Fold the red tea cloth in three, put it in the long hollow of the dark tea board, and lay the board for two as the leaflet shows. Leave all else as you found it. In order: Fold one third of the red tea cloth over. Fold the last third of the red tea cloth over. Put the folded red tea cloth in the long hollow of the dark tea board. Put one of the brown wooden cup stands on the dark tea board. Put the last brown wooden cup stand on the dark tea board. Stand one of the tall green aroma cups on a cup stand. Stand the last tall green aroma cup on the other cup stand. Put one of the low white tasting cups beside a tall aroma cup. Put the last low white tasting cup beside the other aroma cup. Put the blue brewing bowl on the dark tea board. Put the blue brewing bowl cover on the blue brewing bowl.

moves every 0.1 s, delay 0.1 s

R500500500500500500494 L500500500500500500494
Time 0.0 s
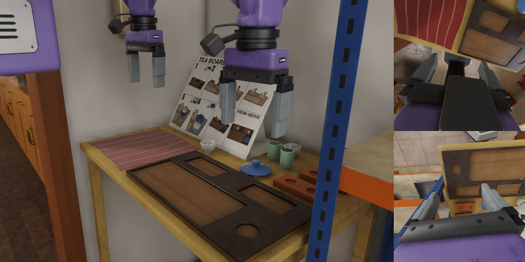C519 R520539375500600500429500570094e486409357 L464532447500600500571500430094e398431473

R494500506500504501500 L499503504502495500500
R485499514500511504494 L497507509504488500494
R476499522500517506500 L495511514507481500500
R471499526499521507493 L494513517508478500493
R469499529499522508500 L494513518509477500500
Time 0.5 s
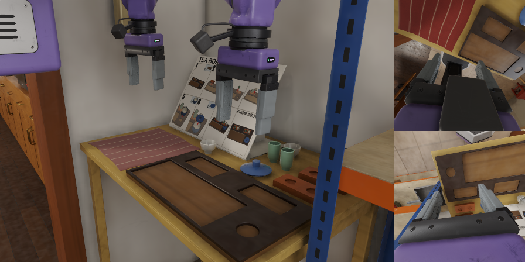C519 R514538381495600500441497581075e483409361 L463535451500600506582504443075e399431472

R468499529500522508494 L494513518509476500494
R469499529500522508500 L494513517509476499500
R469499529500522508494 L494513517509476499494
R469499529500522509500 L493514517509477500500e512499491
R469499530500522509493 L493514517508476500493e513501491
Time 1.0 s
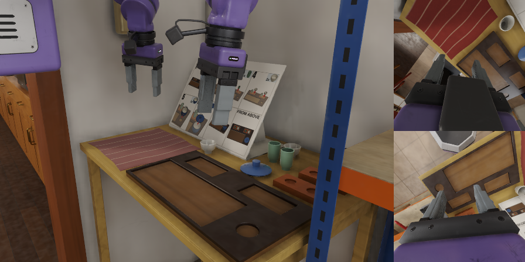C519 R501538393484599502470493595063e478410366 L460541458496598518596509475063e403430469

R469499530500522509500 L493514517508476500500
R469499529500523508494 L493513517509476500494
R469498529500523508500 L493513517509477500500
R469498530500523508493 L492513517509477500494
R469498530500522508500 L492513516508477500500
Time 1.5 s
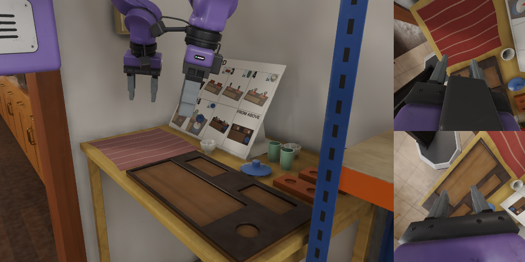C519 R489538404476597508500492600043e476411369 L457546465489596526599510507044e408432466

R469499530500522508494 L492513516509476500494
R470498530500522508500 L493513516509476500500
R470498530500522508494e495503507 L493513516509477500493
R470498530500522508500e495503507 L493513516509477499500
R470498530500522508494e496504507 L492513516509477499494
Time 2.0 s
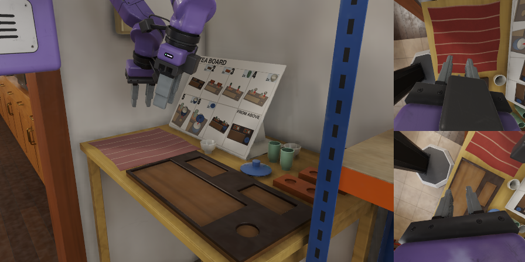C519 R475537418468593517535495593031e473412373 L454552472477592532589507544031e414437465

R471498530500522508500e498504506 L492513516509476499500
R472499529500522508500e499504506 L492513515508476500500
R478499523500517506500e499503505 L494510512507481500500
R487499514501510504500e500502502 L497506507
Re501501500
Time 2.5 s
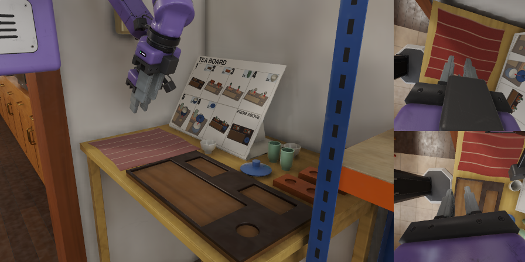C519 R465537428465590525559500581025e472413375 L451557478468589534573501568025e417442464

hold
hold
R500500499500500500500
hold
R500501498499501500500e503500499
R501502496497504499500e507500497
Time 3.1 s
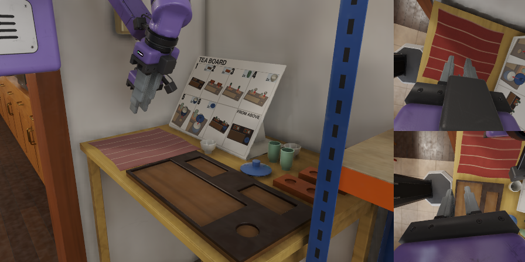C519 R464536428465590527560500580025e472413375 L451557478468588534572500569025e418442464

R502504493495508499500e514500494
R503506492494513498500e519501491
R503505493496516497500e524502488
R503503498498519497500e527502486
R502499504502519498500e527503485
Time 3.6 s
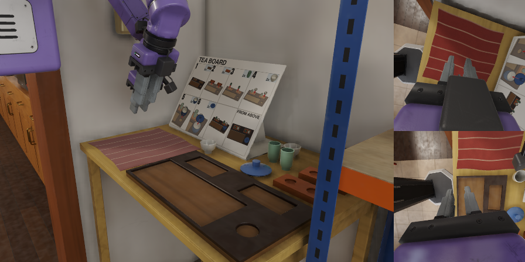C519 R465538426470592525570503572025e478414373 L451557478468588534572500569025e418442464

R501496508505518500500e525504486
R499494510506515502500e521504487
R499494509505511502500e515503491
R499496506
hold
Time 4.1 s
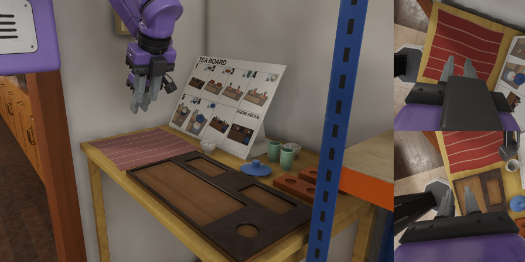C519 R466537429477591536585500553025e488415367 L451557478468588534572500569025e418442464

R499499501501501500500
hold
hold
hold
B500500503
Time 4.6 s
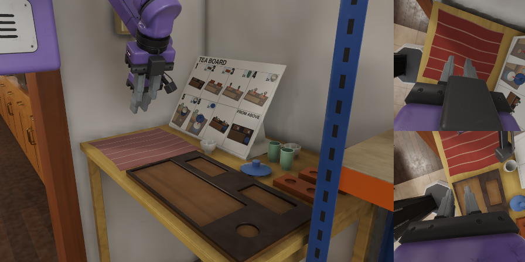C519 R465536429478590538586500551025e489415367 L451557478468588534572500569025e418442464

B498500514
R500500500 B496500531
R499500501 L498500501 B495500544
B495500545
R498500501 L497500501 B496500532
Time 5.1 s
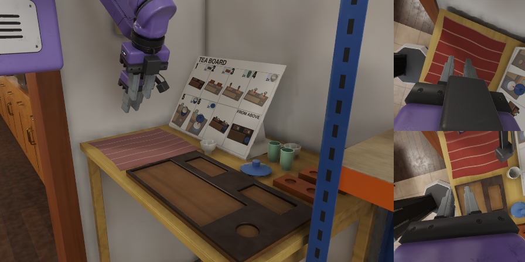C519 R458536434474590536581500559025e487415375 L439557481464588531565500576025e405442464

L500500500 B498500514
R503500498 L503499498
hold
L502500499
hold
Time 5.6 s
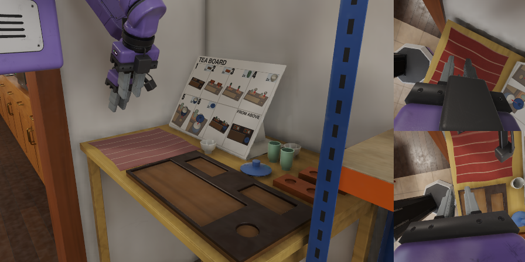C519 R455537436473590535579500562025e486415377 L434557482463588529562500578025e402442464

hold
R499501500 L499501500
R501506500e500506500 L501506499e500506500
R501515500e500515500 L501514499e500515500
R501524500e501524501 L501524500e500524500
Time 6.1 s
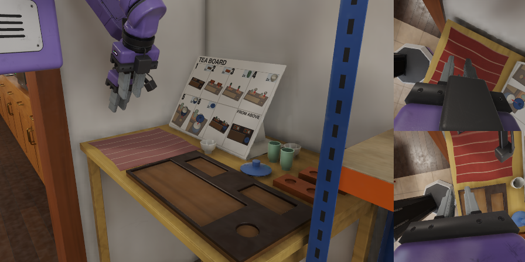C519 R455538436473590535579500562025e486417377 L434558482463588529562500578025e403444464

R499531500e502530503 L500531501e501530501
R499531500e502530503 L499532501e501530501
R500529500e501529502 L500529500e501528500
R500526500e500526500 L500526500e500526500
R500521500e497523496 L500520499e498522499
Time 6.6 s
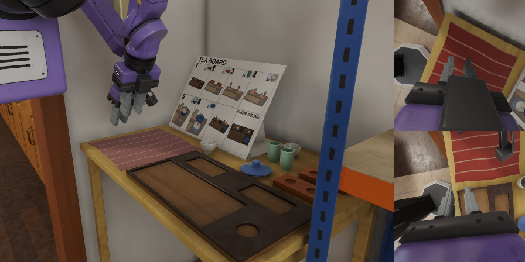C519 R455548436473590534578500562025e487427378 L434569482463588529562500578025e403454464

R500513500e497515496 L500512500
R500505500
hold
hold
hold
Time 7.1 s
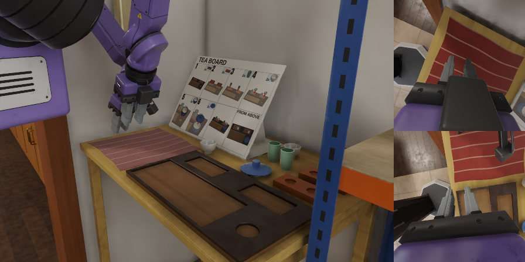C519 R455554436473590535579500562025e486432377 L434574482463588529562500578025e402459464

hold
R495509504 L490502502500504500500
R489519509 L480502506500508500500
R482530515 L467503510500513500500
R478537519 L460504513500516500500
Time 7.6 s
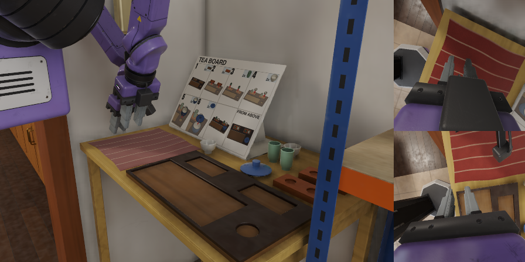C519 R453557438473590534579500562025e486437382 L430575483465588531566500575025e400457465

R476541521 L455505513500518500500
R475542520 L456505513500518500500
R479537517 L461504510499516500500
R483530514 L468503507499513501500e488489501
R489518509 L480501504
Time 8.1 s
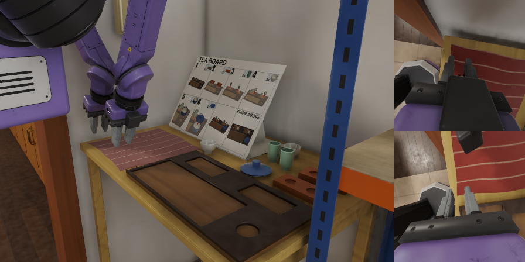C519 R444574446473590534578500562025e482451397 L413577489474588539582500557025e391451468

L490501502500504501500
hold
hold
R500500500
hold
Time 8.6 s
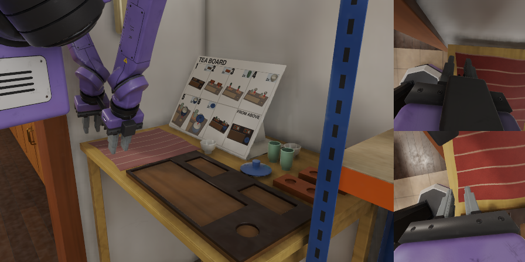C519 R441577447473590534579500562025e481453398 L409577489475588540585500552025e391451467

R499506502 L501505502
R498516505 L503515504501500499500
R498524506 L504523506
R499528505 L503528505
R499526503 L502525503
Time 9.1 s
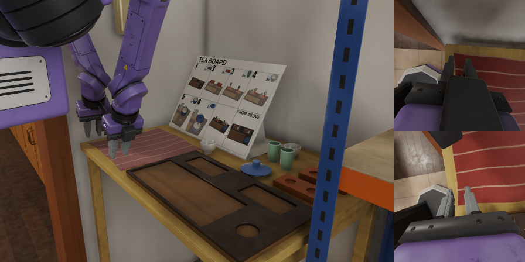C519 R441583449473590534578500562025e482459401 L410583491476588540585500552025e394456469

R500520500 L501519500500500500500
R499512500 L500512499
R500506499
hold
hold
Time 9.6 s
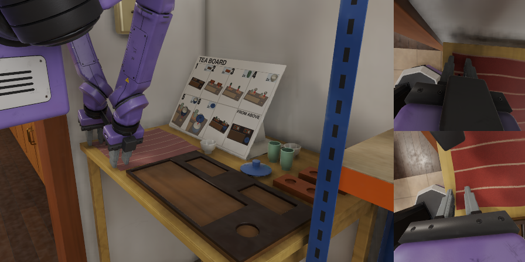C519 R441588449473590535579500562025e482464403 L410588491476588541585499552025e396461470

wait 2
L500502500
L501502501
R501502501499501500494 L502502501499500500494
R502502501 L502502502
R502502502499500500492 L503502502500500500488
R502502502
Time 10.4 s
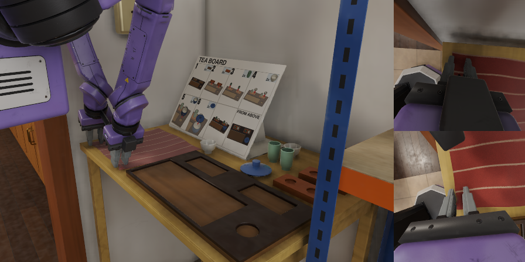C519 R441588449474590535579499561013e482464403 L411588491476588540585499552025e396461470

R502502502499500501493 L503502502500500500475
R503502502500500501494
R502502501500500500495 L502503502
R502503501500500500500
hold
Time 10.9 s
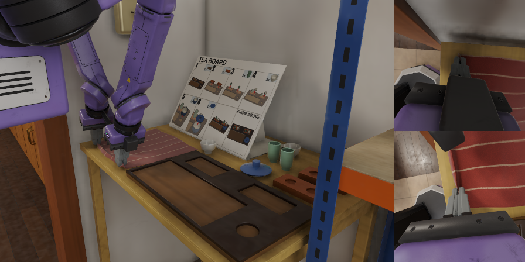C519 R442588450473590535579500562003e483464403 L411588492476588541585499553002e396461470

hold
hold
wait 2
R504494503 L503494503
R506485506 L506485505
R510476509 L510476508
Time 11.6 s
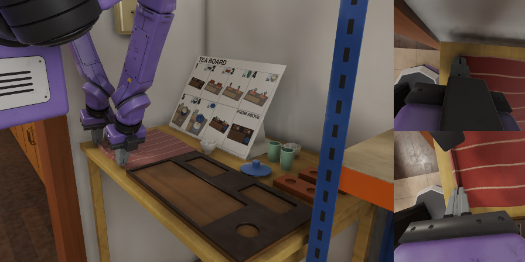C519 R443587451473590535579500562002e483463402 L413587493476588540585499552002e395460470

R513472511 L513472509
R519472514 L519472513
R525475519 L525475518
R530483523 L530483523
R533493525 L532492526
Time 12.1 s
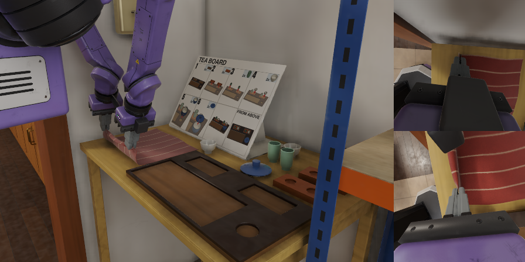C519 R449577456473590535579500562002e482455399 L419577497476588541585499552002e393455469

R532505525 L532504525
R529514522 L529514522
R523519518 L524519517
R518520513 L518520513
R512519509 L513520509
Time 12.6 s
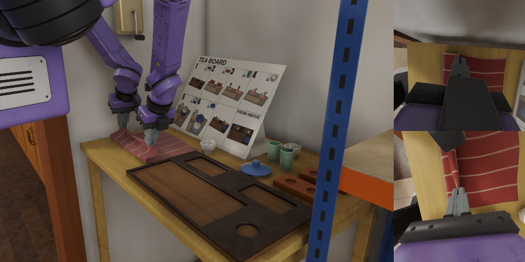C519 R461580465473590534579500562002e485460400 L431580507475588540585500553002e397462470

R509518506 L509518507
R506514504 L506513505
R505508504 L505508504
R505504504 L505504503
R505503504500500500511 L506503504500500500511
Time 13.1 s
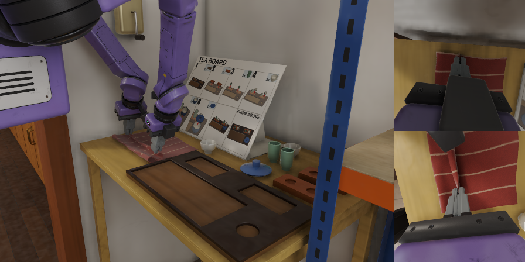C519 R465586468473590535579500562002e487467402 L435586510476588540585499552002e399470471

R507502505 L507502505
R510501507500500500514 L510501507500500500512
R513500510e503506500 L513500510
R515500511e505507499 L515500511
R515498511 L514499511
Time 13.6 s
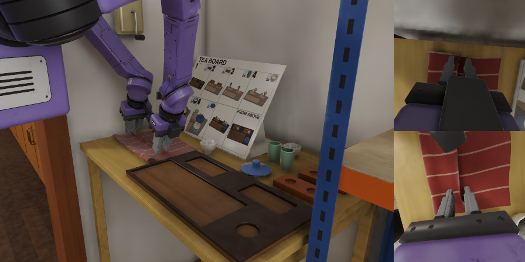C519 R468586471473590534579500562024e488469402 L438586512476588540585499553025e401473471

R514496510 L514496510
R514490511 L514490510
R514485511 L515484511
R519481515 L519481515
R525482519 L525482519
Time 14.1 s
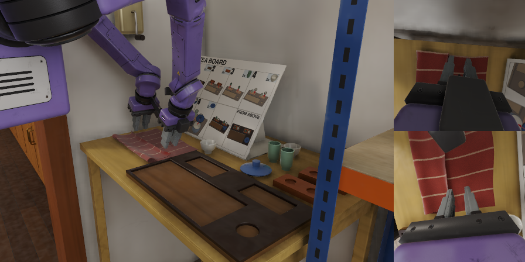C519 R474583475473590534579500562024e489470402 L444583517476588540585499553025e402476470

R531487523 L530487523
R533492525 L533492525
R531495524 L531496524
R526497520 L527497520
R517498512 L517498512
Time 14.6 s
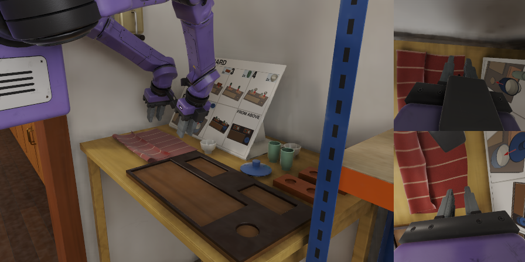C519 R487579485473590534579500562024e490474402 L457578527475588540585500553025e407486467

hold
hold
hold
hold
R497509495 L499510496
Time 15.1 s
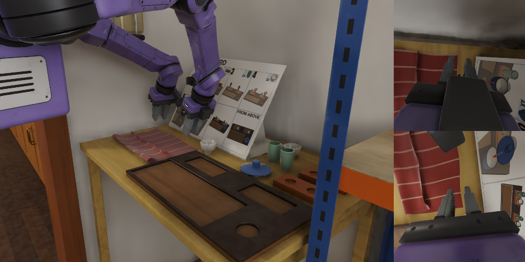C519 R490578487473590534579500562024e490478403 L460578529476588540585499553025e410494464

R496518491 L497519493
R495525490 L497526492499501501500
R497525493 L498525496
R499520497 L499521498
R500515499 L500515499500500500500
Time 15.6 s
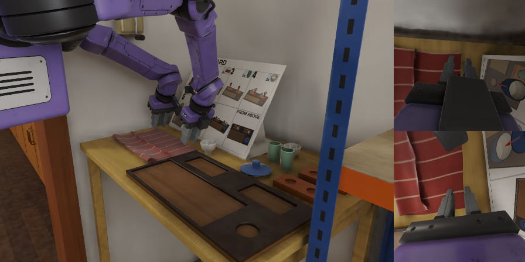C519 R489586484473590535579500562024e491481403 L459586527475588540585500552025e410499463

R500508500 L500508499
hold
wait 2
L500503500
R500503500 L500504500
R499503499
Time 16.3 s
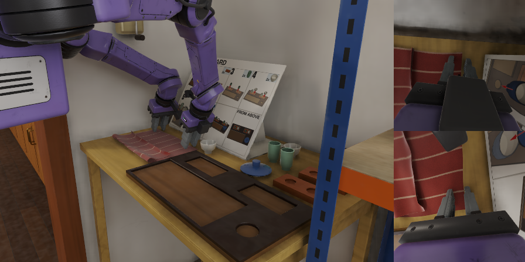C519 R489588484473590535579500562024e491484403 L459588527475588540585500552025e411503461

R498503499500500500494 L499504500500500500494
L498504499
R499503499500500500491 L498504499500500500490
R498503499499500500491 L497504499499500500490
R498503499499500500495 L498504499499500500495
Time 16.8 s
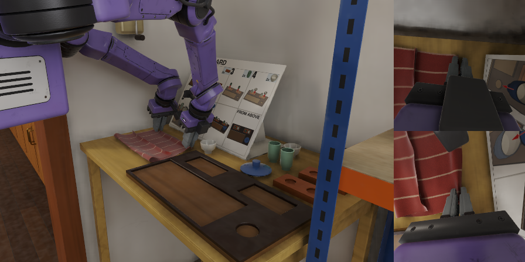C519 R488588484473590535579500561009e491483403 L458588526475588541585500552008e410502462

L497504499
R498503498
hold
hold
hold
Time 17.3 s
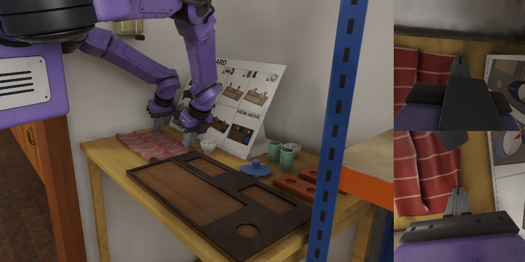C519 R488588483473590535579500561002e490483403 L458588526476588540585500552002e410500463

hold
hold
R496494498 L495494498
R493484495 L492484495e495464510
R489474493 L488474492e492448513
R485468489 L483468488
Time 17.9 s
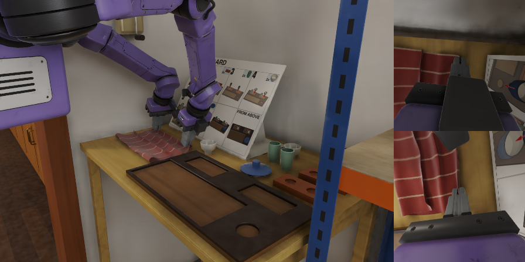C519 R486586483473590534579500561002e490480403 L457586525475588540586500552002e409496465

R478469483 L477468483
R472472478 L471472478
R467481474 L466481474
R464491472 L462490472
R464505472 L462503471
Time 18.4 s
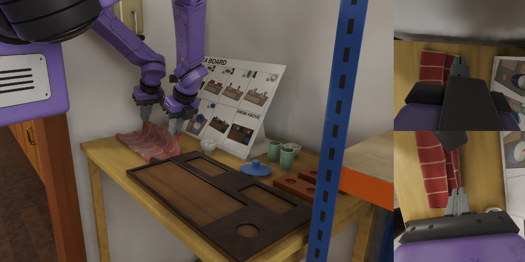C519 R476574475473590535579500561002e489464400 L446575517476588540586500552002e403473469

R466515474500499500500 L465514473e490483500
R473520479 L471520478e497494499
R480522484 L478522483
R485521488 L485521488
R488521491 L488521491500500500500
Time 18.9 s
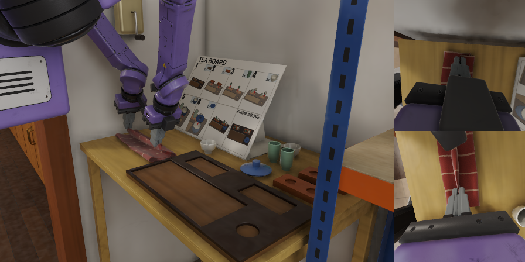C519 R463581465473590535578500562002e487462400 L434582507475588540585500552002e399466470

R491515493 L492515494
R494509495 L493509495
R495504496 L494504496
R495503495500500500510 L494503495500500500511
R493502494 L493502494
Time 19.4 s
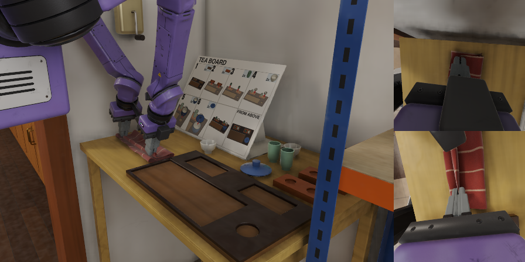C519 R460586463473590535579500562012e488465401 L431586505476588540585500552013e399467470

R490501492500500500512 L490501492500500500512
R487500491 L487500491
R485499489 L485499489
R485498489 L485498489
R487496490 L487496490
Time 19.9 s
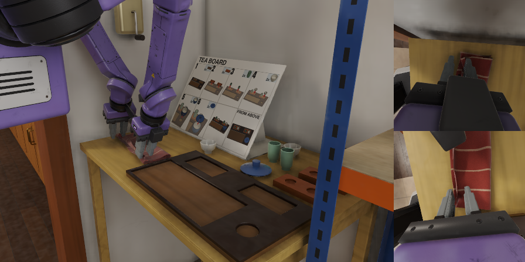C519 R455586459473590535578500562024e487464401 L425586501476588540585500552025e398464470

R492488494 L492489493
R497481498500500500510 L498481498500500500510
R505479504 L505479504
R510483507 L510483508
R510490507 L510490507
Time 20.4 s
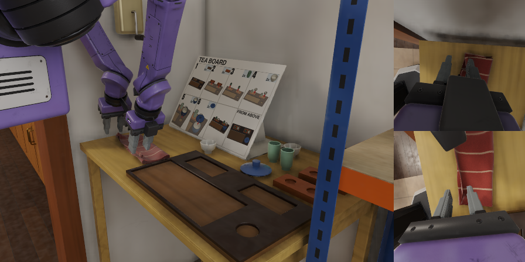C519 R454580458473590535578500562034e485459400 L424580500476588540586500552035e396460469

R507496505
hold
hold
hold
hold
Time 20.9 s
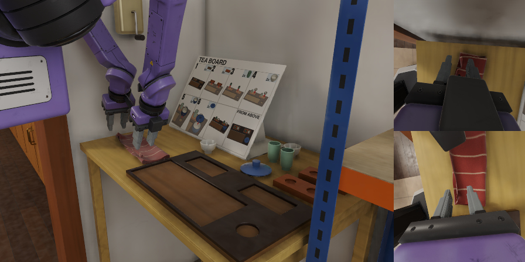C519 R456578460473590535579500562034e485458399 L427578502476588540585500552035e396459469

hold
R497509498 L506509501
R494518497 L510518501500499501500
R493525496 L510525501
R496524498 L507525500
R499520499 L504520500
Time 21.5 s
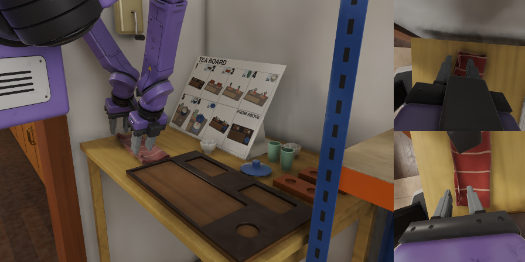C519 R455584459473590534578500562034e486463401 L429584502475588540585501553035e399466470

R500514499 L501514500
L500508500
R500503500
R500503500499501500500
hold
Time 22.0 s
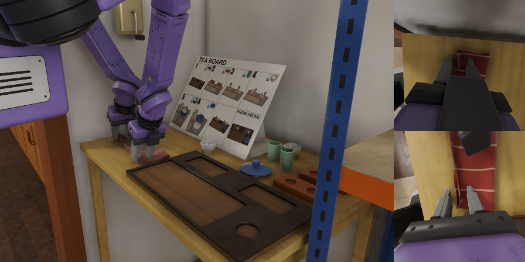C519 R455588459473590535579499562034e487466402 L430588502475588540585500553035e400469470

R500503500
hold
hold
R501503501 L501503500
R501503501499499501495 L501503501499500500495
R502503502 L502503501
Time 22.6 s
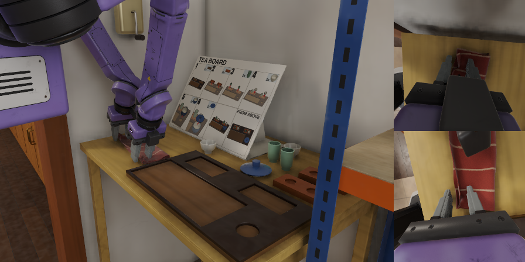C519 R455588459474590535579499561034e486466402 L430588502475588541585500553035e400468470

R502503501499500501494 L502503501499500501493
R502503502 L502503501
R502503501499500500492 L501503501499500501490
R502503502 L502503502499500500490
R502503501500500500494 L502503502499500500496
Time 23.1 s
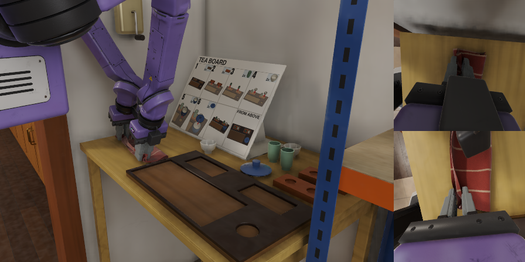C519 R456588459473590535579500562016e486466402 L431588502475588540585500553015e401469470

R502503502 L502503502
R503503502500500500494 L502503502500501500494
R503503502499500500494 L502503502500501500494
R503503502 L502503502
hold
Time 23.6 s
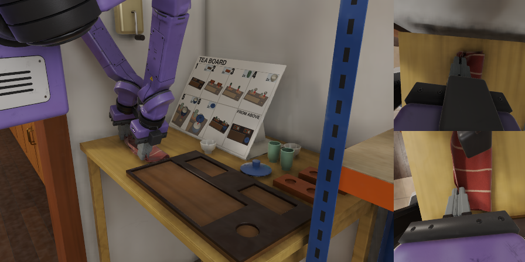C519 R456588460473590535579500562003e487466402 L431588503475588540585500552004e401469470

hold
hold
R503493502 L502493502
R505482503 L504483503e499486496
R507470503 L507471503
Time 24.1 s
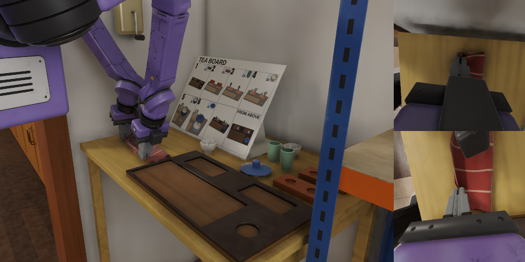C519 R457586461473590534579500562003e486464401 L432586504475588540585500552003e400468470

R509462500 L509463500
R513457495 L513458495
R519457490e508466476 L517457490
R528467479500499500500 L525466479497499499500
R536479466499498500500 L532477465494498497500
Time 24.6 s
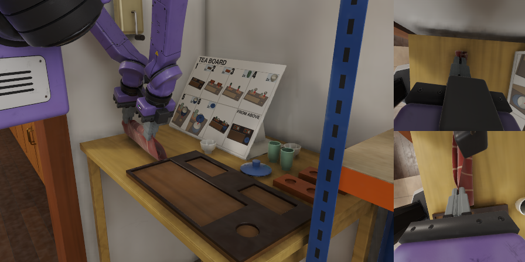C519 R463570458473590534579500562003e488451393 L438570501476589540585500552003e399458466

R541490456498498499500 L537490454491498495500
R542497451498498499500 L539497448490499494500
R542500450498498499500 L539501446490499494500e513506493
R543502450498498499500 L539502446490499493500e515507492
R543502450498498499500 L539503446490498493500e516509491
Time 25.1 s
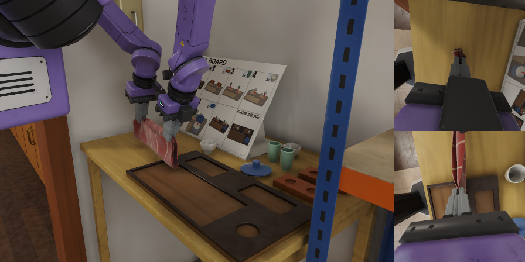C519 R481567439474591532577500564003e501445378 L454568481482595527584500554003e403458463

R543502449498498499500 L539503445490498493500
R543502449498498499500 L540503445490498494500
R543502450498497499500 L539502445490499494500
R543502450 L539502445490499493500
R542502450498498499500 L538502446490499493500
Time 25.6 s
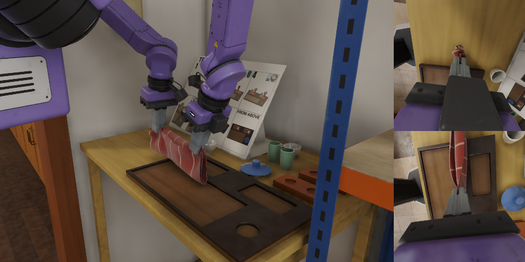C519 R497568420474592530575500566003e509444364 L469569460489598515583501556003e408462460

R537505450498498498500 L532506448490499493500e515514489
R530509453 L523510452491499494500
R513516461 L508517461
R498521470499499499500 L494521471
R486525477 L484524478
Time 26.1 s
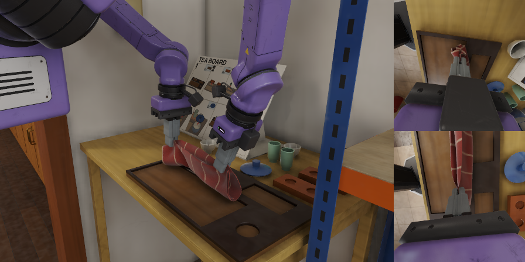C519 R509572401474592528574500568003e516446349 L479573439497600503582501557003e415469455

R481525481 L480524483
R480523484 L480522486
R482520486 L482520488
R484517488 L484517488
R486515489 L486515489
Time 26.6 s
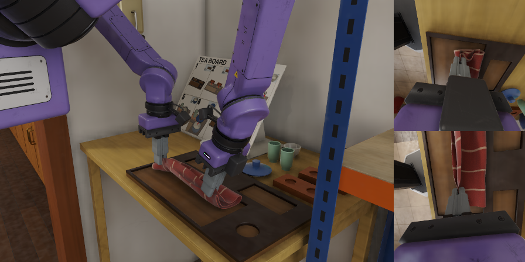C519 R502581394475593527573500568003e519451349 L472582434498600503582500557003e415470456

R490510492 L490510493
hold
L498502499
hold
hold
hold
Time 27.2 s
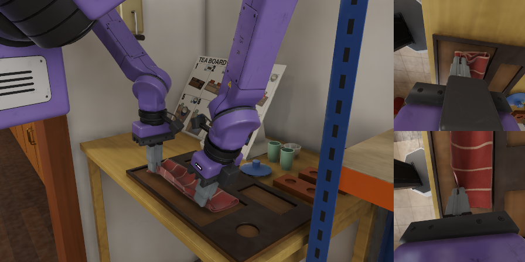C519 R499584392475593527573500568003e521454348 L469585431498600503582500557003e416471455

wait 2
R499499497 L498499497
R497497494 L497497494
R495496491 L495496491
R494496491500500500510 L495495490500500500510
R493496491 L494496491
R493497493 L493497492
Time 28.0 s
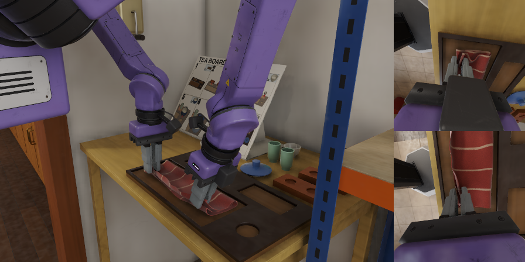C519 R497583389475593528573500568013e520453347 L467584428498600503582500557013e416470455

R493500493 L492500494
R493504495 L493504495
R494507496 L494507496
R496509497 L496509497
R498507498 L498507499e500508503
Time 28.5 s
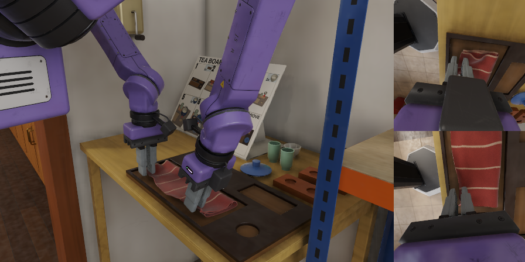C519 R495584387475593527573500568013e521454345 L465585426498600503582500557013e416469454

R500503500 Le498507505
R502490501 L499493501
R508479504499500500511 L497483503500500500504
R524475510497501498500 L489477510502500501500
R541479516494501495516 L479477518504500503506
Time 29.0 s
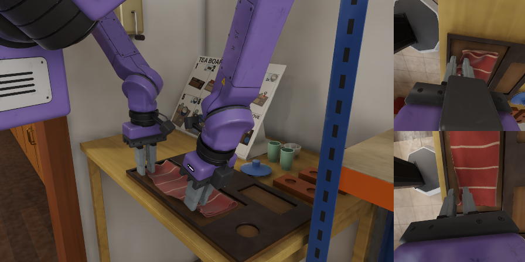C519 R497580387475593527574500568024e518450346 L463582427497600503582500557017e414468457

R555485522492502493500 L469481527506500504500
R563490526491502493510e486489535 L463486534508499506505
R566492527491503493500 L460490538508499506500
R567493527491502492510 L459491539509500506505
R566493526491502492500 L458491539509500506500
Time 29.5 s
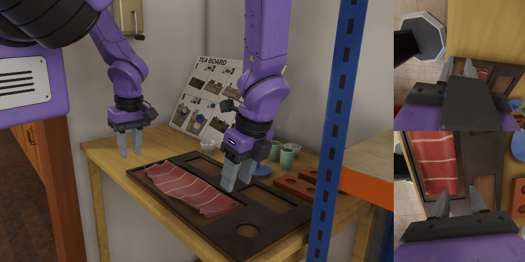C519 R519576396484597517575501566054e513445356 L451576438492599512582500557032e408460459

R565493527491502492511 L457491538509500506505e483478502
R566493527492503492500 L457491538509500507500e484479500
R565493526492502492507 L459492538508500506503e485481499
R560494523492502493500 L464492533507500506500e486484500
R551494519493502494500 L471493527506500505500
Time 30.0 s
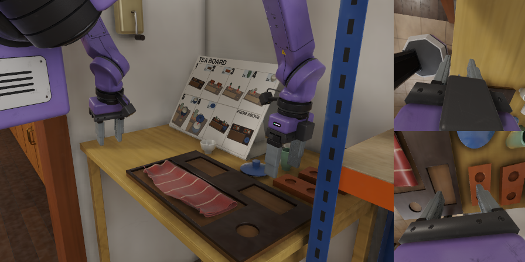C519 R549573408496600503578501563072e510452373 L432572455483595524582500557040e399450461

R533496513496501495500 L481496517
R517498507
hold
L499499500
hold
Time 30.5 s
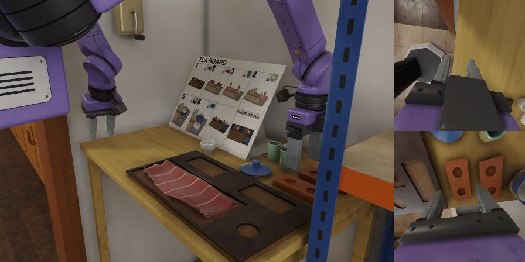C519 R558572412500600500578500562072e510457377 L427571460480594528582500557040e397448461

hold
R500512500
R500524500
R500535500
R500538500
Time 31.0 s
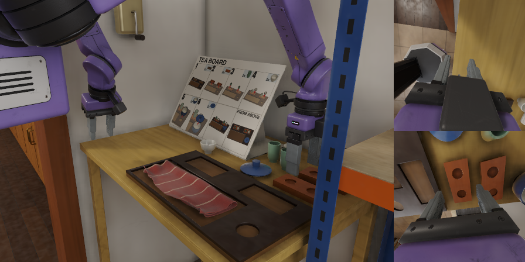C519 R558578412500600500578500562072e512461378 L427571460480594528582500557040e397448461

R500534500
R500525500
R500514500
hold
hold
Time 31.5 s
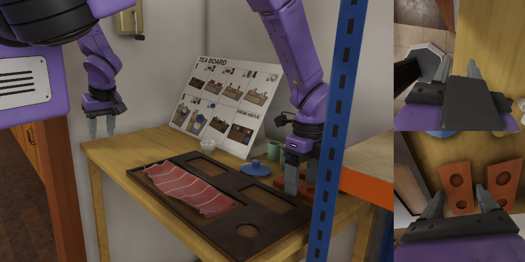C519 R558588412500600500578500562072e513468380 L427571460480594528582500557040e397448461

hold
R500500500500501500475
hold
hold
hold
R499497500
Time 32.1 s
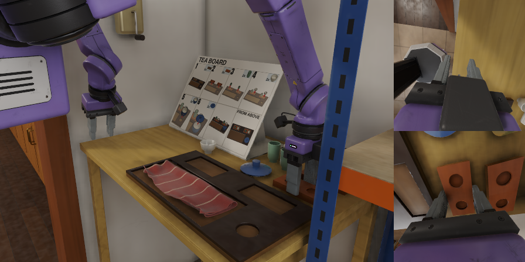C519 R558588412500600500579500562055e513469380 L427571460480594528582500557040e397448461

R497486501
R493473504
R479466511
R463468518e478466507
R449478525e472471514
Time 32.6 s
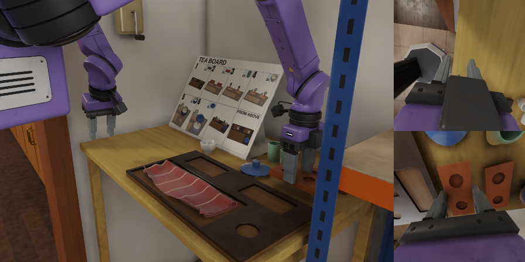C519 R552579415500600500579500561055e509460381 L427571460480594528582501557040e397448461

R440488530e469478520
R436496533
R435499533
R435500533
R435500533
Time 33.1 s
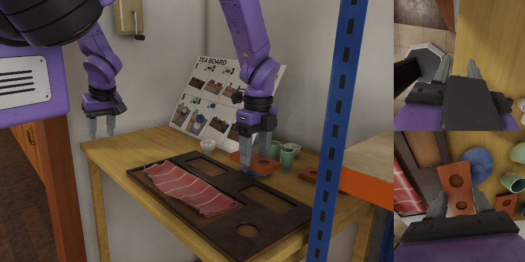C519 R529576426500600500579500561055e498453388 L427571460480594528582501557040e397448461

R437502532500501500500
R440506529
R453512523
R468517516
R483515509
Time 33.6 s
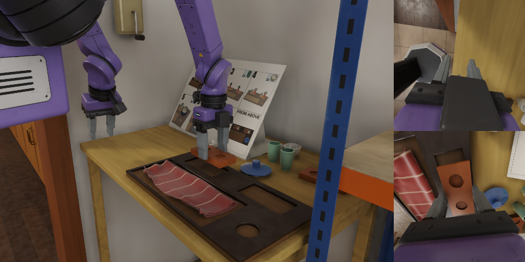C519 R504579439500600500579500561055e480454399 L427571460480594528582500557040e397448461

hold
hold
hold
hold
R499503499500499500500
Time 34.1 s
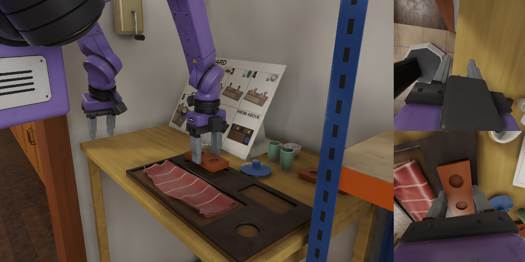C519 R502581440500600500579500561055e480456400 L427571460480594528582500557040e397448461

R500506499
R500508499
R500508500
R500507500
R500506500
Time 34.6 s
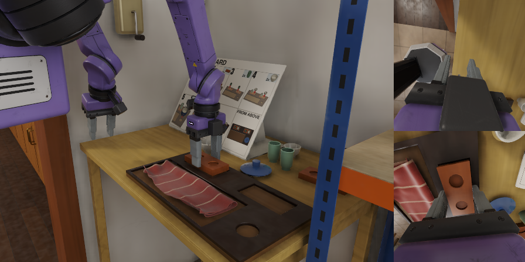C519 R502584440500600500579500561055e480457401 L427571460480594528582500557040e397448461

R500504500
hold
hold
hold
R500500500500500500515
hold
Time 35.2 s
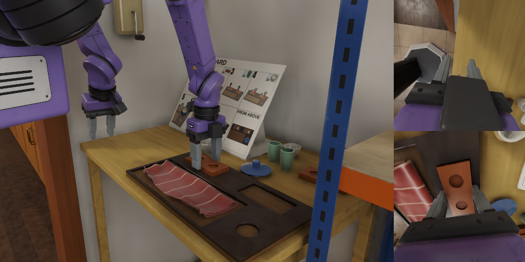C519 R502585440500600500579500561055e480459402 L427571460480594528582500557040e397448461

hold
hold
R500497499
R501486499
R505472499
R519464498500499500500
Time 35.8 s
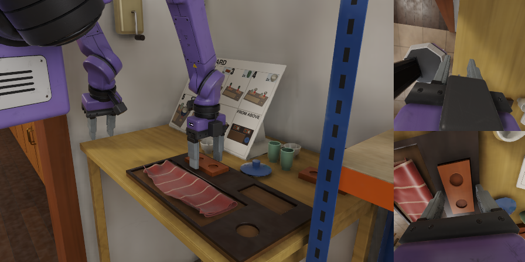C519 R503583440500600500579500561070e480458401 L427571460480594528582501557040e397448461

R534463494
R551473492500498500500e529490479
R562485490500498501500e537502481
R569495489500498501500e541512482
R571499488500498500500e540518484
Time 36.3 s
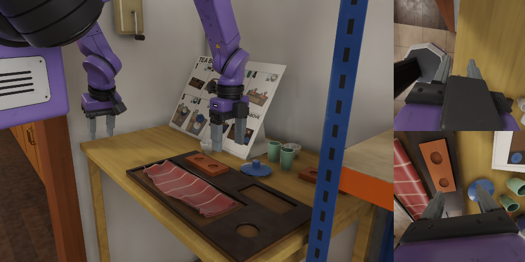C519 R519571437500600500577500563070e487451394 L427571460480594528582500557040e397448461

R571499488500498500500
R571499488500497499500
R572500488
R571501488500498499500
R568504489500498500500
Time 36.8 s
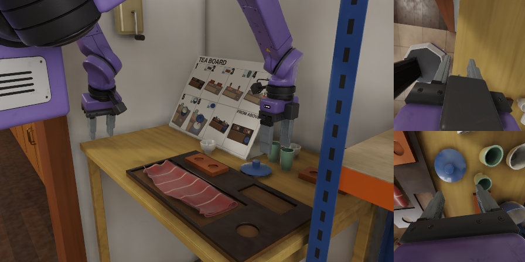C519 R552571432499600500575500566070e506463387 L427571460480594528582500557040e397448461

R562509491500498500500
R547516492
R531522495500499499500
R515518497
hold
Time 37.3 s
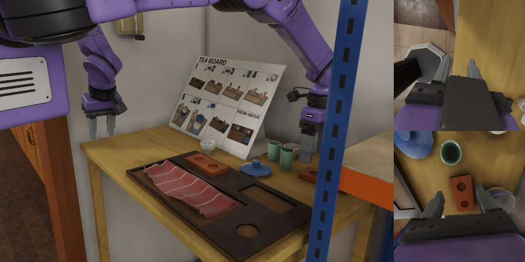C519 R571577429499600499574501567070e513479384 L427571460480594528582500557040e397448461

hold
hold
hold
hold
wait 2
R499500501
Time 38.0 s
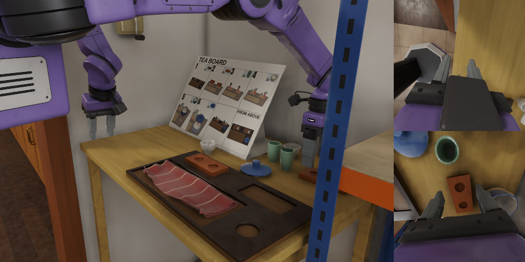C519 R571578429500600500574500568070e514483384 L427571460480594528582501557040e397448461

hold
R500500501
R500500501
hold
hold
R500512500
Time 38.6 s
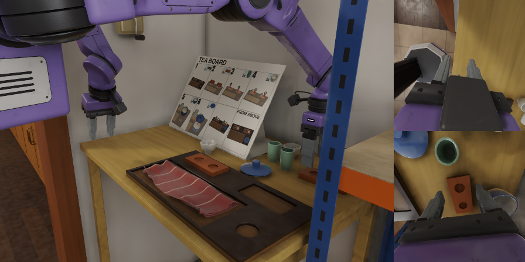C519 R571578430500600500574500568070e514483384 L427571460480594528582500557040e397448461

R500523500
R500528500
R500524500
R500515500
hold
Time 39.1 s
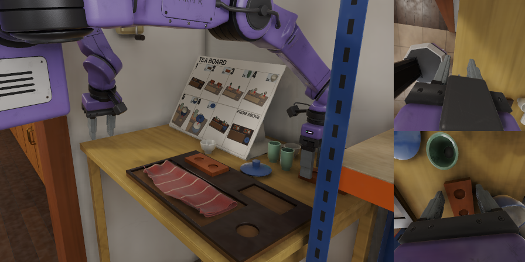C519 R571587430499600500574501568070e513491384 L427571460480594528582501557040e397448461

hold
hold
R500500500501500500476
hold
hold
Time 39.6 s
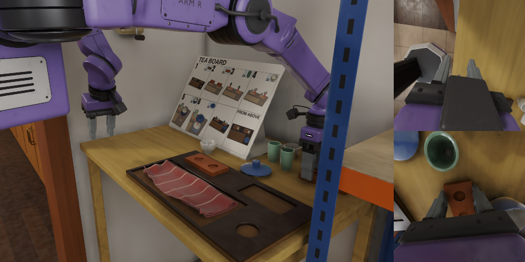C519 R571588430500600500574500568055e513492384 L427571460480594528582500557040e397448461

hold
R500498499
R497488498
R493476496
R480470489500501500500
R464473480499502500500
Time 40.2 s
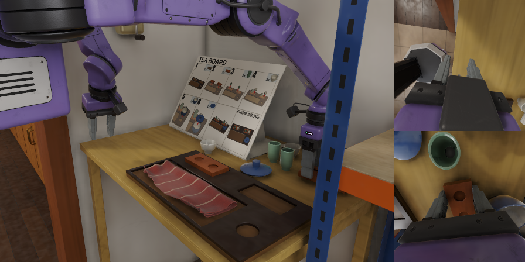C519 R570583429500600501574499568056e514482384 L427571460480594528582501557040e397448461

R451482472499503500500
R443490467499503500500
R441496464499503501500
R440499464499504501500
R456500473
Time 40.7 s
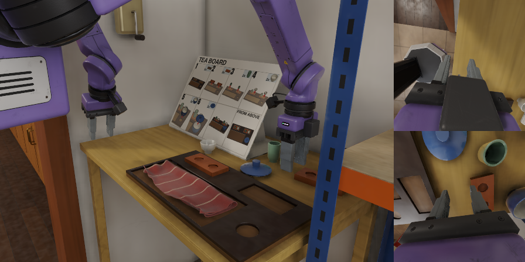C519 R550577417500600501576499565046e507457382 L427571460480594528582501557040e397448461

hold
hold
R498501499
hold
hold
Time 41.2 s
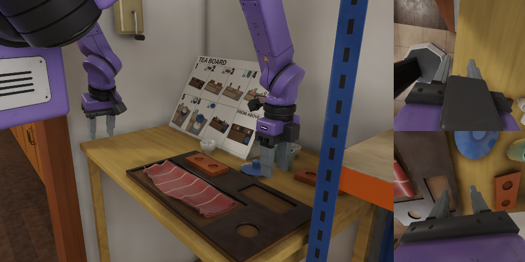C519 R541577412500600500578500563046e505453382 L427571460480594528582500557040e397448461

R501499500500500500504
R511499503500499500500
R524500507500498500507
R540501512500497500500
R553501516500495500509
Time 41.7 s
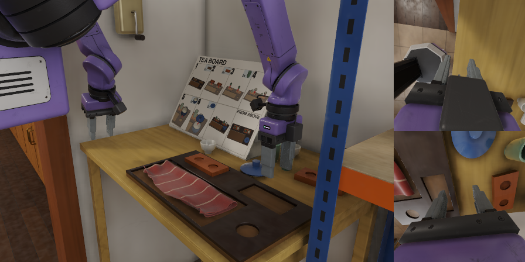C519 R546577413500600500577500564057e507457381 L427571460480594528582500557040e397448461

R561500518500494500500
R562500518500494499500
R553501515500495499500
R541502512
R525502507
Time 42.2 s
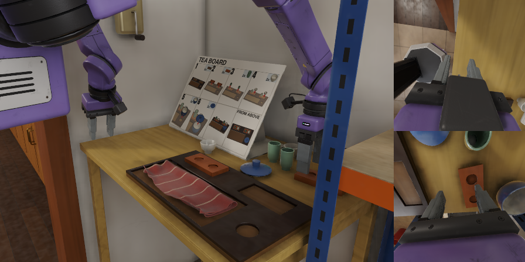C519 R567578420499600499572501569066e514471381 L427571460480594528582500557040e397448461

R512501504501499499503
hold
hold
hold
hold
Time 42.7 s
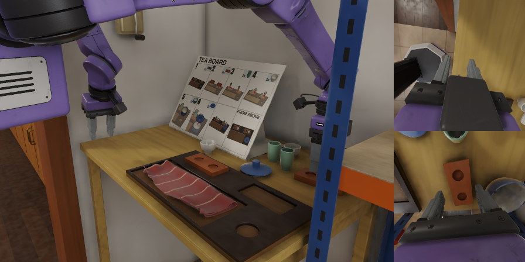C519 R573578422500600500571500570069e515478381 L427571460480594528582500557040e397448461

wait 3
R500499499
hold
R500500499
hold
hold
R500512500
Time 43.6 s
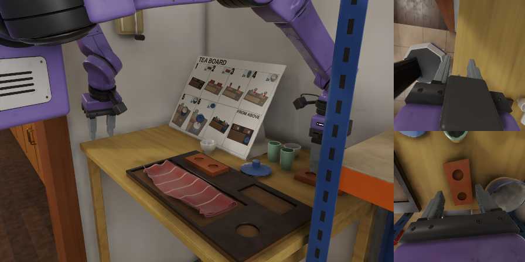C519 R573578422500600500571500570069e515478380 L427571460480594528582500557040e397448461

R500523501500501501500
R500528500
R500525501
R500516500500500500500
hold
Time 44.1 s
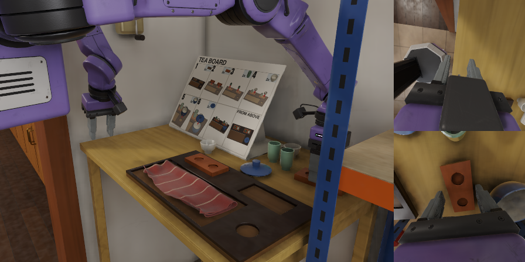C519 R573586422499600500572501570069e516486381 L427571460480594528582500557040e397448461

hold
hold
R500500500500500500477
hold
hold
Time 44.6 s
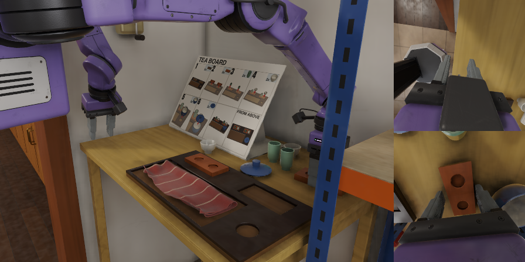C519 R573588422500600500571500570055e516488381 L427571460480594528582500557040e397448461

hold
R500498500
R498488499
R494477496
R481471490500501500500
R467472481500503500500
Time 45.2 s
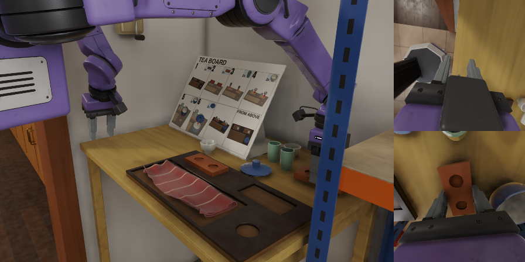C519 R573585421500600500571500570055e516484381 L427571460480594528582501557040e397448461

R454480473499504500500
R447489468499505500500
R444496466499505501500
R443499466499505501500
R444501467500505501500
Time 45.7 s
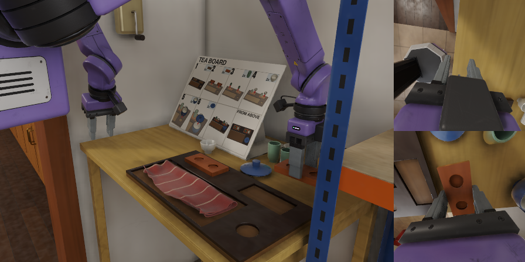C519 R553577410500600500576500566055e509456379 L427571460480594528582501557040e397448461

R447503469499505500500
R458508475500504500500
R470512482
R483510490500501501500
hold
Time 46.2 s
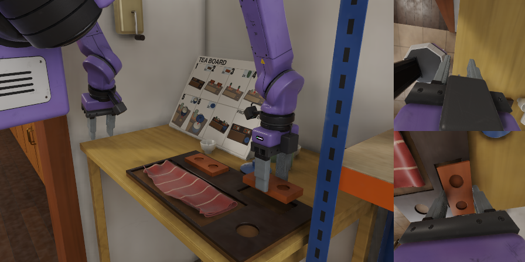C519 R536579400501600500579499561055e505450378 L427571460480594528582500557040e397448461

hold
hold
hold
R500500500
R500502500
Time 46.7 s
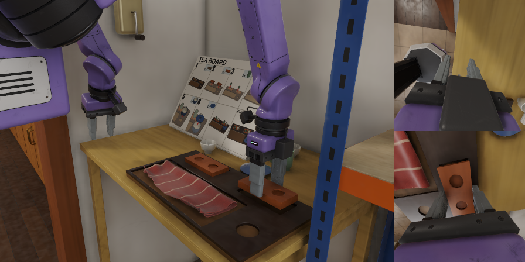C519 R534581399500600500579500561055e505450378 L427571460480594528582500557040e397448461

R501505500
R501507500
R500508500
R500507500
R500507500
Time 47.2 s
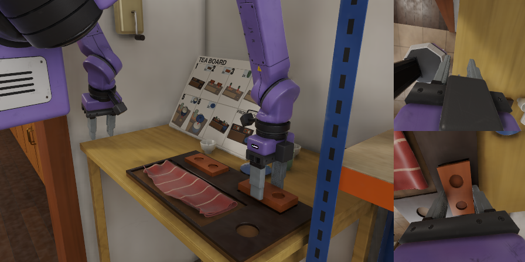C519 R534583399500600500579500561055e506452379 L427571460480594528582500557040e397448461

R500505500
R500503500
hold
hold
R500500500500500500515
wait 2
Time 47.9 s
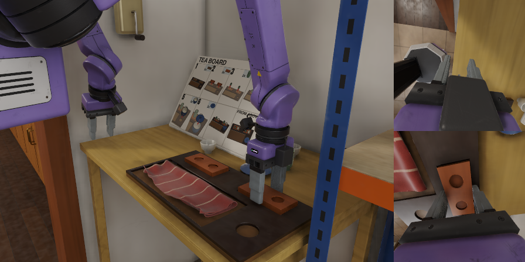C519 R535585399500600500579500561055e507453379 L427571460480594528582500557040e397448461

hold
hold
hold
R500497500
R500487500e497490495
R500474502e492481492
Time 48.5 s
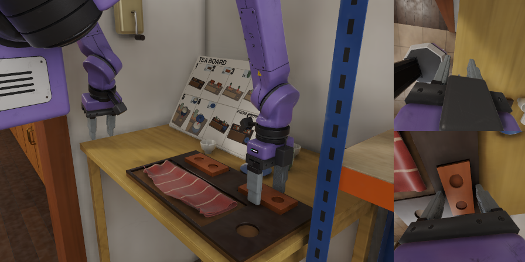C519 R535584399500600500579500561070e506453379 L427571460480594528582501557040e397448461

R502465510500501500500e488476491
R505462519502503500496e487478493
R508469530504509502500
R511478539507514503497
R514488548510518503500
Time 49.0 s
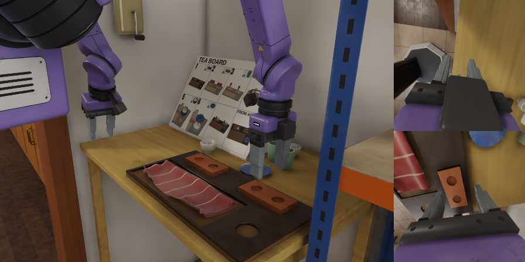C519 R537571407499600504584499555063e503445376 L427571460480594528582500557040e397448461

R516494555511520503497
R517498559511520503500
R517499561511520503497
R517499562511520503500
R518499561512520503497
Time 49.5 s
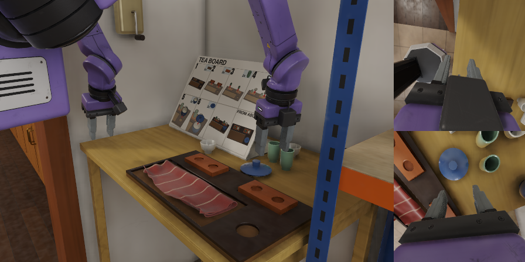C519 R543569431497598519596497528057e505453381 L427571460480594528582500557040e397448461

R518499561512520503500
R518499560512520503497
R517499556511519503500
R514499548509516502500
R509499532506511501500
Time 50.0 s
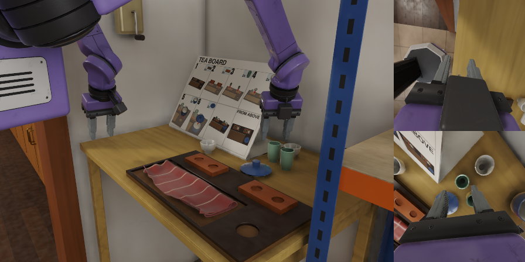C519 R550569455500594534600500501051e505465388 L427571460480594528582500557040e397448461

hold
hold
R501500501
R501501500501500500500
hold
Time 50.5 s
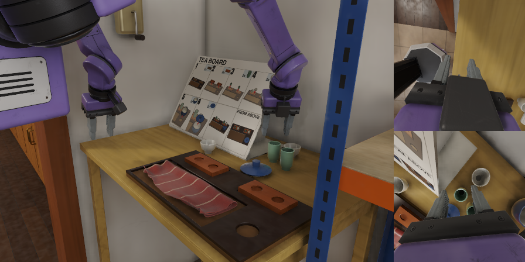C519 R552569459501593537600500496051e505467389 L427571460480594528582500557040e397448461

R500500500
hold
R499504498
R498512496
R498521495
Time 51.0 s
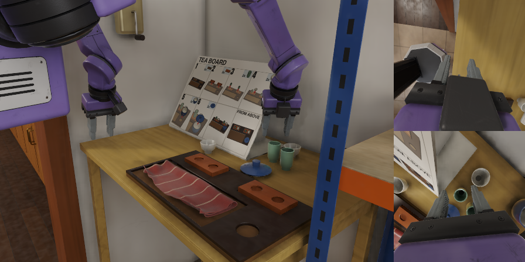C519 R552570459501593537600500496051e505468389 L427571460480594528582500557040e397448461

R499525497
R500524498
R500521499
R500514500501500499500
R500507500
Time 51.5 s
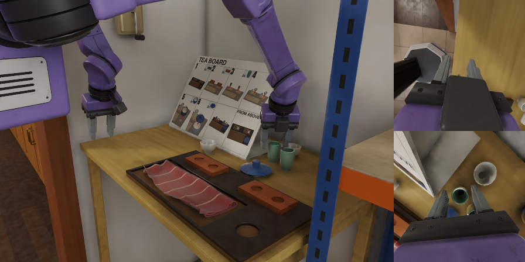C519 R551579458501593537600500496051e507474390 L427571460480594528582500557040e397448461

hold
hold
R500500500500500500474
hold
hold
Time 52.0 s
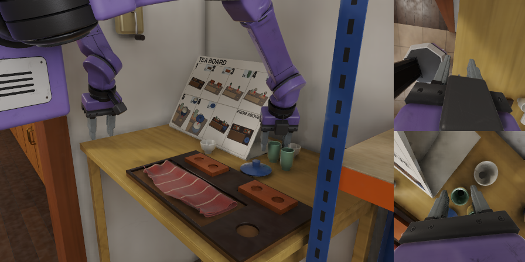C519 R551580458502593538600500496035e507475390 L427571460480594528582500557040e397448461

hold
R499494500
R498482500
R490471498500498500500
R478465496500494500500
R462470493500490500500
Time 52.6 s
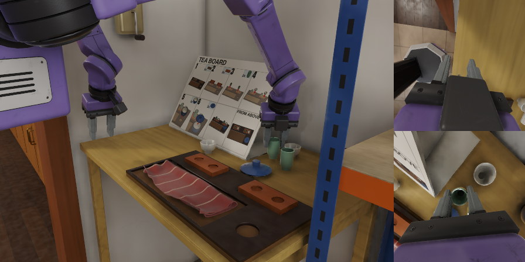C519 R551576458502592538600500496034e506471389 L427571460480594528582501557040e397448461

R448479491499485500500
R438489489499482501500
R434496488499481501500
R432499487500480501500
R432500487500481501500
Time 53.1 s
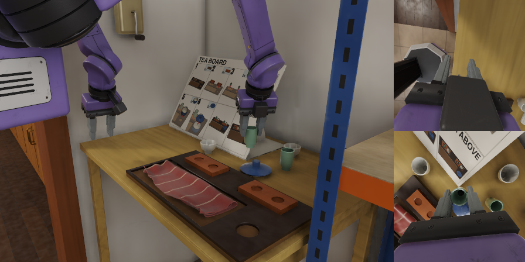C519 R528567453494593537598499518034e502453385 L427571460480594528582501557040e397448461

R433500487500480500500
R436502488500479500500e495489496
R444506489499482500500e497495499
R458511492500488501500e500501502
R473512495e500504504
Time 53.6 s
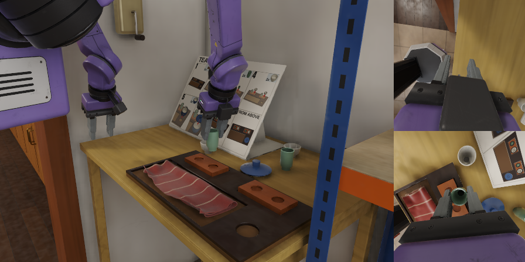C519 R504568448485593534590499543034e499449383 L427571460480594528582500557040e397448461

R486508497e500504503
Re500502501
hold
hold
R500500500
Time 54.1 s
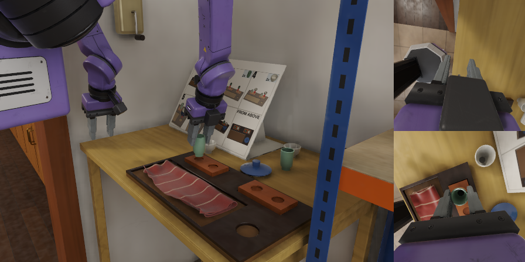C519 R497571447482592534588500547034e499449384 L427571460480594528582500557040e397448461

hold
R501503500
R501506500
R500508499
R500508500
R500507500
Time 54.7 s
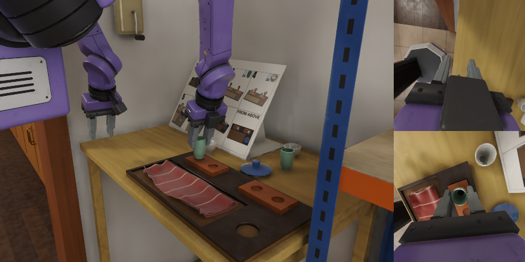C519 R497573447482593534588500547034e500451384 L427571460480594528582500557040e397448461

R500506500
hold
hold
hold
R500500500500500500515
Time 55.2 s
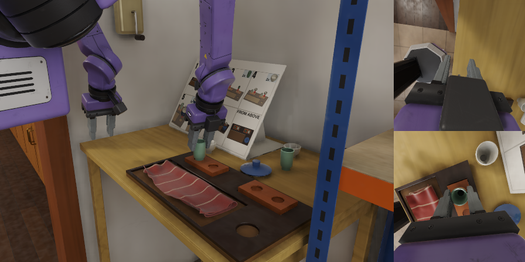C519 R497575447482592534588500547034e501452385 L427571460480594528582500557040e397448461

hold
hold
hold
R500498500
R500486500
R502473499499499499500
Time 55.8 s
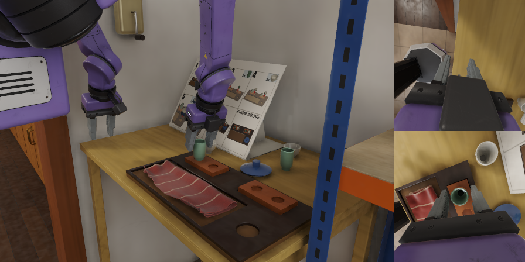C519 R497574447482592534588500547049e500452385 L427571460480594528582501557040e397448461

R514469498498495498500
R528474497496490496500
R543485496494484494500
R553494496493480492500e507509502
R559499495492478491500
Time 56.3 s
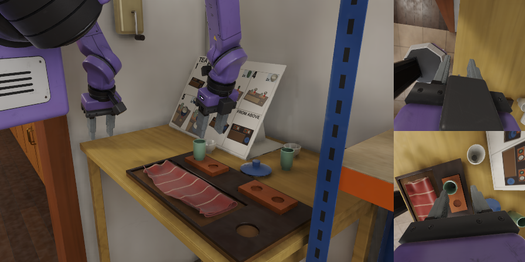C519 R509565446484595526580497560049e498447383 L427571460480594528582500557040e397448461

R561501494492478491500
R561501494492478491500
R560500494493478491500
R561500494493478491500
R561500495493478490503
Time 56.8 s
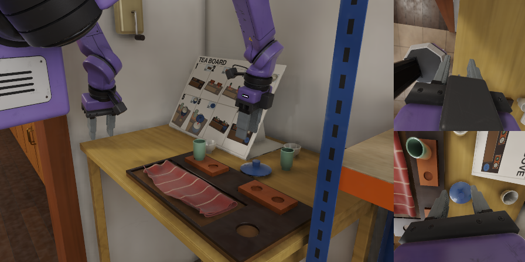C519 R534565444490599511556497583049e504456385 L427571460480594528582500557040e397448461

R561501495492478490500
R558503495493479491500
R545511496494483493500
R529518498496489495500
R514517499
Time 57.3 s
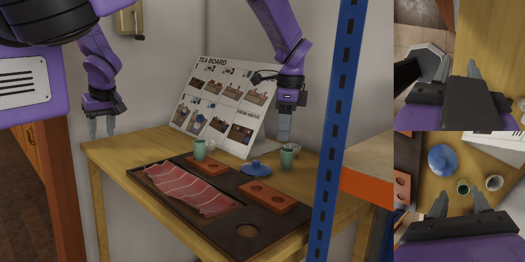C519 R555567442499600500533500595052e508468387 L427571460480594528582500557040e397448461

hold
hold
hold
hold
hold
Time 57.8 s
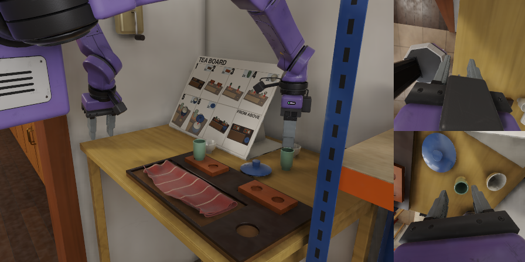C519 R557570442501600499530500595052e508473388 L427571460480594528582500557040e397448461

R501509503501500500500
R501517504501500501500
R500525504
R500526502
R500523501
R500518500
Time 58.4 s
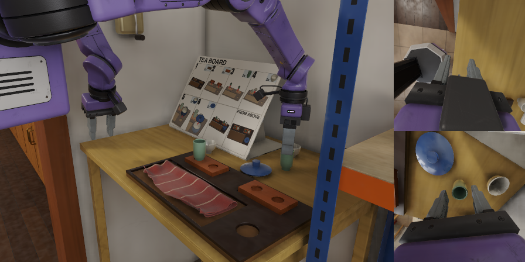C519 R557577443499600500530500595052e509480389 L427571460480594528582500557040e397448461

hold
hold
R500501500
R500500500500500500473
hold
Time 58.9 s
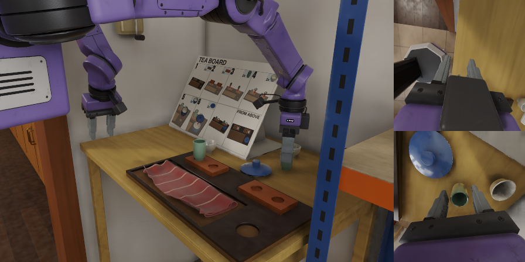C519 R557582443500600500530500595052e509484389 L427571460480594528582500557040e397448461

hold
hold
R500498500
R499487499
R497474496
R489466485
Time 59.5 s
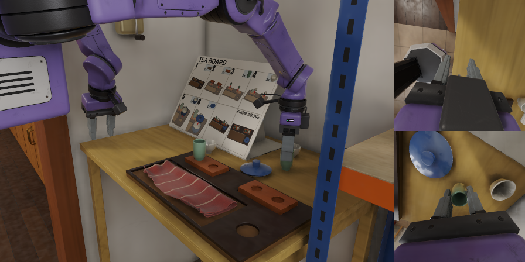C519 R557581443499600500530500595034e509483389 L427571460480594528582501557040e397448461

R479466471
R469475457500500500500
R463485448
R460494444e492449474
R459498443
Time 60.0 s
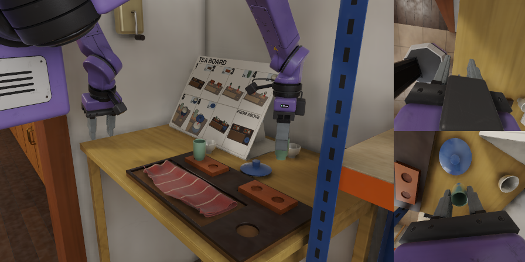C519 R547569429501600501530499595034e506455381 L427571460480594528582501557040e397448461

R459501443
R461503446
R468508456
R477512468
R487511482
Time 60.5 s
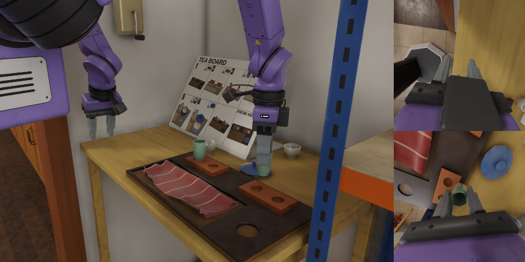C519 R533570409500600501530499595034e503444374 L427571460480594528582501557040e397448461

hold
hold
hold
hold
R499503499
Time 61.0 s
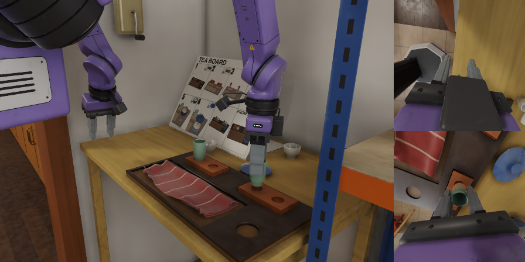C519 R530572405500600500530500595034e503444374 L427571460480594528582501557040e397448461

R499506499
R499508499
R500507500
R500506500
R500506500
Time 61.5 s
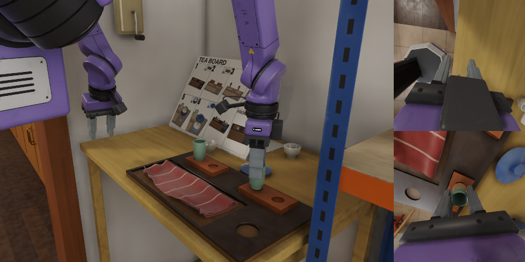C519 R530575404500600500530500595034e504445375 L427571460480594528582500557040e397448461

hold
hold
hold
hold
R500500500500500500515
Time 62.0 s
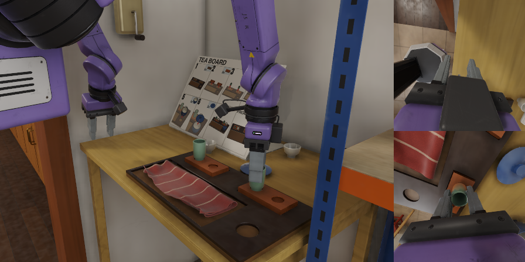C519 R530576404500600501530500595034e504447376 L427571460480594528582500557040e397448461

hold
R500500500
hold
R500492500
R500479500
R502470504501502500500
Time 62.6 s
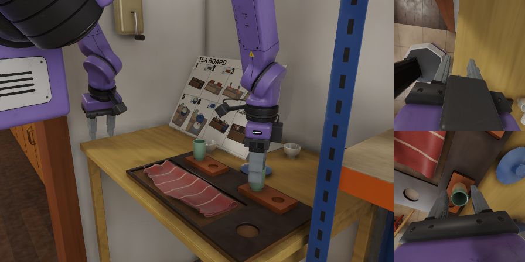C519 R530575404500600501530500595049e504446375 L427571460480594528582501557040e397448461

R506471511502507501500
R511479519504513503503
R516489528506518504500
R519496533507521505500
R521500536507523505500
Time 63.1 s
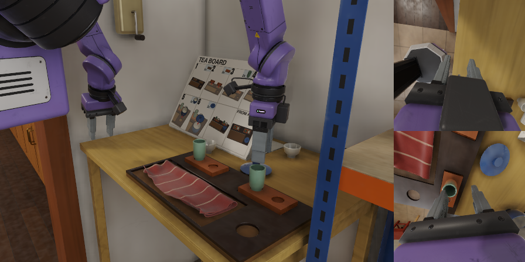C519 R534566413497600507547495588052e504443372 L427571460480594528582500557040e397448461

R521500536507523505503
R521499536508523504500e513518503
R521499536508523504500
R521499536508524504500
R522500536508524505503
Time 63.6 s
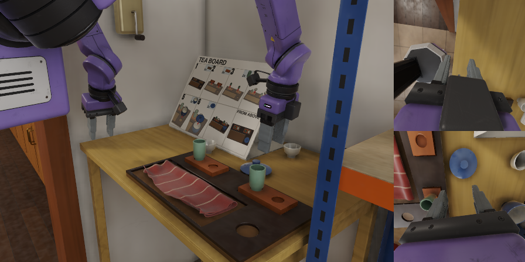C519 R543566428494598518574492567055e508451374 L427571460480594528582500557040e397448461

R522499537508523505500
R522499536508523504500
R522499536508523504500
R522499536508523504500
R522499536509523504500
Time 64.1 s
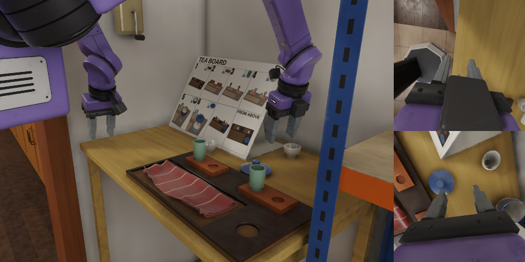C519 R551566441495596529591492541058e510458378 L427571460480594528582500557040e397448461

R522499536509524504504
R523499536508524504500
R523499536508524504500
R523499536508523504500
R522502534508522504500
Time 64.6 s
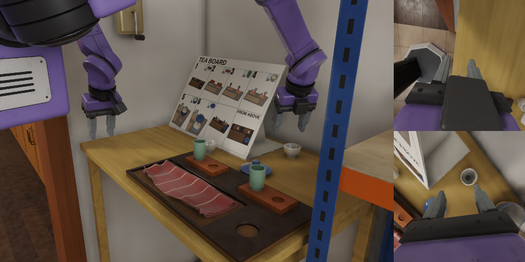C519 R560565456501591540600496507062e511468383 L427571460480594528582500557040e397448461

R519508530507520503500
R514516522505515502503
R508525513
R503526506
hold
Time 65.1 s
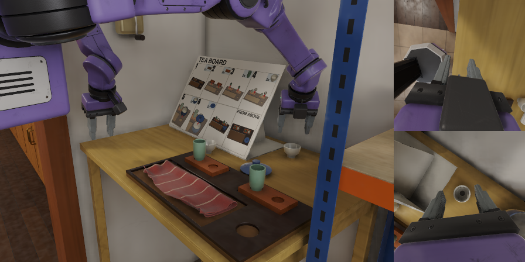C519 R567571466507588546599500485065e510482388 L427571460480594528582500557040e397448461

R501508500
hold
hold
hold
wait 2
R500512500500501500500
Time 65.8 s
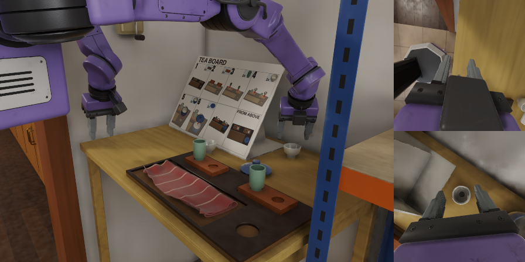C519 R567574466507588546599500485065e510487389 L427571460480594528582500557040e397448461

R500523500
R500529500
R501525500
R500516500
hold
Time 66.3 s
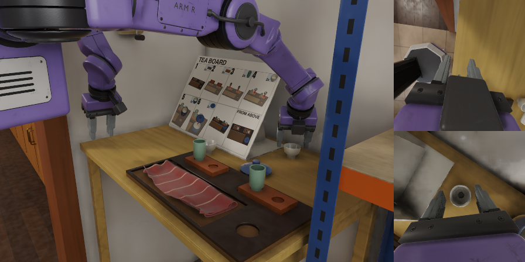C519 R567582466508588546599500484065e509496389 L427571460480594528582500557040e397448461

hold
R500499500501500500474
hold
hold
hold
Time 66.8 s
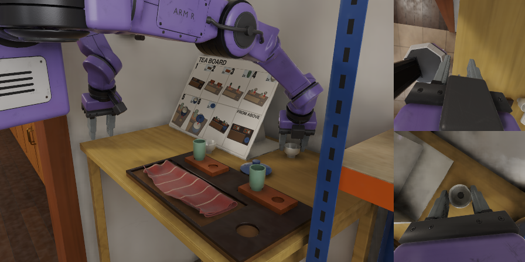C519 R567583466508588547599500484046e509498388 L427571460480594528582500557040e397448461

R500498500
R498487499
R496475498500500500490
R486467493500497500500
R473467486499492500500
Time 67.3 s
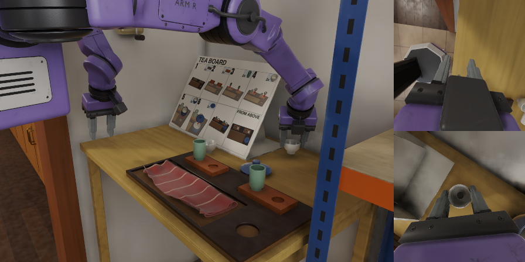C519 R566577466508588547599500484046e510488388 L427571460480594528582501557040e397448461

R457475479499486500500
R446485474499482501500
R438493470499479501500
R435497469499478501500
R434499469500478501500
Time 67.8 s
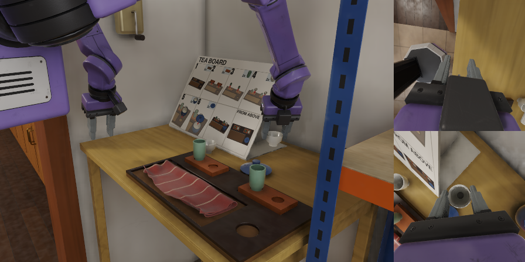C519 R548571457498588547600499505046e511467383 L427571460480594528582501557040e397448461

R434500469500478501500
R434500468500478501500
R435501468499478501500
R438502469499477501500
R444504472499478501500
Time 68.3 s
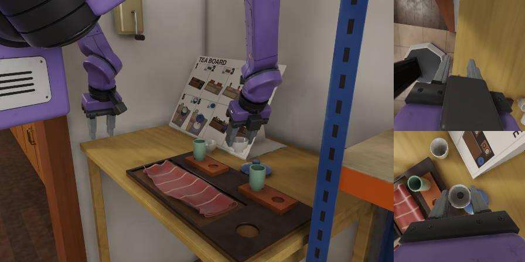C519 R519571442482588544593500538046e513455371 L427571460480594528582501557040e397448461

R455509477500484501500
R468512484500491500500
R481511490
hold
hold
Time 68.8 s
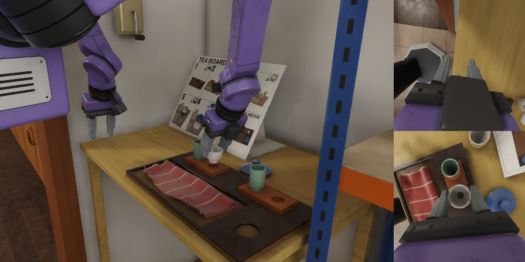C519 R506574436476588541586500551046e514455369 L427571460480594528582501557040e397448461

hold
hold
R501503500
R501506500
R501508500
R500508500
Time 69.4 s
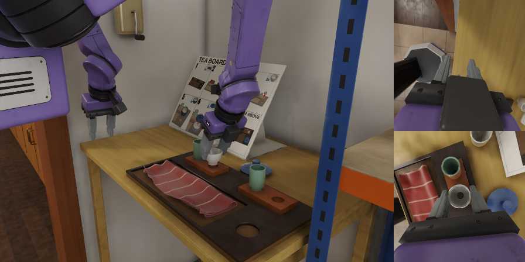C519 R506576435476588541586500551046e515455369 L427571460480594528582500557040e397448461

R500507500
R500505500
R500503500
hold
hold
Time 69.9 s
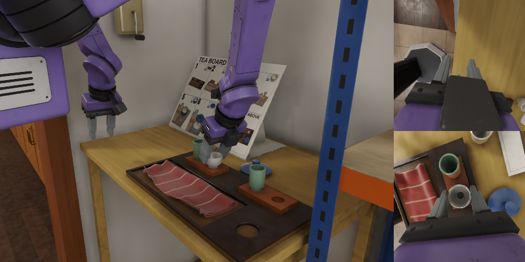C519 R506578435476588541586500550046e516458369 L427571460480594528582500557040e397448461

hold
R500500500500500500518
hold
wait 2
R499493501
R499479504
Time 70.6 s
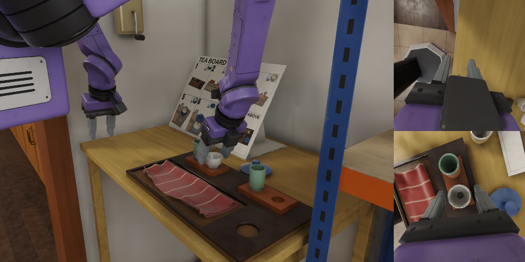C519 R506578436476588541586500550064e516458369 L427571460480594528582500557040e397448461

R499471508500498500500
R499471513499495499500e486480505
R498479516498491497500
R499487517497485494500
R499493516496480492500
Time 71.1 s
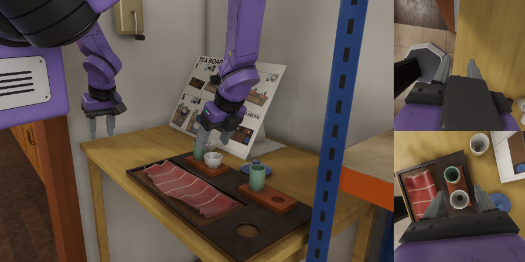C519 R505568440476589538583499556064e510450372 L427571460480594528582500557040e397448461

R499496517496478491500
R498497518496477491500
R498498520496477491500
R498499522496477491500
R499500524496477491500
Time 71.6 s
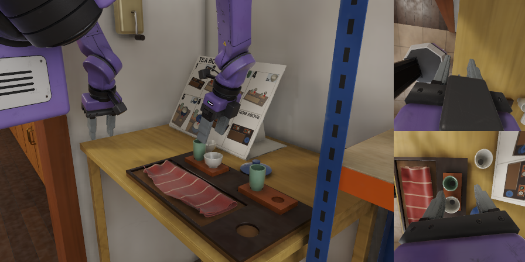C519 R505567447477594525561494579064e502451383 L427571460480594528582500557040e397448461

R499500524496477491500
R499500525496477491500
R499500524496477490500
R499500524496477490500
R499501523496477490500
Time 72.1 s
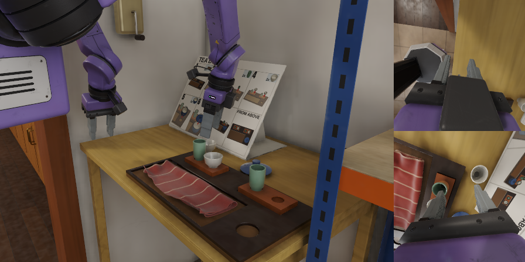C519 R505567457483598513530493595064e494456393 L427571460480594528582500557040e397448461

R499502522496477491500
R500503520496477491500
R500504518496477491500
R501505517496479491500
R500507518497482493500
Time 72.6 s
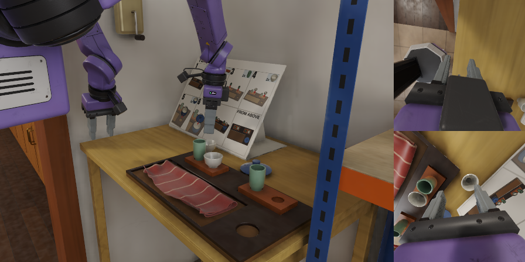C519 R504568466494600503496497600064e488464400 L427571460480594528582500557040e397448461

R500513517498488495500
R499521514499493497500
R500523510
hold
R500507502
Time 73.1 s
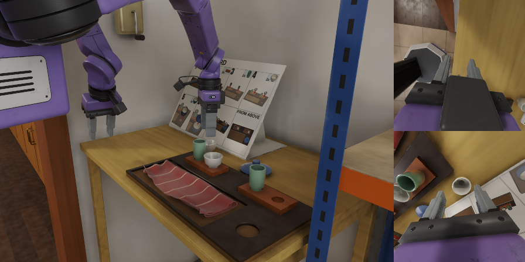C519 R504574472499600499482501598064e485473404 L427571460480594528582500557040e397448461

hold
hold
hold
R500511501
R500522502500501500500
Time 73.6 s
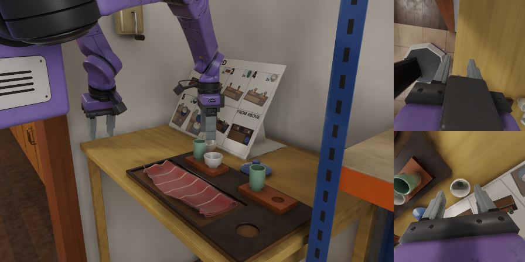C519 R504576472500600500482500598064e485475405 L427571460480594528582500557040e397448461

R499528502
R500524501
R500515500
R500507500
hold
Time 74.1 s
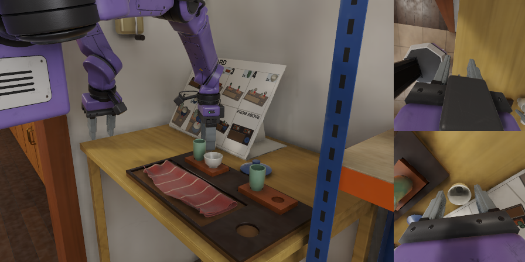C519 R504585473500600499483500598064e485483406 L427571460480594528582500557040e397448461

R500501500500500500476
R500500500
hold
hold
R500497500
R500485500501500500490
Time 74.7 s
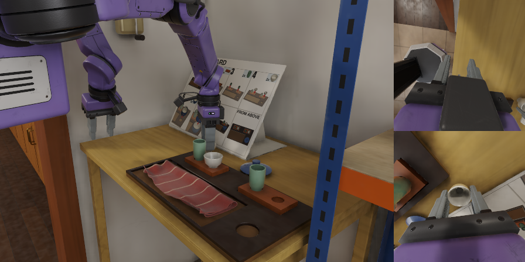C519 R504585473500600499483500598046e485483406 L427571460480594528582500557040e397448461

R500471500
R501456497
R503449491
R509451478499503500500e507449482
R515458463499507500500e511447476
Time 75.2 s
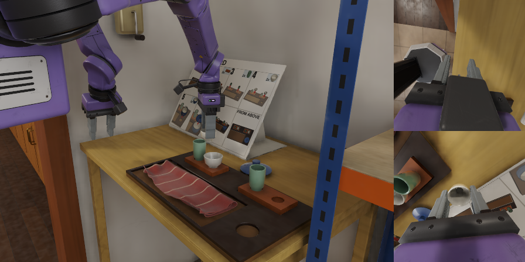C519 R505573472500600501483499598046e485472404 L427571460480594528582501557040e397448461

R521472449499510500500
R525485440499512501500
R527494435499513501500
R528498433499513501500
R529500432499513500500
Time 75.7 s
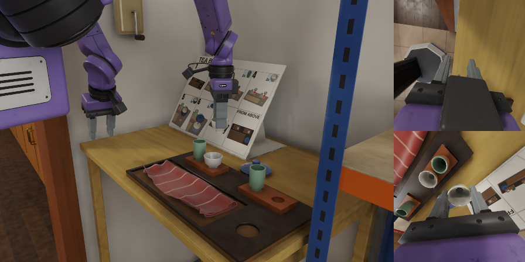C519 R513562453500600501496499600046e490452393 L427571460480594528582501557040e397448461

R529500432499513500500
R528500433499512500500
R528500433499512500500
R528500433500512500500
R528501433500513500500e517488464
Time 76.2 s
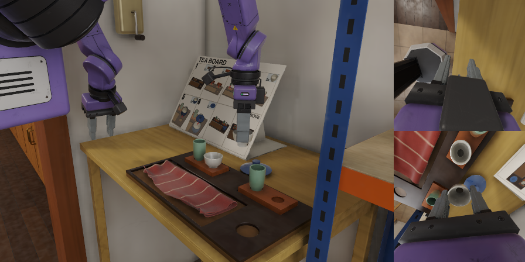C519 R526562422500600500515500599046e498441377 L427571460480594528582501557040e397448461

R527504434500513500500e517492465
R526509437499513500500e518497469
R521519448499510500500
R516527462499507500500
R509534477
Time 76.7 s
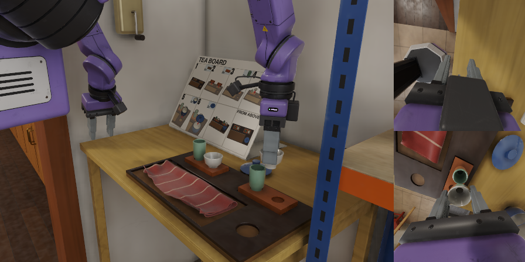C519 R536564399500600501531499595046e504439366 L427571460480594528582500557040e397448461

R505534488
R502524495
hold
R500504500
hold
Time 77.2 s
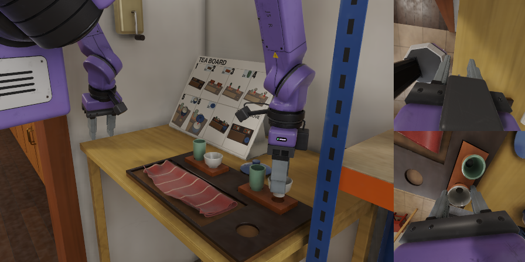C519 R539576393500600500534500594046e510446367 L427571460480594528582501557040e397448461

hold
hold
R500502501
R499505501
R499507501
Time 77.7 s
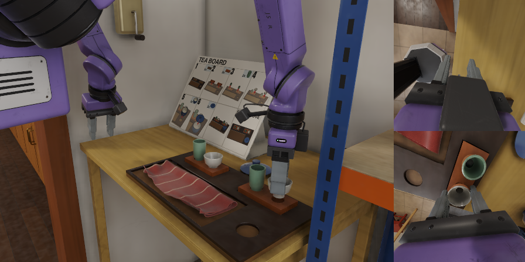C519 R539576393500600500534500594046e510447367 L427571460480594528582500557040e397448461

R499507500
R500507500
R500506500
hold
hold
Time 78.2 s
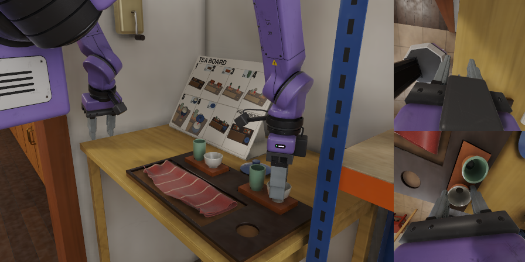C519 R539579393500600500534500594046e511449368 L427571460480594528582500557040e397448461

hold
hold
R500500500500500500517
hold
hold
hold
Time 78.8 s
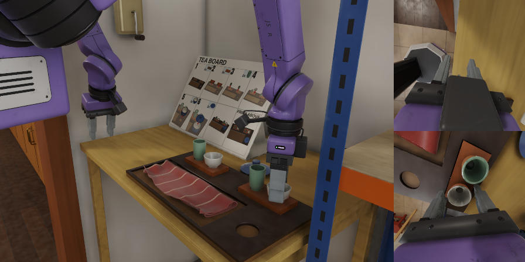C519 R539580393500600500534500594063e511449369 L427571460480594528582500557040e397448461

R500493500
R500482500
R506472505500498499504
R517468512500494496500
R530474521500490494504
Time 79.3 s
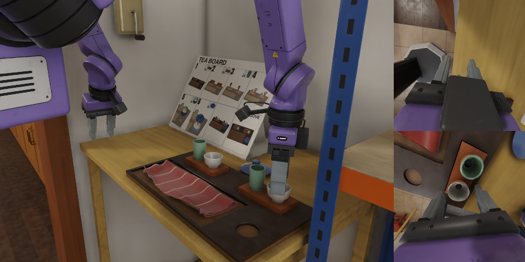C519 R540574394500600500533500595067e509446367 L427571460480594528582501557040e397448461

R543484530500486492500
R550494536500483490505
R554499539500481489500
R555500539500481489505e512528512
R555499539500481489500
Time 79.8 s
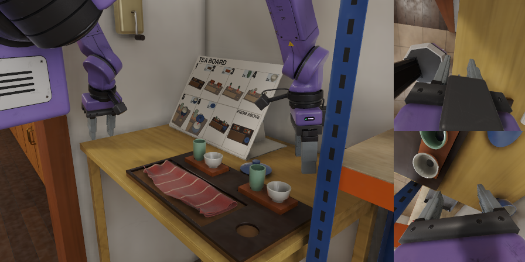C519 R558568407513599501511497599081e509448371 L427571460480594528582500557040e397448461

R556499539500481489505
R556499539501481488500
R556500540501481488505
R555499541501481488500
R552499539501482489503
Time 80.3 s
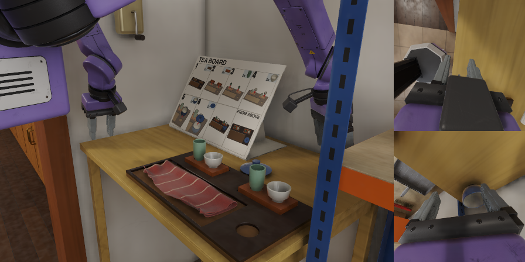C519 R581568423526596507484498599091e515463375 L427571460480594528582500557040e397448461

R546499534501484490500
R534500524501488492500
R520500513
hold
hold
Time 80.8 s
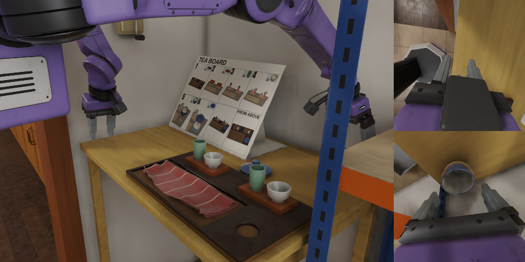C519 R596568434535593513466500594094e517483379 L427571460480594528582500557040e397448461

hold
hold
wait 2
R500509499
R500517499
R499526499
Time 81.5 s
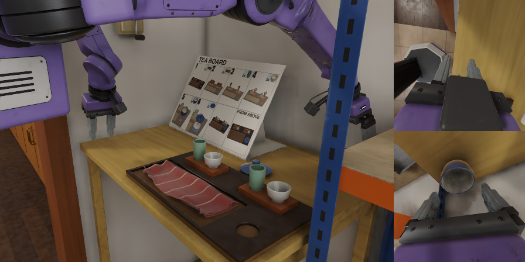C519 R596569434535593513465500594094e517485379 L427571460480594528582500557040e397448461

R500527500500500500500
R500524500
R500518500
R500510500
hold
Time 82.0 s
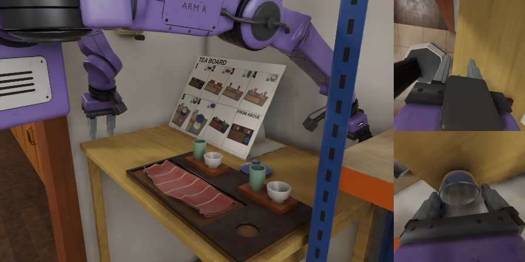C519 R596579434535593513466500594094e516495380 L427571460480594528582500557040e397448461

hold
R500500500500500500478
hold
hold
hold
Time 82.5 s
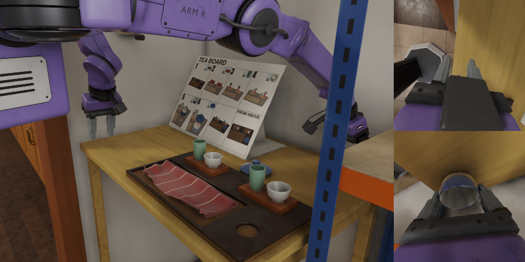C519 R596580434535593513465500594080e516495380 L427571460480594528582500557040e397448461

R500498500
R499487500
R498473499
R494461495
R487458490500502500500
R480464484500509501500
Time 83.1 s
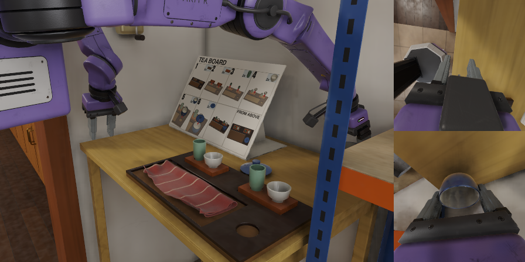C519 R596571434535593513465500594080e517481379 L427571460480594528582501557040e397448461

R476474479500516501500
R471484474499521501500e484453503
R468491470499523500500
R464496467499524500500
R462498465499524500500
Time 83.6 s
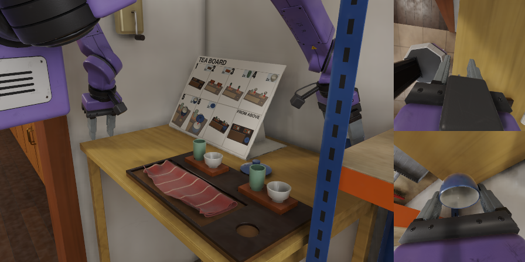C519 R585563424537593505488500599080e510460380 L427571460480594528582501557040e397448461

R461499464499525501500
R460499464500525501500
R460500464500525500500
R460500464499524500500
R460500465499524500500
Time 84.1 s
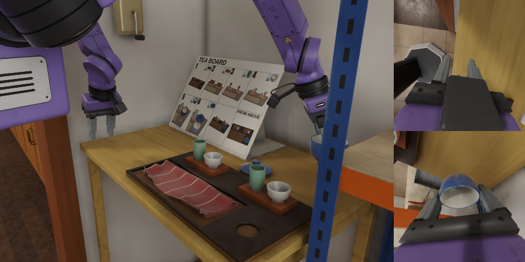C519 R569562410536593492523499597080e498449385 L427571460480594528582501557040e397448461

R460499465499524500500
R459500465500524500500
R459500465500524500500e476487505
R459500465500524501500
R459500466499524501500
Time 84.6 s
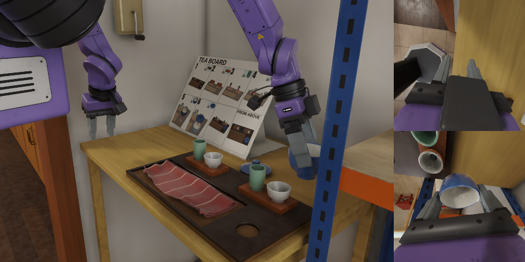C519 R552562395532593481554499584080e487443389 L427571460480594528582501557040e397448461

R459500466499524501500
R458500466499524500500
R459500466500524500500
R459501467500525500500
R462503469500524501500
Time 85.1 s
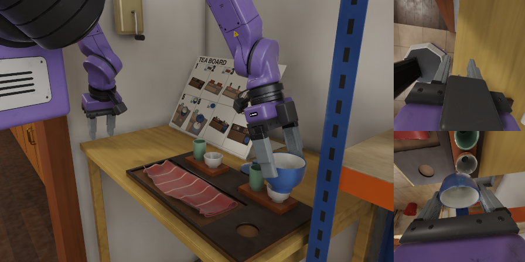C519 R537562382524593472577499564080e479440390 L427571460480594528582501557040e397448461

R465506472499523501500
R470512476499519501500
R475518480500514500500
R482524486500508500500
R489527492500504500500
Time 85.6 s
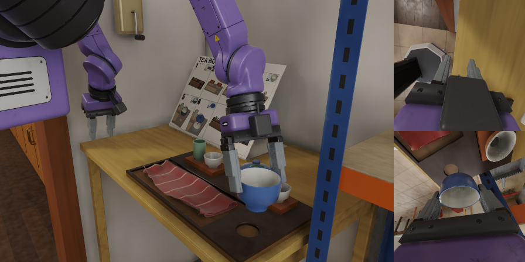C519 R523566371514593465593500538080e476440391 L427571460480594528582500557040e397448461

R495521496
hold
hold
R499500500
hold
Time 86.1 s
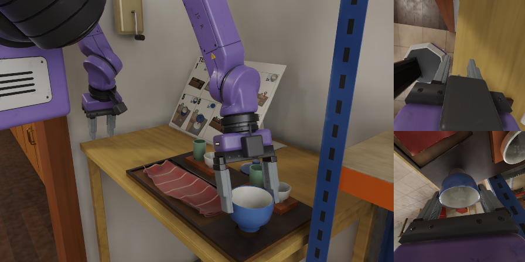C519 R521573369513593465594500534080e479445394 L427571460480594528582501557040e397448461

hold
R500503500
R500506500
R500508500
R500507501
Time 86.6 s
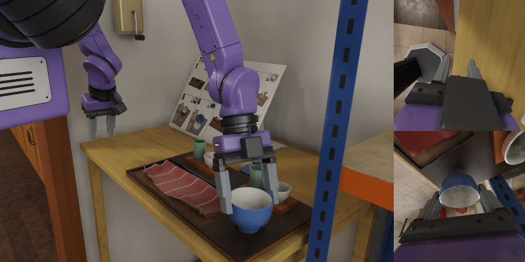C519 R520574369513593465594500535080e480447395 L427571460480594528582500557040e397448461

R500506501
R499506500
hold
hold
hold
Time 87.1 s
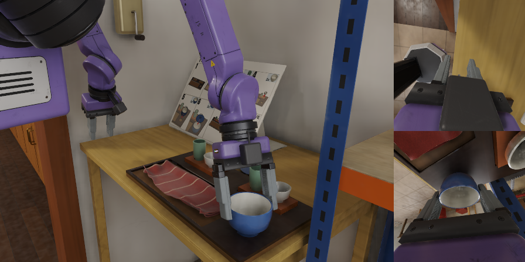C519 R520577369513593465594500535080e481449396 L427571460480594528582500557040e397448461

hold
R500500500500500500514
hold
hold
hold
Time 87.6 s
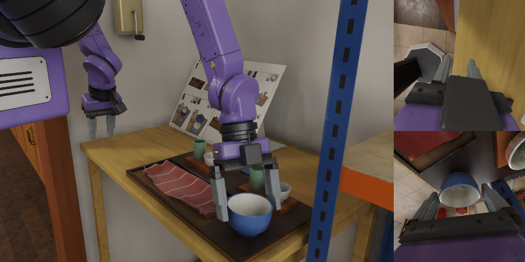C519 R520577369513593465594500535094e481449395 L427571460480594528582500557040e397448461

R500493500
R500481500
R502470508501500500494
R505467522503500501500e488472483
R508473539506500502491
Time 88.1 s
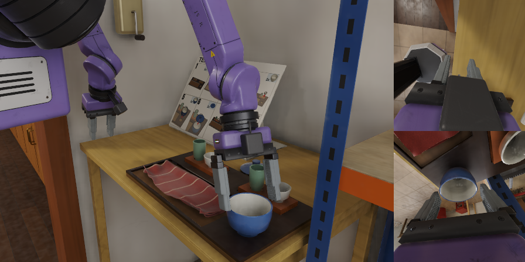C519 R521571370513593466594500535088e479445394 L427571460480594528582501557040e397448461

R512484553508500503500
R514494562509500504491
R515499566510500504500
R515500567510500504492
R515500568510500503500
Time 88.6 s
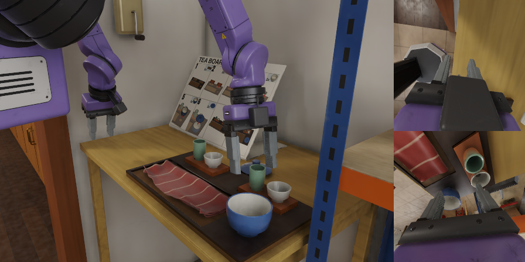C519 R526565396508597478594500535062e481441390 L427571460480594528582500557040e397448461

R515500568510500503491
R515501568511500503500
R515501568511500504491
R516501568511500504500
R514506562510500503496
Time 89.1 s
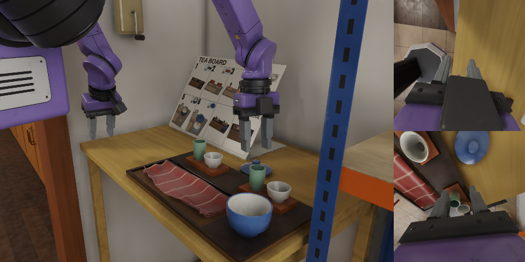C519 R532565421503599490594500535044e486447392 L427571460480594528582500557040e397448461

R512515552509500502500
R508525536
R504530520504500501500
R502527509
R501518502
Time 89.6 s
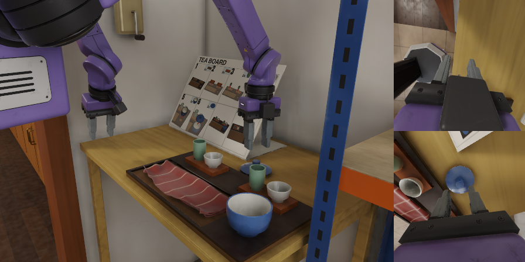C519 R536574439500600499594500535040e493461396 L427571460480594528582500557040e397448461

R500508500
hold
hold
hold
R500510501
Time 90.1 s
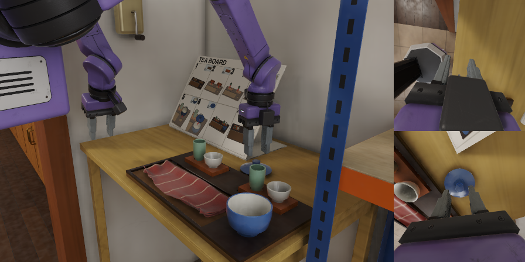C519 R536576439500600500594500535040e494462396 L427571460480594528582500557040e397448461

R500520501
R500525500
R500522500
R500514500
hold
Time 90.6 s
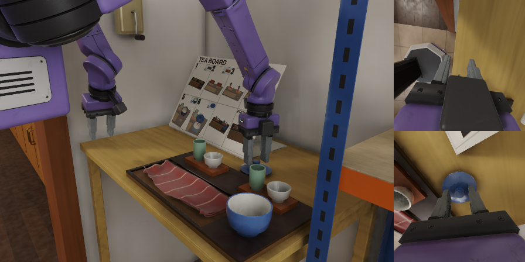C519 R536584439500600500594500535040e495468398 L427571460480594528582501557040e397448461

hold
hold
R500500500500500500472
hold
hold
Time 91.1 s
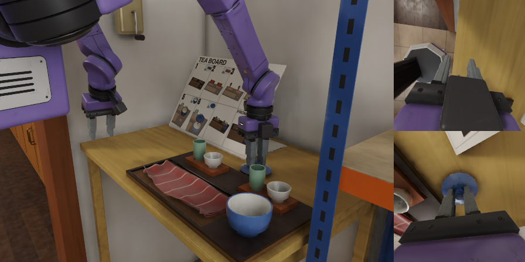C519 R536585439500600500594500535020e495469398 L427571460480594528582500557040e397448461

hold
R500497500
R500486500
R500471499500500500490
R499457497e494466490
R497450492e493460486
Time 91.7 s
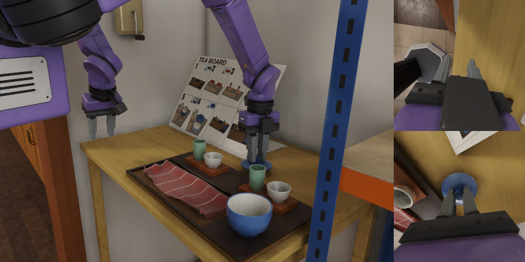C519 R536577439500600500594500535020e494463396 L427571460480594528582501557040e397448461

R495450481e491454481
R492456467e490453477
R489469452e491455473
R486483440e494460470
R484493434e497466469
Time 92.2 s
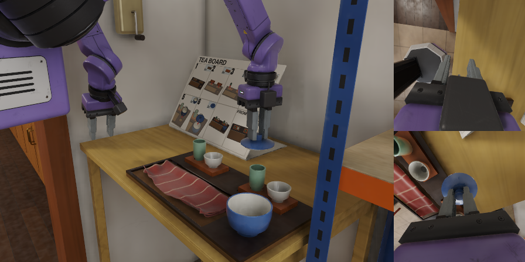C519 R533562428501600501594499535020e491448389 L427571460480594528582501557040e397448461

R483498431e500470468
R483499431
R483500431
R483500431
R483500431
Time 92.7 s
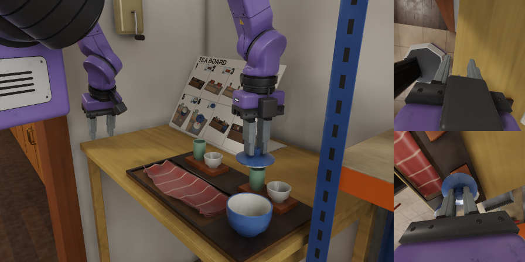C519 R526561397500600501594500535020e491433373 L427571460480594528582501557040e397448461

R483501432
R484504436
R487509448
R491512462
R495510479
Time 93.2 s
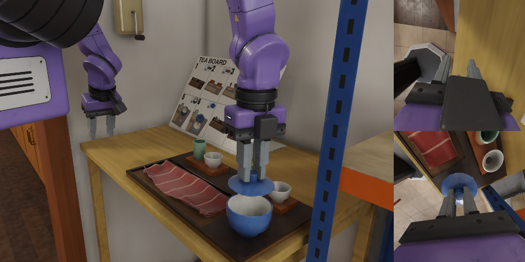C519 R521563373500600501594500535020e494429360 L427571460480594528582500557040e397448461

R497506490
hold
hold
hold
hold
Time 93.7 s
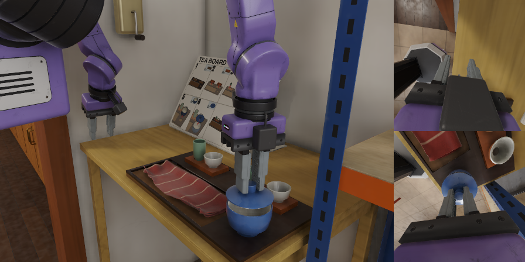C519 R520565370500600500594500535020e496430360 L427571460480594528582500557040e397448461

R501503501
R501506501
R501509501
R500509500
R500508500
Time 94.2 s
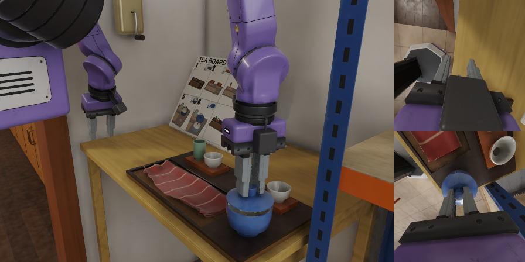C519 R520567370500600500594500535020e498432361 L427571460480594528582500557040e397448461

R500507500
hold
hold
hold
hold
R499500500500500500516
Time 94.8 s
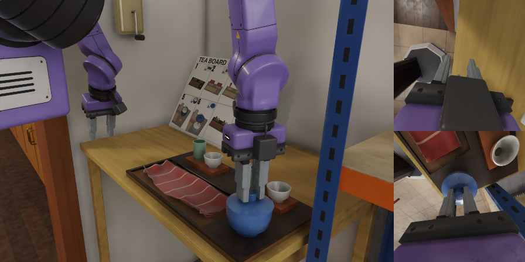C519 R520569370500600500594500535020e499433361 L427571460480594528582500557040e397448461

hold
hold
hold
R500493500
R500480501
R501466507
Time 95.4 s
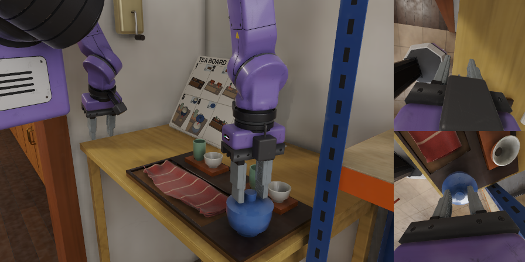C519 R520568370500600500594500535036e498431361 L427571460480594528582501557040e397448461

R502457518
R503456525e462478497
R504461529e468483499
R503471524
hold
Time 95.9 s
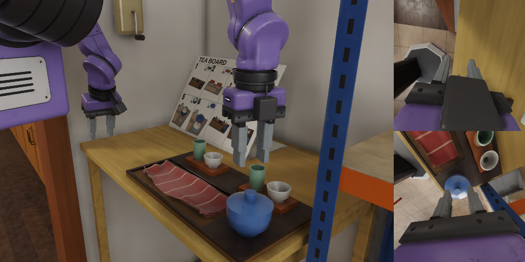C519 R521552378500600500594500535036e484423360 L427571460480594528582500557040e397448461

R501494506
hold
hold
hold
hold
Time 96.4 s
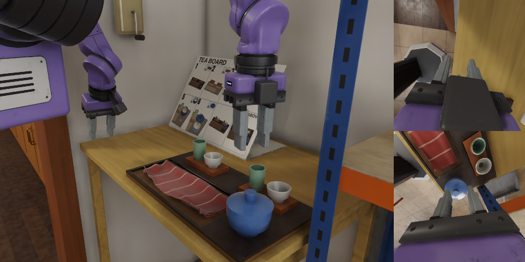C519 R521549381500600500594500535036e482423360 L427571460480594528582500557040e397448461

hold
hold
hold
hold
hold
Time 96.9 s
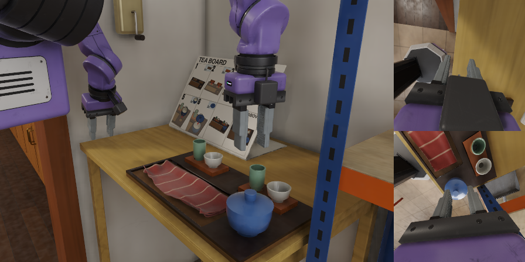C519 R521549381500600500594500535036e482423360 L427571460480594528582500557040e397448461

done
